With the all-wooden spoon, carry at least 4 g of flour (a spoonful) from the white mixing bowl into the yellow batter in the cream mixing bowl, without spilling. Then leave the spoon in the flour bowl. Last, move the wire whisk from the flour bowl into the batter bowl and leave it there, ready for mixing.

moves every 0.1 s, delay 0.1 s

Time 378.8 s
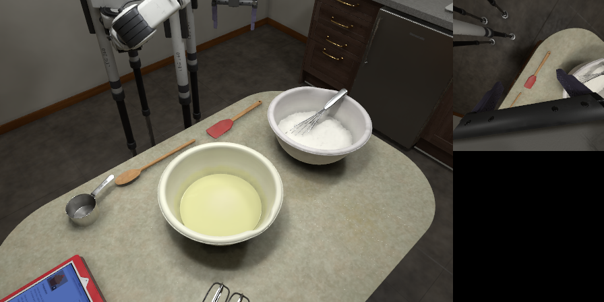C547 R507630510500600500600501491110e440602457

hold
R498503497501505500500
R494507492502512500495
R490511487503520499500
R487514483504527498491
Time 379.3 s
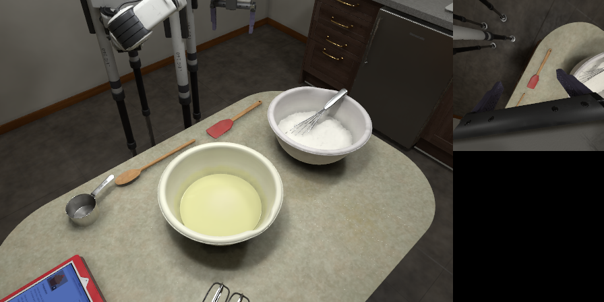C547 R505632507500600502598501479105e438603456

R486517480505532497500
R485519477506535497496e462515485
R484519475505537496500e462522484
R484519475505537495496e458517489
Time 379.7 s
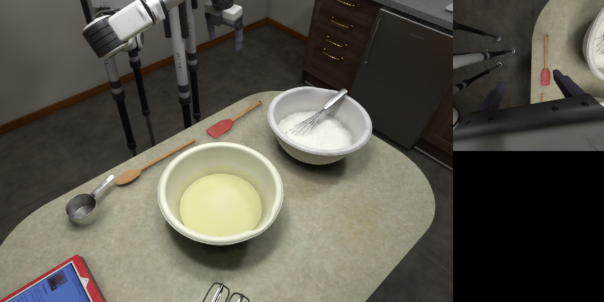C547 R499640498507599508576500435097e423606450

R484519475504537495500e453508495
R484520475503537495496e454507499
R484520474502537494500e456511500
R484519473501537493496e457508504
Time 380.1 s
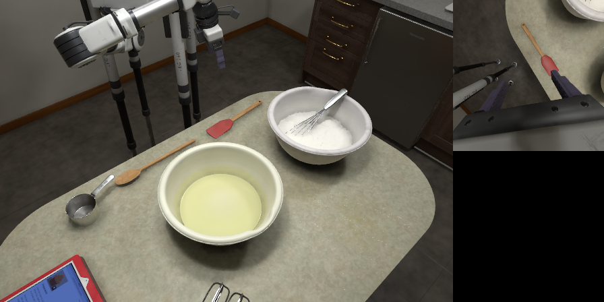C547 R493647489517598507536500407089e403612447

R484519473500538493500e458501509
R483519473499538494496e463499511
R483519472499537494500e468501510
R483519471498537494496e473502509
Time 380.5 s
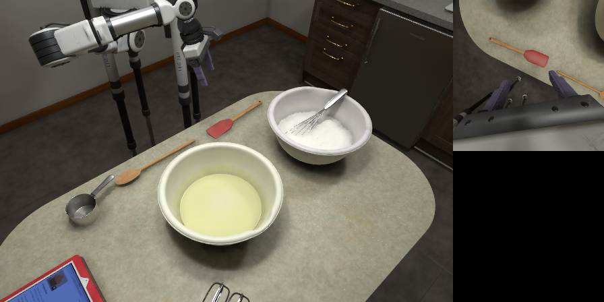C547 R485657475528596492473500404081e386614449

R482519471497537494500e479502508
R481519472496537495496e487510502
R480519472495537496500e492506501
R480519471495538496497e496498503
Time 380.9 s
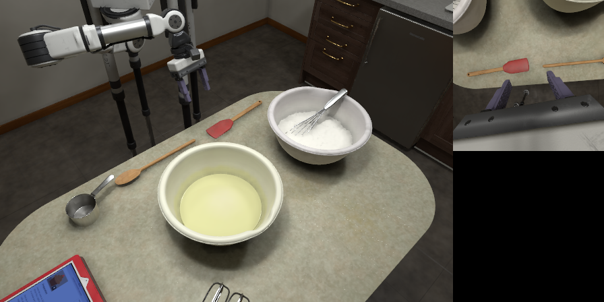C547 R477665463526592472426500433073e376616452

R479519472494538497500e501495501
R479519473494538498496e507497498
R479519473494537499500e512499495
R478519473494537500496e515497495
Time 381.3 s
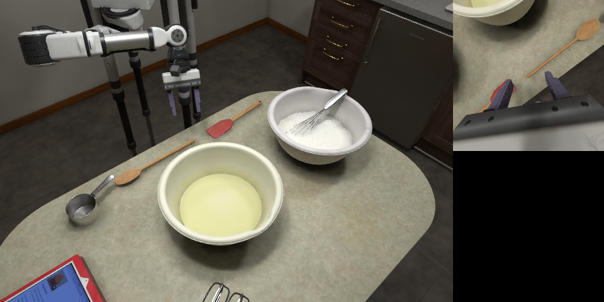C547 R469673452511589456403500476066e376616452

R477519474494537500500e517496495
R478519476493537501500e520498493
R480521479494534502500
R482523482496531503500
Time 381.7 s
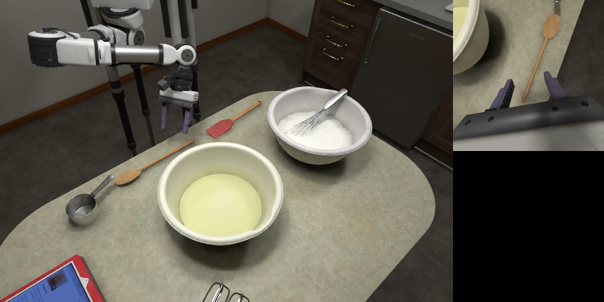C547 R458682439480584449407501537062e382615450

R485524486497528503500
R488524490497523502500
R491521493497518502500
R494517494498513502500
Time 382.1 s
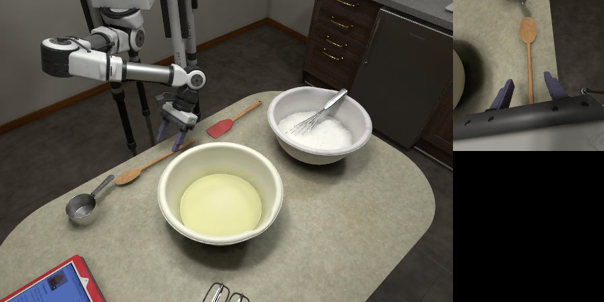C547 R452693434458580457428500569062e390619446

R497511496499508501500
hold
hold
R500500501500500500472
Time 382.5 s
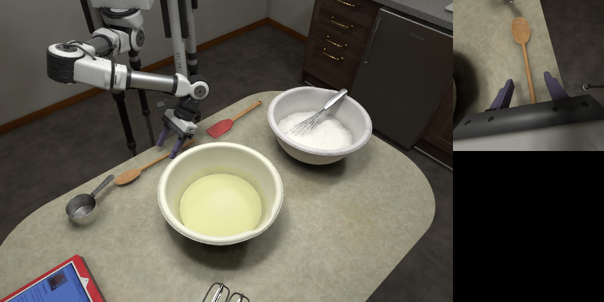C547 R451697432453579460436500577062e393622444

R500501500
R501504500
R502505500500501500500
R502505500
R502505500
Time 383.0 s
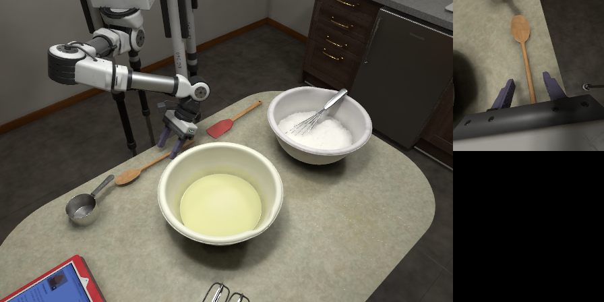C547 R451698432453579460436500577058e394623444

R501506500
R501506500
R500506500e503498500
R500506500e504494501
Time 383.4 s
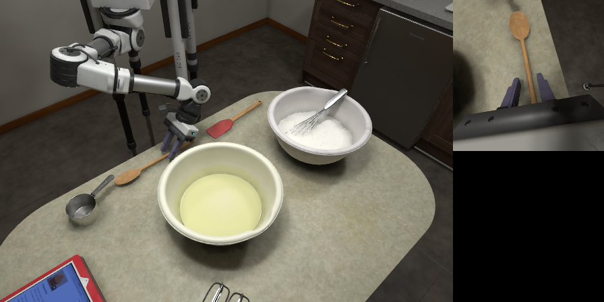C547 R452700432452579461436500577034e395625443

R500505500e505491502
R500505500e504494501
R500507500e502499500
R500500500e498502500
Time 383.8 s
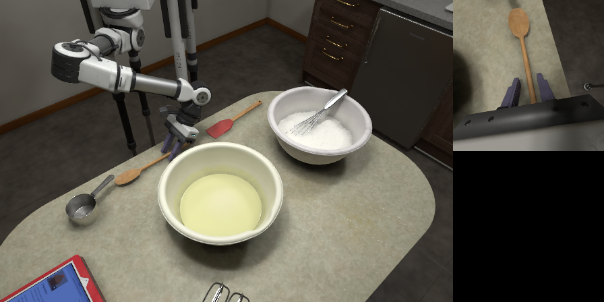C547 R452702432452578460436500577034e397621444

hold
hold
hold
hold
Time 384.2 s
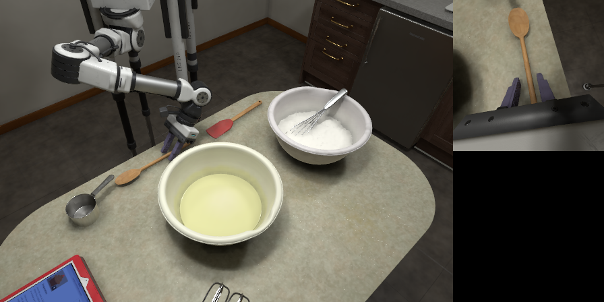C547 R452702432452579461436500577034e396622444

hold
hold
R500499500500500500466
hold
hold
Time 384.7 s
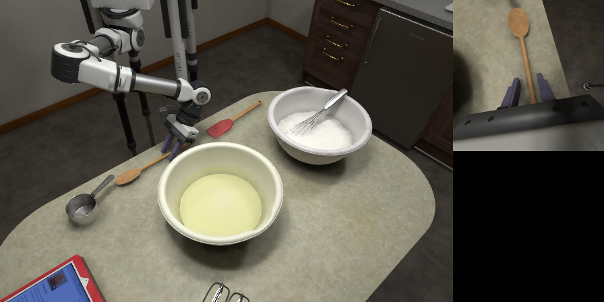C547 R452702432452579461436500577034e396622444

hold
hold
hold
hold
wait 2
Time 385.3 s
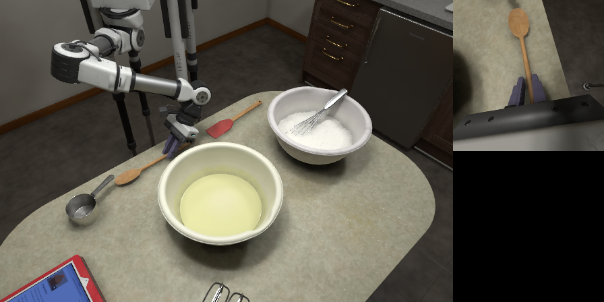C547 R452702432452579461436500577011e396622444

hold
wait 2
R505496500
R510492501
R516487503500499500500
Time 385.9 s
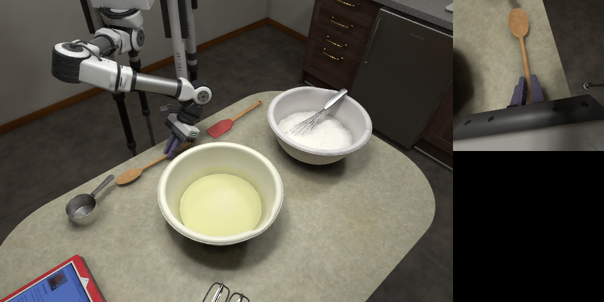C547 R453700432453579461436500577010e397622444

R521483506501496499500
R524476510501492498500
R525469515502489498500
R524461519503485498500
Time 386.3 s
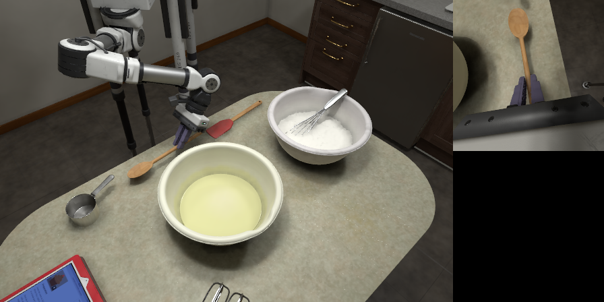C547 R462692436458580458430501572010e402618444

R521456521504481497500
R518453522504479497500
R516452520504479498500
R516451518505479498500e490487508
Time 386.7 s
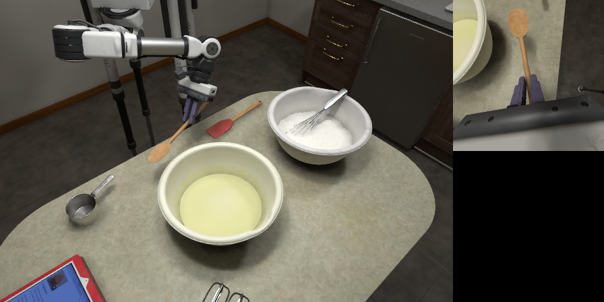C547 R470675444472584453415500552010e401609448

R515452516505479498500e491493505
R515455514505479498500
R515460511506478499500
R515468509506477500500
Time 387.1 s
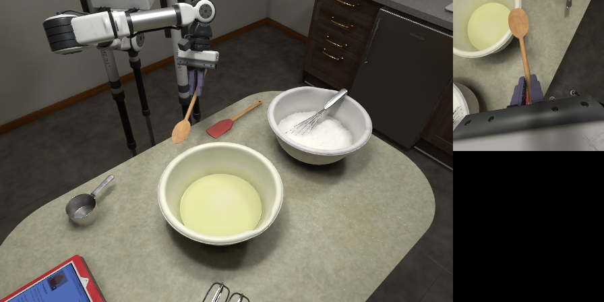C547 R477654451490588454403500523010e397605451

R516475507506477500500
R517483505506476500500
R517489502506475501500
R518492499506475501500
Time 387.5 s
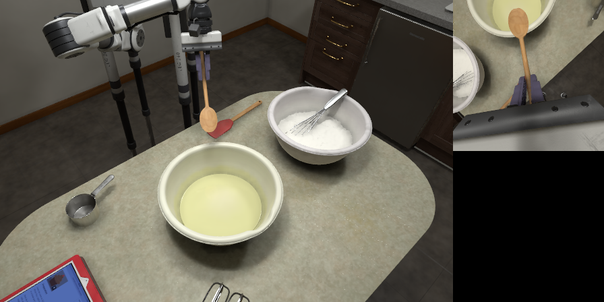C547 R485642455507593463402500483010e397607450

R520492497506475502500e512516491
R522493495506475503500e517515491
R523495492505476503500e519514492
R524498490504476503500
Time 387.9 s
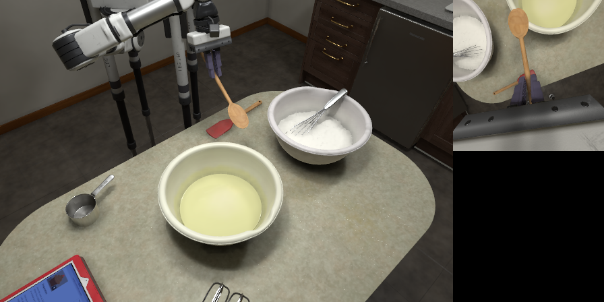C547 R494639453515596476415500447010e402613446

R525502489504477504500
R526506488504477504500e524506497
R528510487504478504500e522499501
R530511486503478504500e526499502
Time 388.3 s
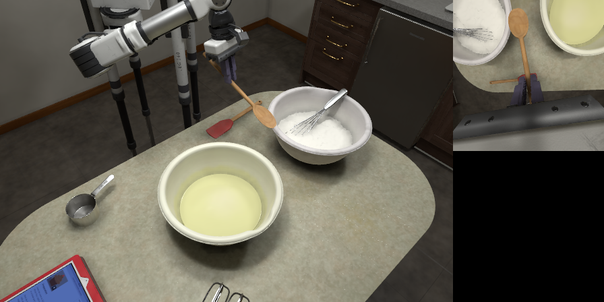C547 R505640448515598489438500421010e412617444

R531511486502478504500
R533513486502478505500
R535513485501479505500
R535512486501480504500
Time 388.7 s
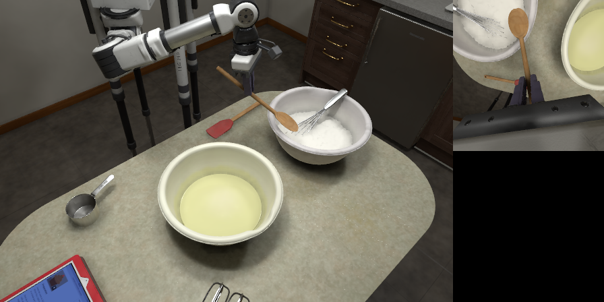C547 R517645443511599496463501407010e426619445

R533511488500482504500
R528509490500485503500
R522507492500489502500
R512504495499494501500
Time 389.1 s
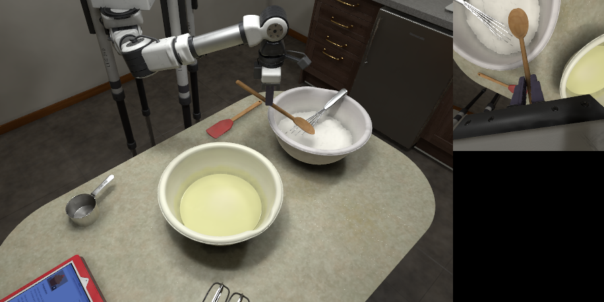C547 R532650438504600500492501400010e443621450

hold
R500499500
hold
R501501500
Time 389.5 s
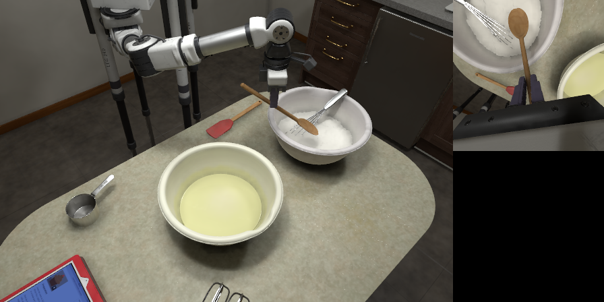C547 R534651437504600499495500400010e447621451

R502505500501500502500
R505511499501500505500
R508518499500500507500
R511522500500500507500
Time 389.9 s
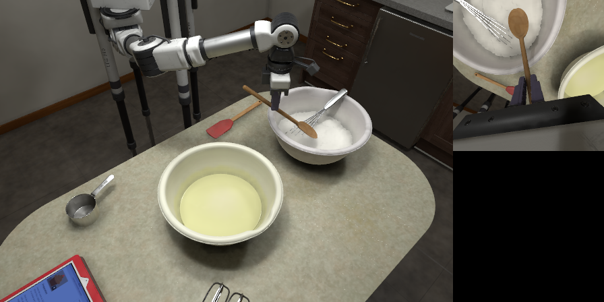C547 R536654437499600500495500400010e450622452

R512523500e517502508
R513523499
R513521498
R514520499500500497500
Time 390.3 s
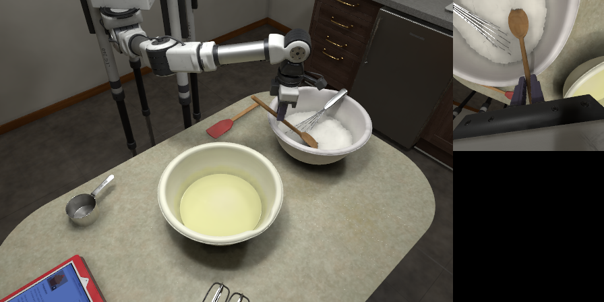C547 R541664436494600500495500400010e458624456

R514517500500500495500
R514514499500500495500
R514511499500500495500
R513509499499500495500
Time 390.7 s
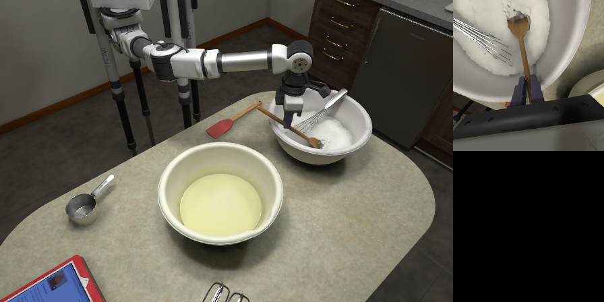C547 R547671436500600501495501400010e460628456

R512506499499500495500
R510503499500500494500
R506501500500500493500
R502499500499500492500
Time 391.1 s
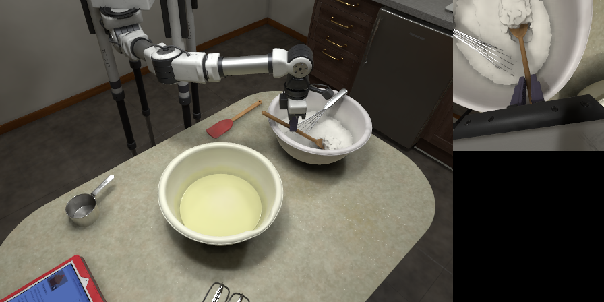C547 R551673436507600500495500400010e460630456

R499496500499500491500
R496494500500500490500
R494492500500500488500
R492491500499500487500
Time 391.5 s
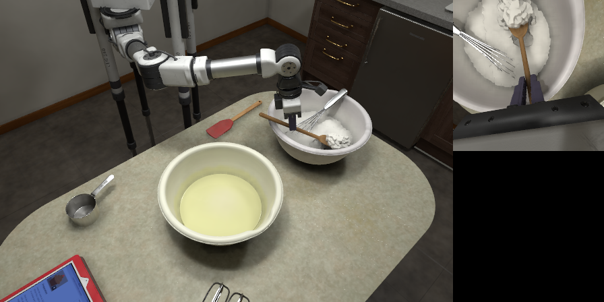C547 R551672436522598499495500400010e452631450

R490490500499500487500
R488490501500500486500
R488490501500500485500
R489489500499500484500
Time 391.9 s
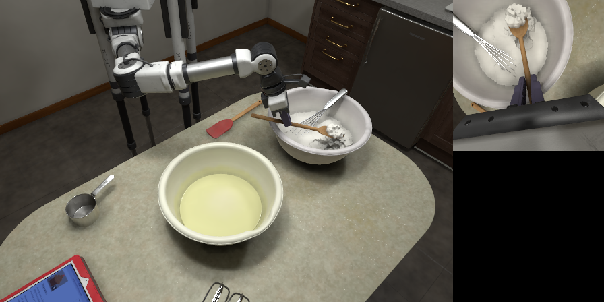C547 R546668436542591498495500400010e436633444

R491489500499500485500
R492490500500500486500
R494492500500500488500
R496494500499500491500
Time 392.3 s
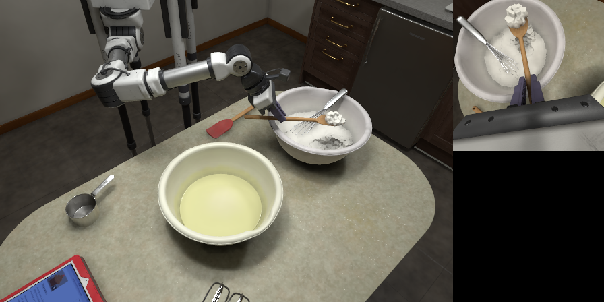C547 R543664436558581497495500400010e421638440

R498497501500500495500
hold
hold
hold
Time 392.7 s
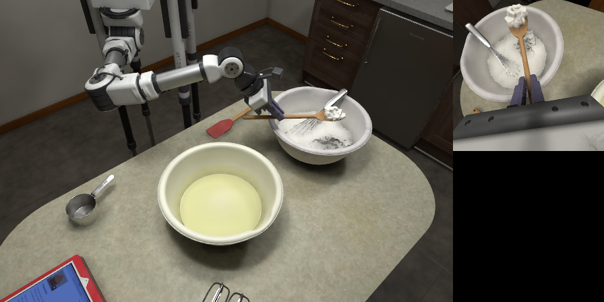C547 R542662436565576497495500400010e416641439

hold
hold
hold
hold
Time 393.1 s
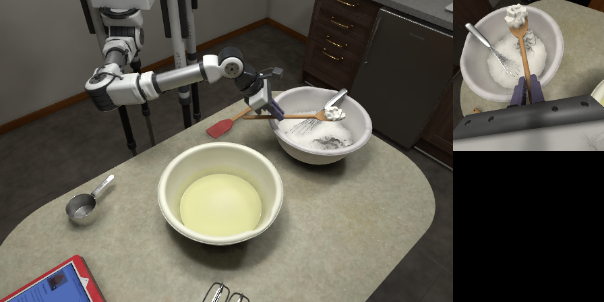C547 R542662436565576497495500400010e416641439

R492500496500501500500
R483500492500503500500
R476499489500504500500
R472499488500505500500
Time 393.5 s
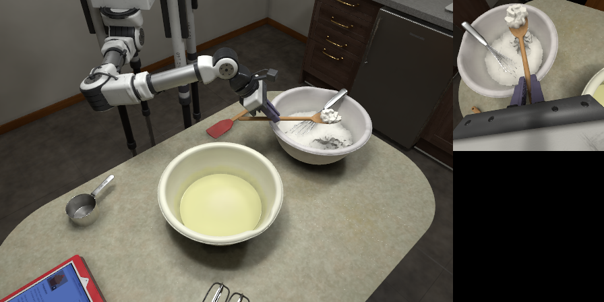C547 R537662434565576495492500400010e413641439

R467500484500506500500
R463500482500507500500
R461500481500507501500
R461500481500508501500
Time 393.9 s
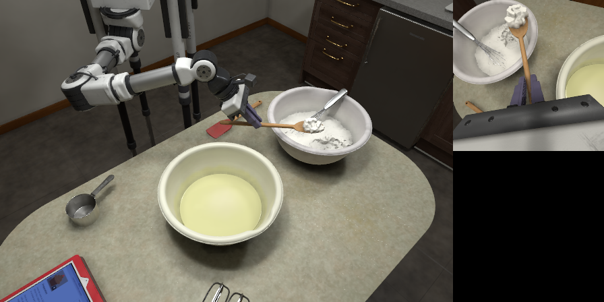C547 R522662427564576489482500402010e400642440

R461500482500508501500
R461500481500508500500
R461500481500507500500
R462500481500507501500
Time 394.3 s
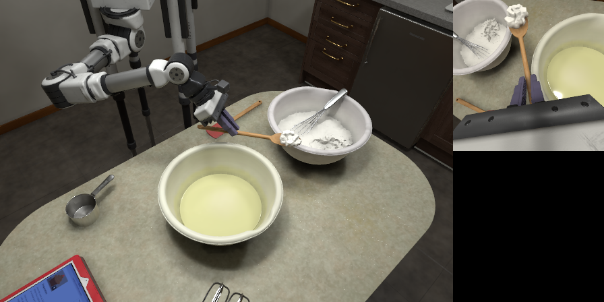C547 R507662420562576482472500404010e385642443

R462500481501508501500
R462500480501508501500
R463500480500507501500e477504511
R464500481500507501500e478506511
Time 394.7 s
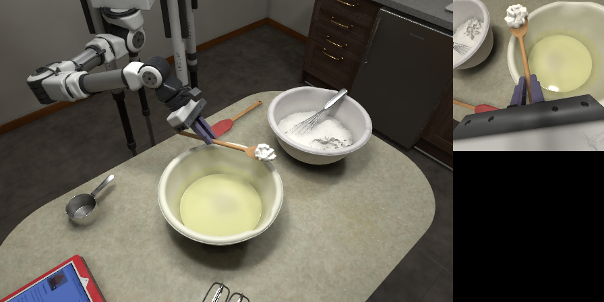C547 R489662410558577475460500408010e373643447

R466500482500507503500
R469499483500506505500
R474500485500504508500
R478499486500503511500
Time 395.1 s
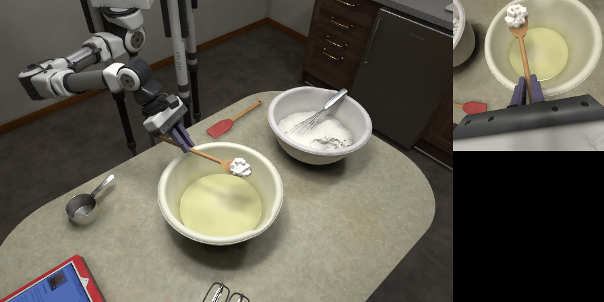C547 R476662403553580470453499412010e365643451

R483499488500502515500
R488498489499500517500
R492498491498498517500
R494499492496497517500
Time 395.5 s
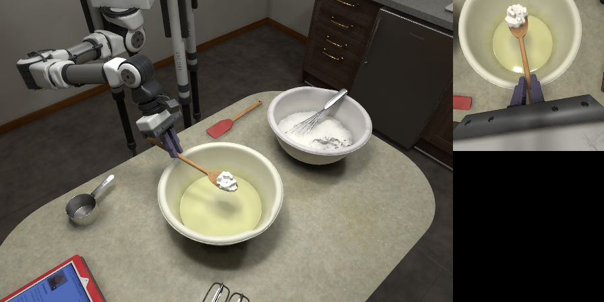C547 R468662397534589469452488413010e368633451

R496499494494497516500
R498499495492496515500
R500500497490495514500
R501500498488494513500
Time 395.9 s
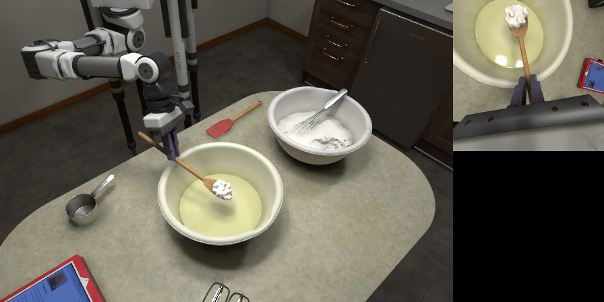C547 R466661394512591461463468413010e375624449

R501500499487493512500
R502500499487492512500
R502500499487492512500
R502501499487492512500e506499499
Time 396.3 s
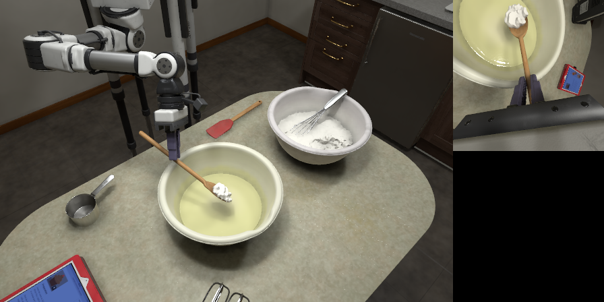C547 R467662394501583445481446418010e379617450

R502501499487492512500e505508496
R502501499488492511500
R502500499488492511500e505500498
R502500500488492511500e503507496
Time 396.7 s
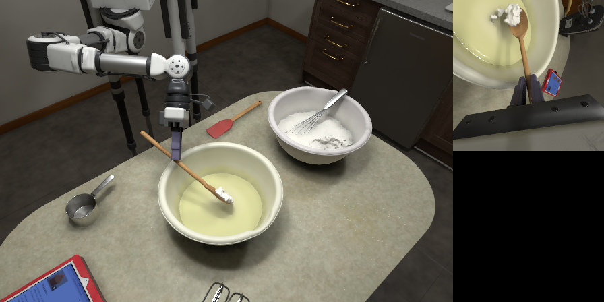C547 R468662393495571430501430429010e381618449

R501501500489492510500
R501501499491493509500
R501500499492495507500
R502500500494496506500
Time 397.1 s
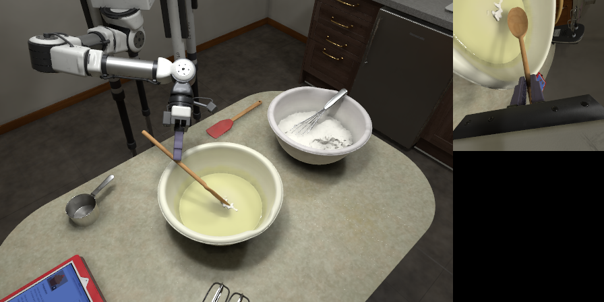C547 R468662393494558419519421442010e382618449

R501500500497497503500
hold
R499500500500500500500
hold
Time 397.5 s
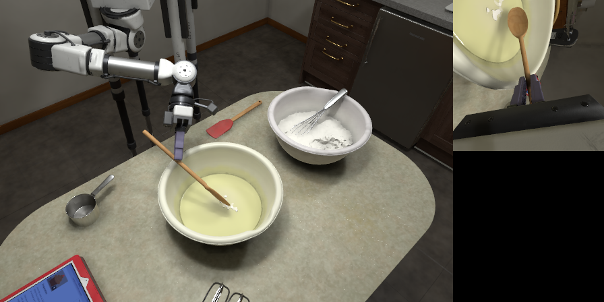C547 R469662393495555416524419446010e382617449

R500500500
hold
R504496502501500499500
R511489505503499498500
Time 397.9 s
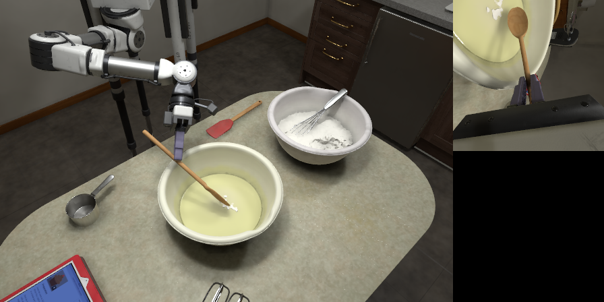C547 R469662393495555417524420446010e382617449

R518481509506498496500e507499498
R525474513509497495500
R530470515511497494500
R534467517512496494500
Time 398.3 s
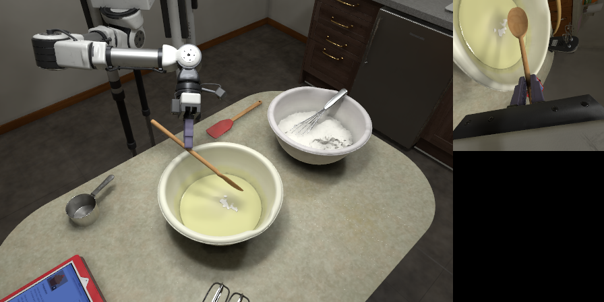C547 R476655396500562422522423439010e386616448

R536468518513496494500
R538473518514496495500
R541480518515495495500
R544486519516495496500
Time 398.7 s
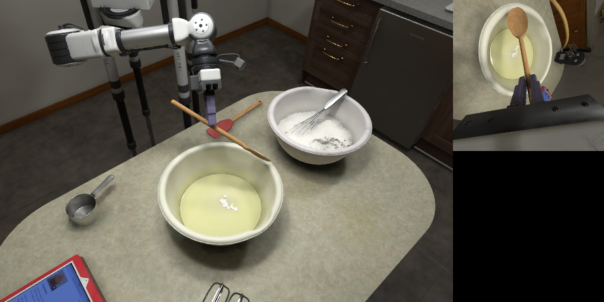C547 R493641405510578438520437425010e397612447

R545493519516495497500
R547499519516495497500
R546506518516496498500e544511498
R543512517515496499500e545514499
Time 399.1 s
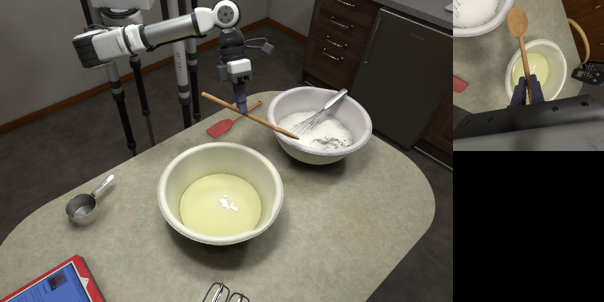C547 R511638413517589457523454414010e415613446

R540518516514496500500
R537523514513496500500
R534527513511496500500
R532530512510497501500
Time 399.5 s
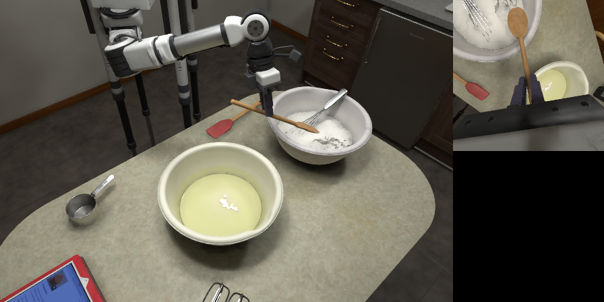C547 R528645420519596479528474408010e433619447

R532531512510497502500
R533531512510497502500
R530530511510497502500
R525528509508498501500
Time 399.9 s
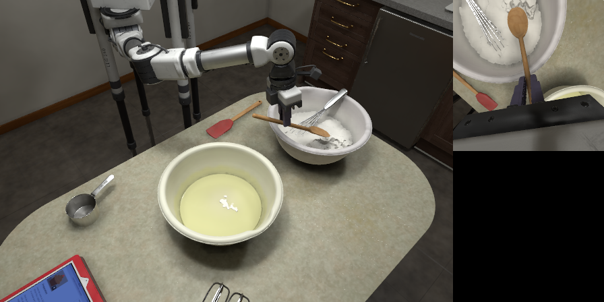C547 R544660426516599497534491406010e449626450

R519524507505498501500
R512520504503499501500
R507514502502500500500
R503510501
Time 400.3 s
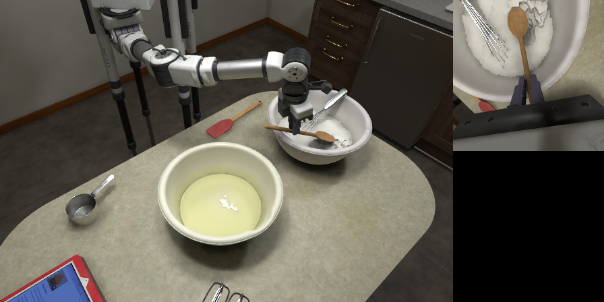C547 R551670429514599505536499407010e459632455

R501507500500500500525
hold
hold
hold
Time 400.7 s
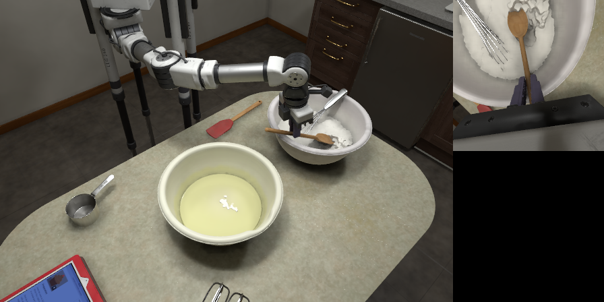C547 R552673429514599505536500407010e460634455

hold
hold
hold
hold
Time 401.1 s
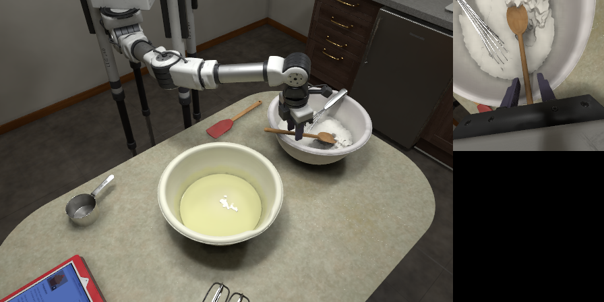C547 R552673429514599505536500407035e460633455

hold
hold
hold
hold
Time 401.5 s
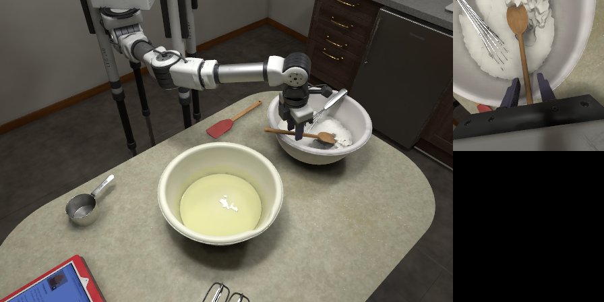C547 R552673429514599505536500407035e460633455

hold
hold
hold
hold
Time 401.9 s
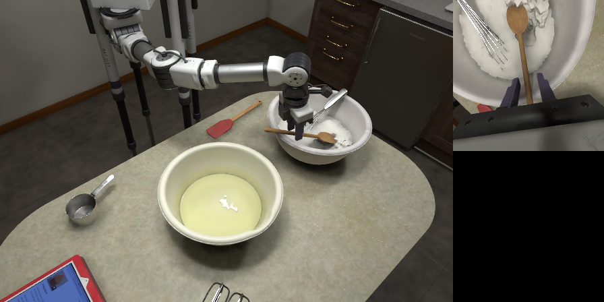C547 R552673429514599505536500407035e460633455

R500493501501499499500
R501486503502499498503
R506484508504499494500
R514487516507497489508
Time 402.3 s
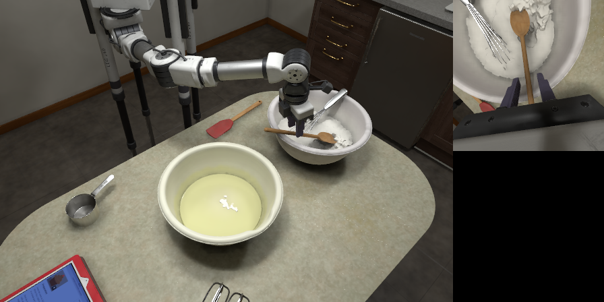C547 R552669430516598507537501407035e460632455

R524492525510495484500
R532496533514493479506
R537500538517492476500
R539502540518491474504
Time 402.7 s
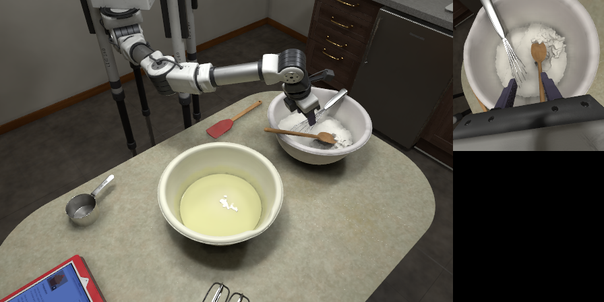C547 R563666442539588526545506411049e457637453

R538505539516492476500
R534506536514493480500
R529508530511494485500
R524510523507496490500
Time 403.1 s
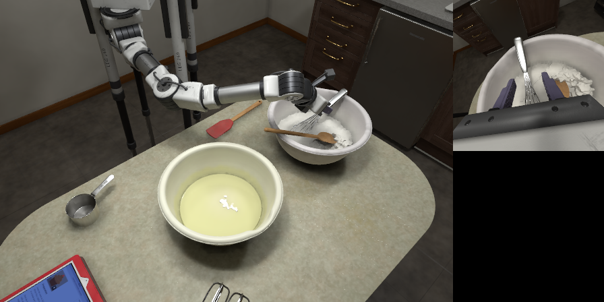C547 R579668458559564549558509419053e459652453

R518510516504498495500
R512508511
R506505505
hold
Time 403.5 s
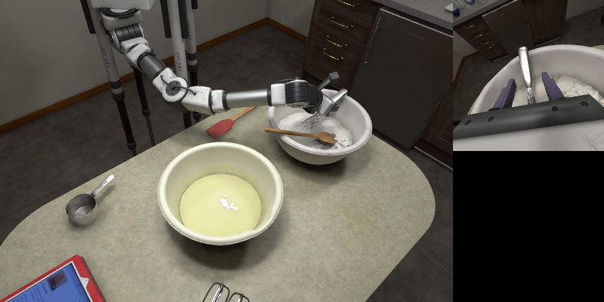C547 R586672465562557554561509421053e464658457

hold
hold
hold
hold
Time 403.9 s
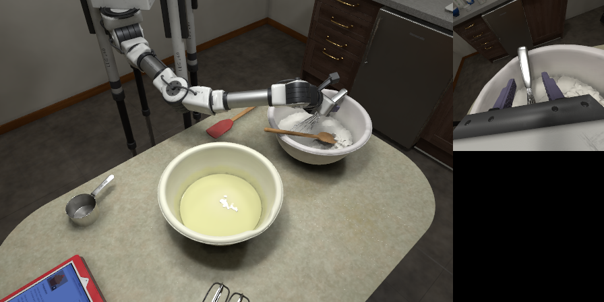C547 R586672465562557554561509421053e465658457

hold
hold
hold
hold
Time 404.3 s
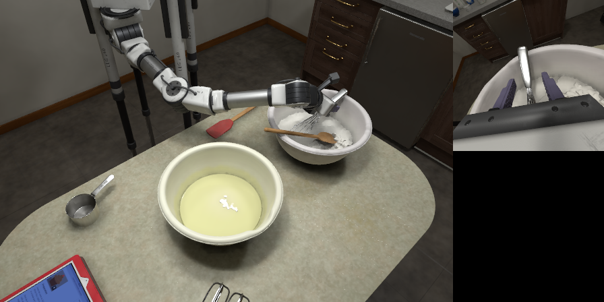C547 R586672465562557554560509421053e465658457

hold
hold
hold
hold
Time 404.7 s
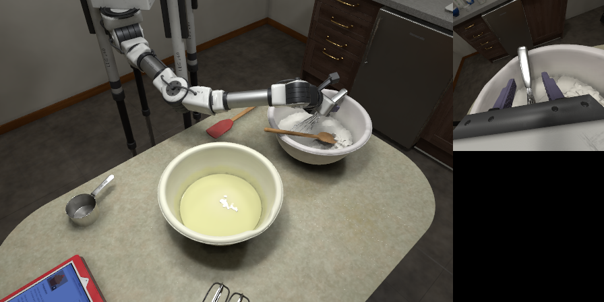C547 R586672465562557554560509421053e465658457

hold
R502502504500499499500
R505505509500499499493
R509507512500498499500
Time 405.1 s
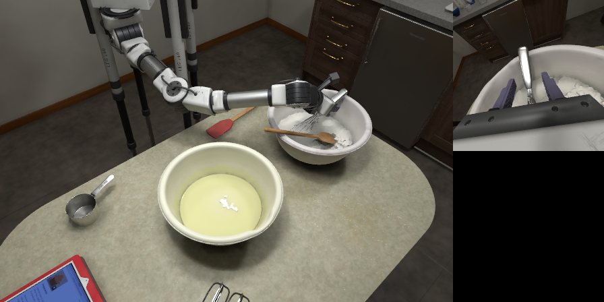C547 R586672465562557554561509421053e465658458

R510508512500498500490
R509507509
R506506506
R503503503
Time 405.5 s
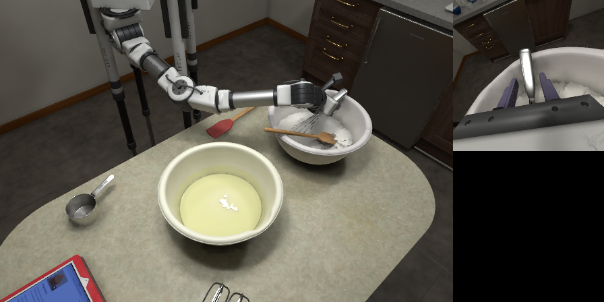C547 R590675470561556556563509423043e468659461

hold
R501500500
R500500500500500500460
R500500500500500500460
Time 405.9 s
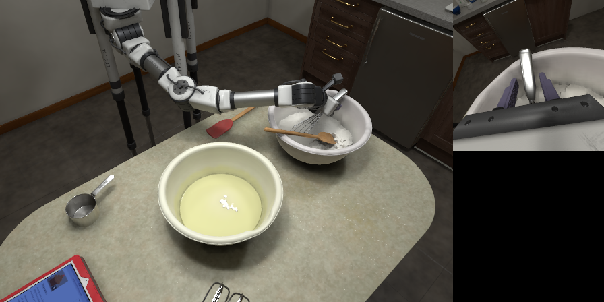C547 R591676471561556556563509423043e469659461

R500500500500500500460
hold
R500500500500500500472
hold
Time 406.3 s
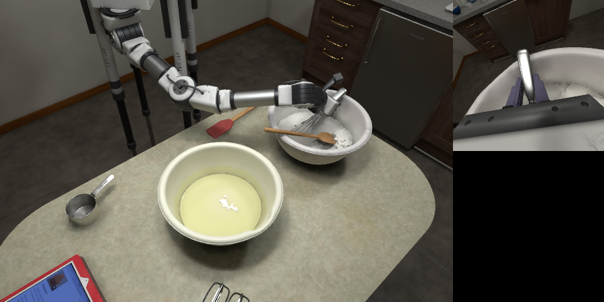C547 R591676471561556556563509423020e469659461

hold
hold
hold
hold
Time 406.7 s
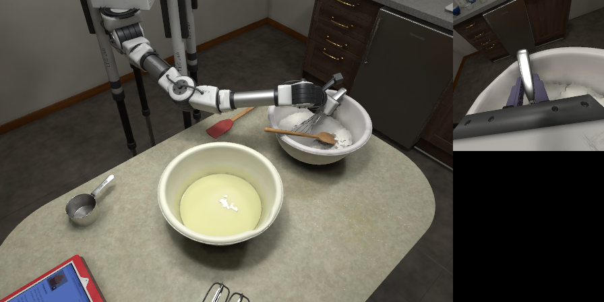C547 R591676471561556556562509422020e469660461

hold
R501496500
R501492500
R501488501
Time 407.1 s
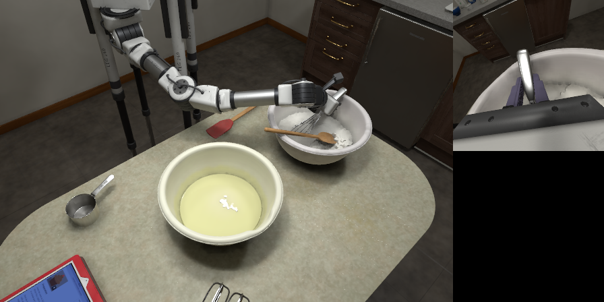C547 R591675471561556556562510422020e469659461

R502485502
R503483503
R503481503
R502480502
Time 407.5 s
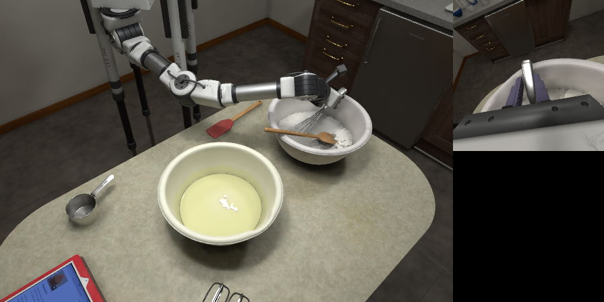C547 R592669472561556556563509423022e470655462

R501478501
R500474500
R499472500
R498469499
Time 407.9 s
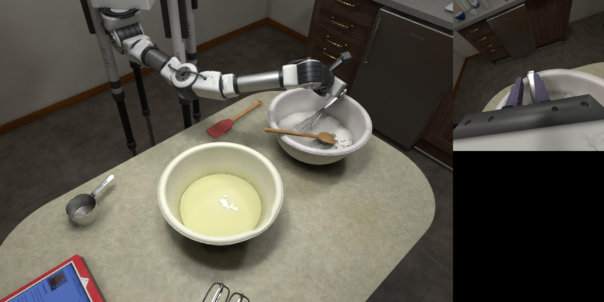C547 R592660472561556556563509423022e472649463

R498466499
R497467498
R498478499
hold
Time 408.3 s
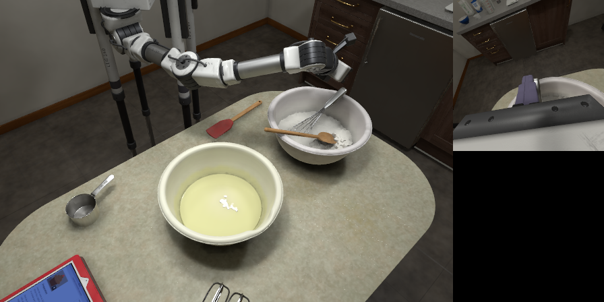C547 R591644471561556556563509422000e474641465

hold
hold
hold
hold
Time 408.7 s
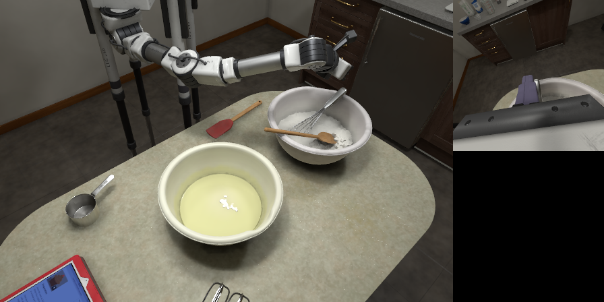C547 R591644471561556556563509422000e474639465

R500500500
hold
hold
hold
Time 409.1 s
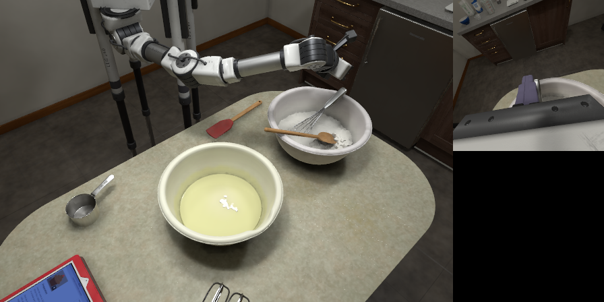C547 R591644471561556556563509422000e474639465

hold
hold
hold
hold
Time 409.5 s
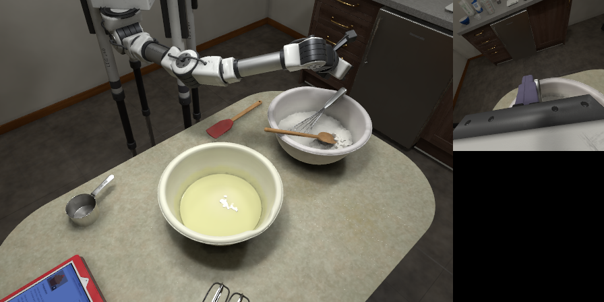C547 R591644471561556556563509422000e474639465

hold
hold
R497507497500500500514
R493515493500500500524
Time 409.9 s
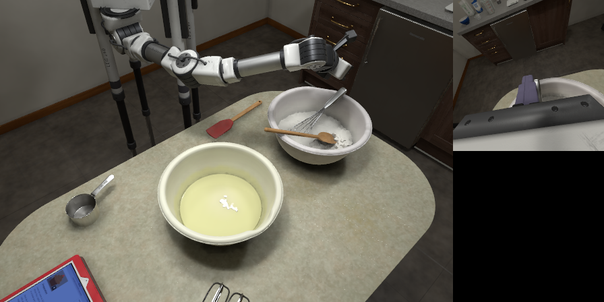C547 R591644471561556556563509422000e474639465

R489522489
R487526487500499500540
R486530487501499499540
R487532487501499499540
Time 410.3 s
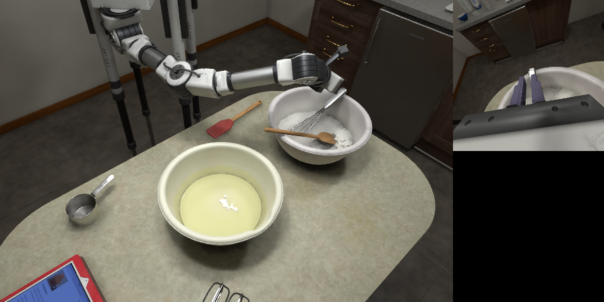C547 R587652467561557556563509423012e469646460

R491531490
R496527496500499500514
R502522502
R506517505
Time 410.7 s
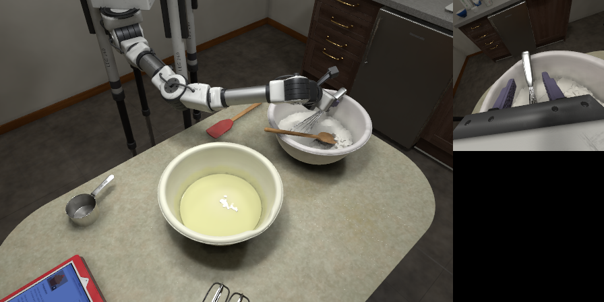C547 R583667463561555557564509424054e464655457

R508512507
R507508507
R504504505
hold
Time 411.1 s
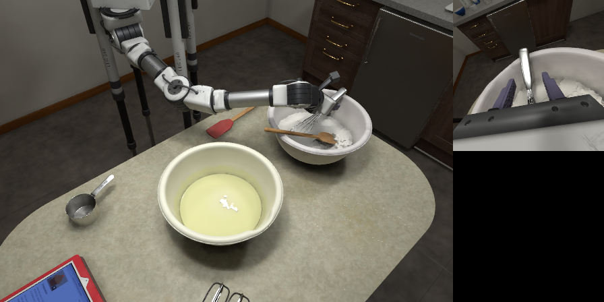C547 R586671466560555557564509424054e466657458

hold
hold
hold
hold
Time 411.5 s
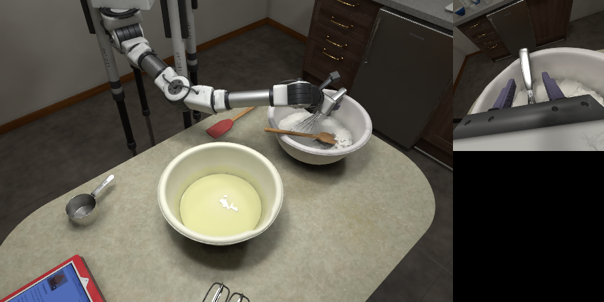C547 R586671466560555557564509424054e466658458

hold
hold
hold
hold
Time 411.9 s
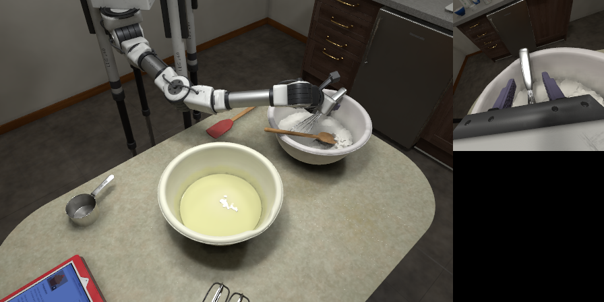C547 R586671466560555557564509424054e466658458

R503504502500501500497
R505508504500503500492
R507510506500503500500
R508510506500503500489
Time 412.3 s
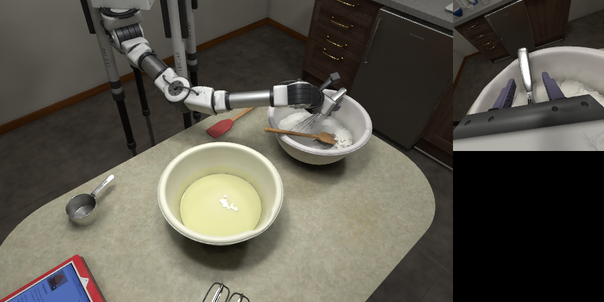C547 R588674468562556556562509422052e466659459

R508508507
R506506506
hold
hold
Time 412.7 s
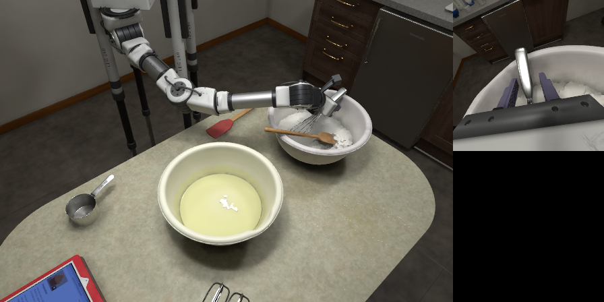C547 R590677470563556554561509421043e467660460

R500500500500500500460
R500500500500500500460
R500500500500500500470
hold
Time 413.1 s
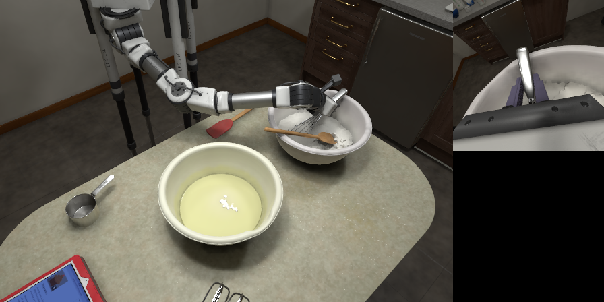C547 R590677470563556554560509421021e467660460

hold
hold
hold
R501497500
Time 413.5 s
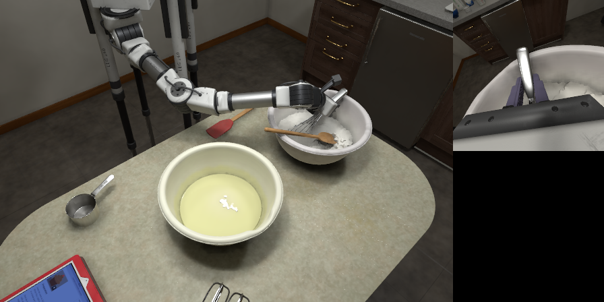C547 R590677470563556554560509421020e467661460

R501492501
R502487501
R502484502
R502482502
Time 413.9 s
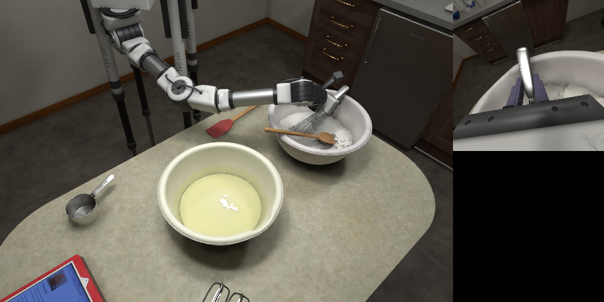C547 R591673471563555554560509421020e468659460

R502481502
R502479501
R502477501
R500474501
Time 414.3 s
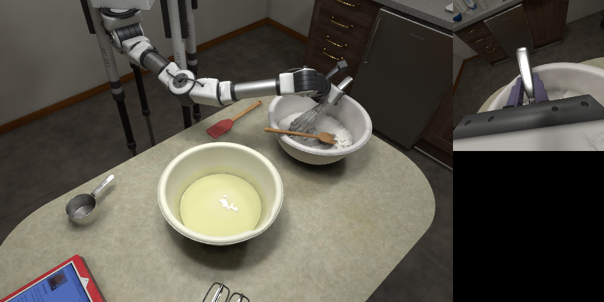C547 R592665471563555554560509421020e470654461

R499471500
R498468499
R497467499
R497467498
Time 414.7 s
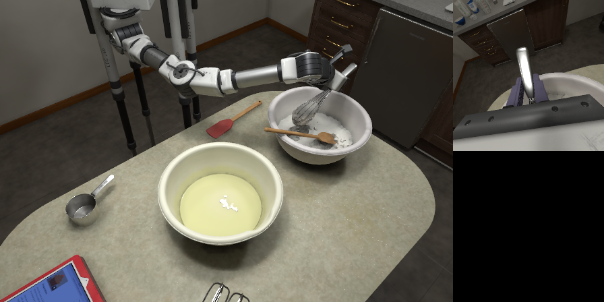C547 R592652471563555554560509421020e471647462

R497470498
R498475499
R498481499
R499489500
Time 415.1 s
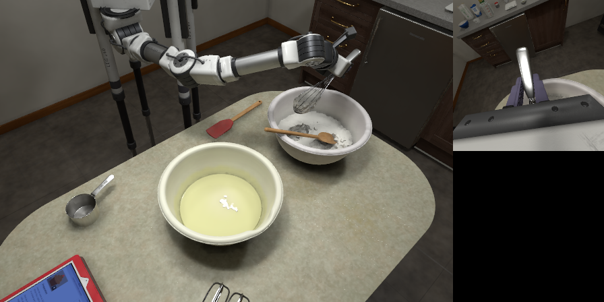C547 R591640470563555554560509421020e472639464

hold
R500500500
hold
hold
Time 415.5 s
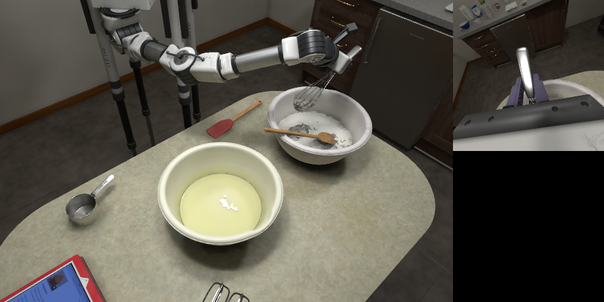C547 R591638470563555554560509421020e473637464

hold
hold
hold
hold
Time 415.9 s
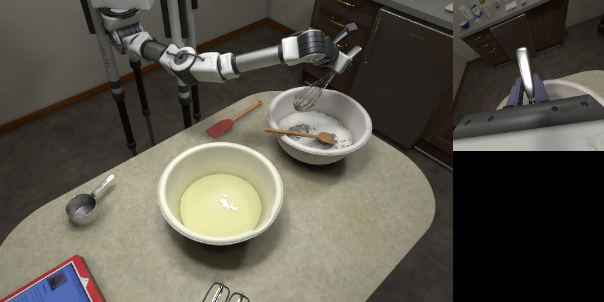C547 R591638470563556554560509421020e473637464

hold
hold
R494496493
R487491485499501500500
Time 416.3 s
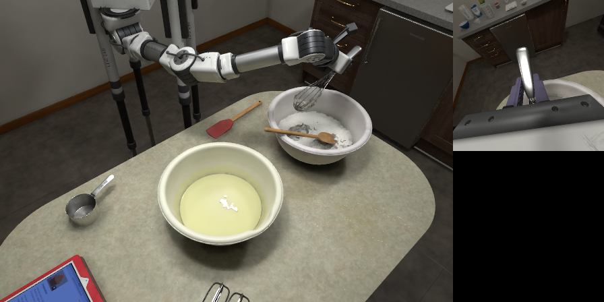C547 R590638470563556554560509421020e473637464

R481487479499502499500
R478485476499502499500
R475483471499503499500
R472481467498503499500
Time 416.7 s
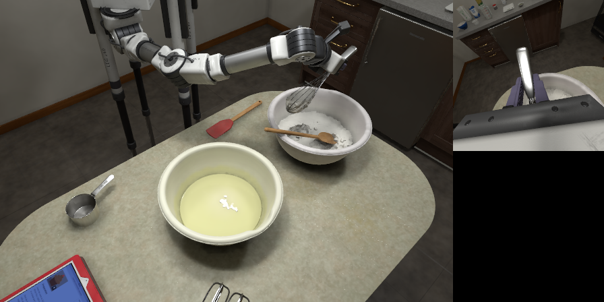C547 R582632460565556552558507419020e467635459

R469482464498503499500
R468485464498503499500
R468490464499504499500
R469494464499504499500
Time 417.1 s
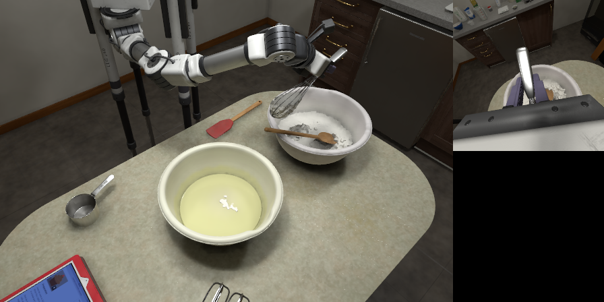C547 R569625445569556546554504416020e456633453

R470502464498503499500
R470510466498503499500
R471517467499503499500
R472523467499503499500
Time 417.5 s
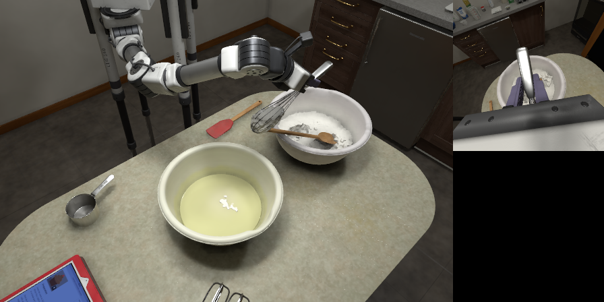C547 R556627429572555541549501413020e445635447

R474528468498503499500
R474531469498503500500
R474532470499503500500e480524494
R474532470499503499500
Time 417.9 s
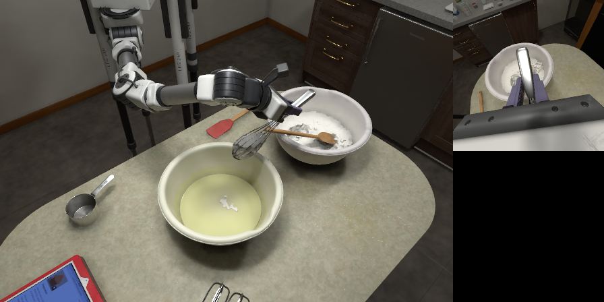C547 R544640415575556537545498411020e435643442

R474532470499503499500
R474531471498503500500
R476532472498503500500
R478532473499503499500
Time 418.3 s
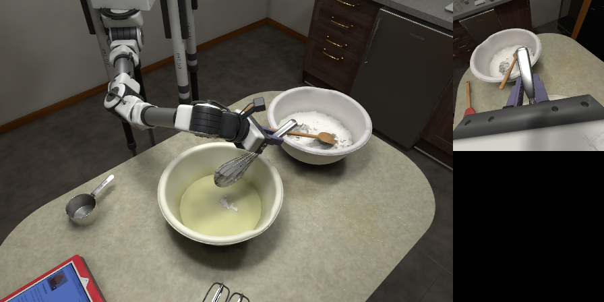C547 R533654402577555532541496409020e426652440

R480531476499502500500
R484529481499502500500
R489524487
R493520492499501500500
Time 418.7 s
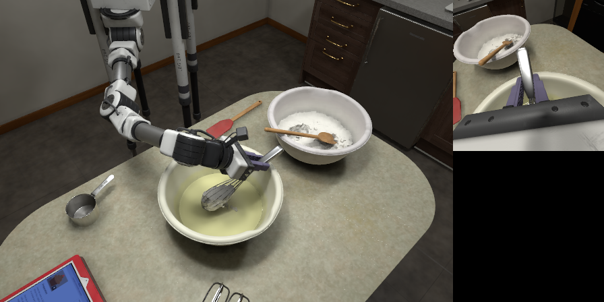C547 R526666394578555530539495408020e421659440

R496516496
R498512499
R500506500
hold
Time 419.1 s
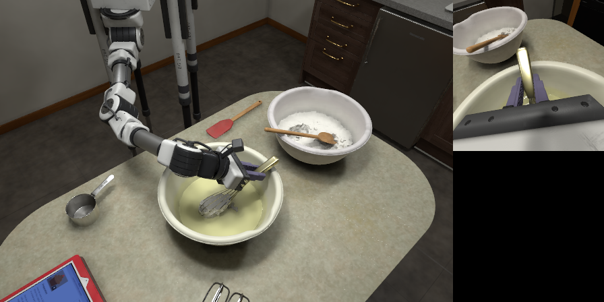C547 R524673391579555529538494408020e420663440

R500500500
hold
hold
R500500500
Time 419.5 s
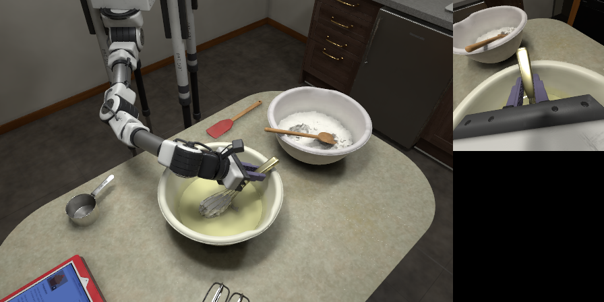C547 R524674391579555529538494408020e420663441

R500503500
R500505500
R500506500
R500506500
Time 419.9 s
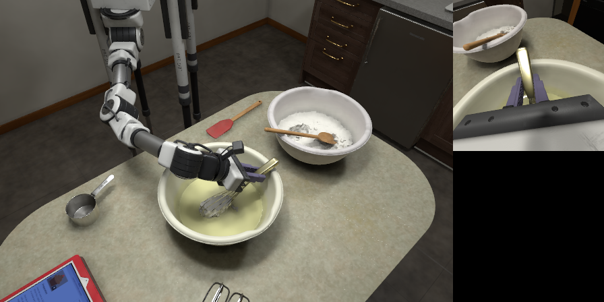C547 R524675391579555529538494408020e420663441

R499506500
R500499500
hold
hold
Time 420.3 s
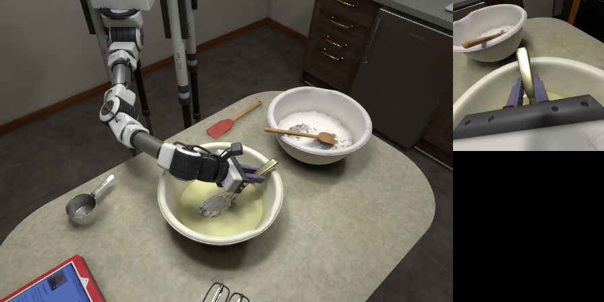C547 R524675391579555529538494408020e420664441

hold
hold
hold
hold
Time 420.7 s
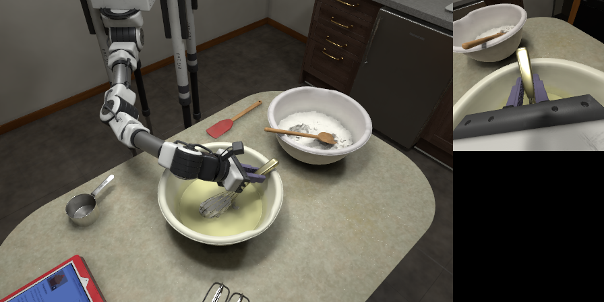C547 R524675391579555529538494408020e420664441

R500500500500500500528
hold
hold
hold
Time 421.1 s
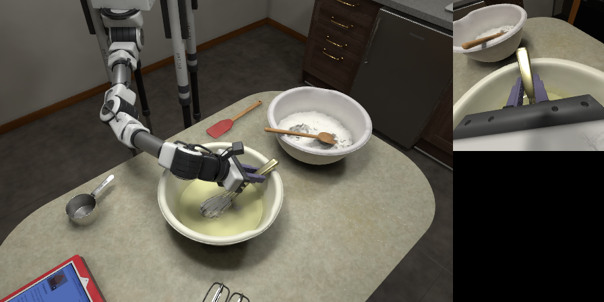C547 R524675391579555529538494408020e420664441

hold
hold
hold
hold
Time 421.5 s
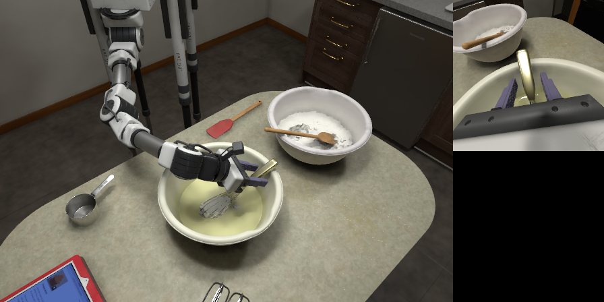C547 R524675391579555529538494408048e420664441

hold
hold
hold
R495496498500500500503
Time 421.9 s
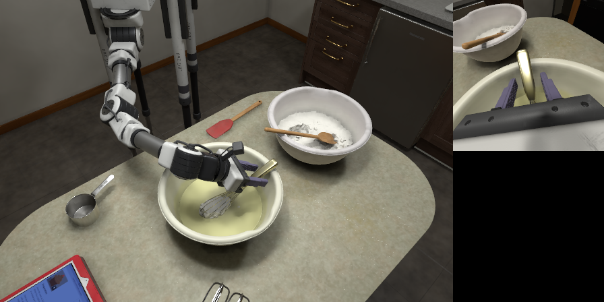C547 R524675391579555529538494408048e420664441

R490493497500500500510
R485489495
R483485494500500500522
R481480493
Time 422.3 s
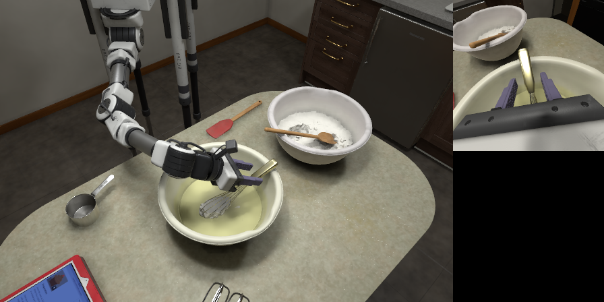C547 R520672390579555528538494408053e418663440

R480477494500500500526
R481474494
R482471494500500500517
R483471494
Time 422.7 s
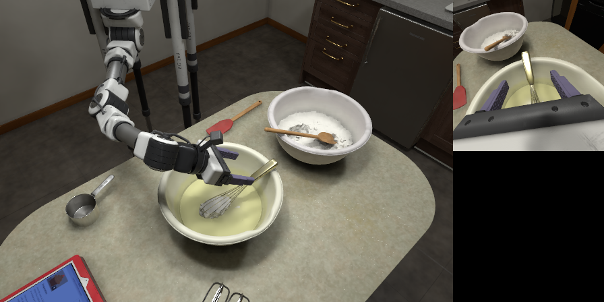C547 R511661387579555528537494408093e414657439

R485473495500500500509
R489478496
R492483497
R495491499
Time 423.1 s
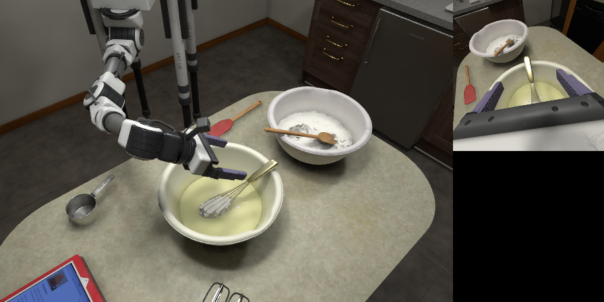C547 R505651385579555528537494407109e412650439

hold
hold
hold
hold
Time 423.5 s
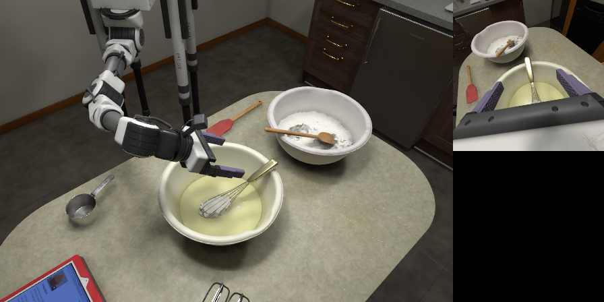C547 R505649384579555528537494407109e412649439

hold
hold
hold
hold
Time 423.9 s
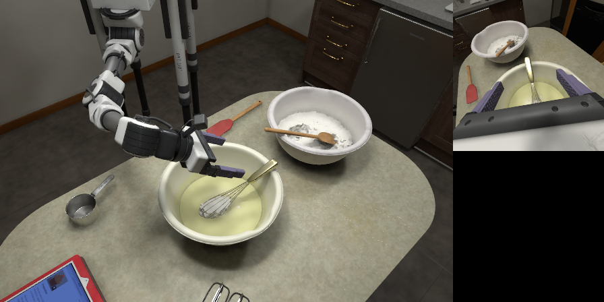C547 R505649384579555528537494407109e412649439

hold
hold
hold
hold
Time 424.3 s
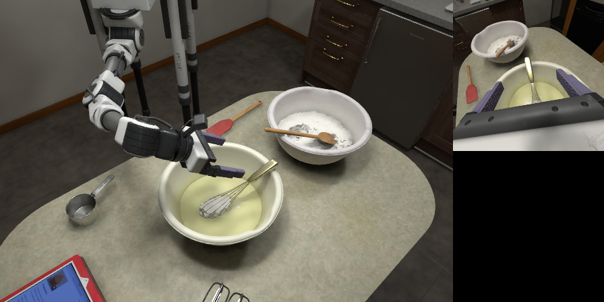C547 R505649384579555528537494407109e412649439

hold
hold
hold
hold
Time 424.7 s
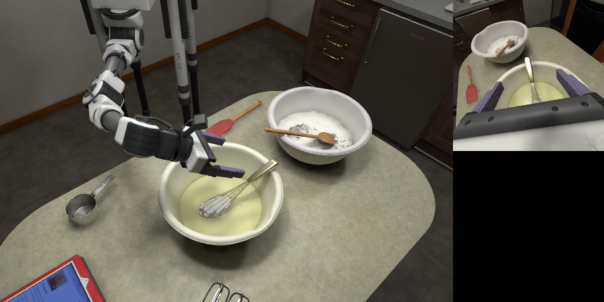C547 R505649384579555528537494407109e412649439

done
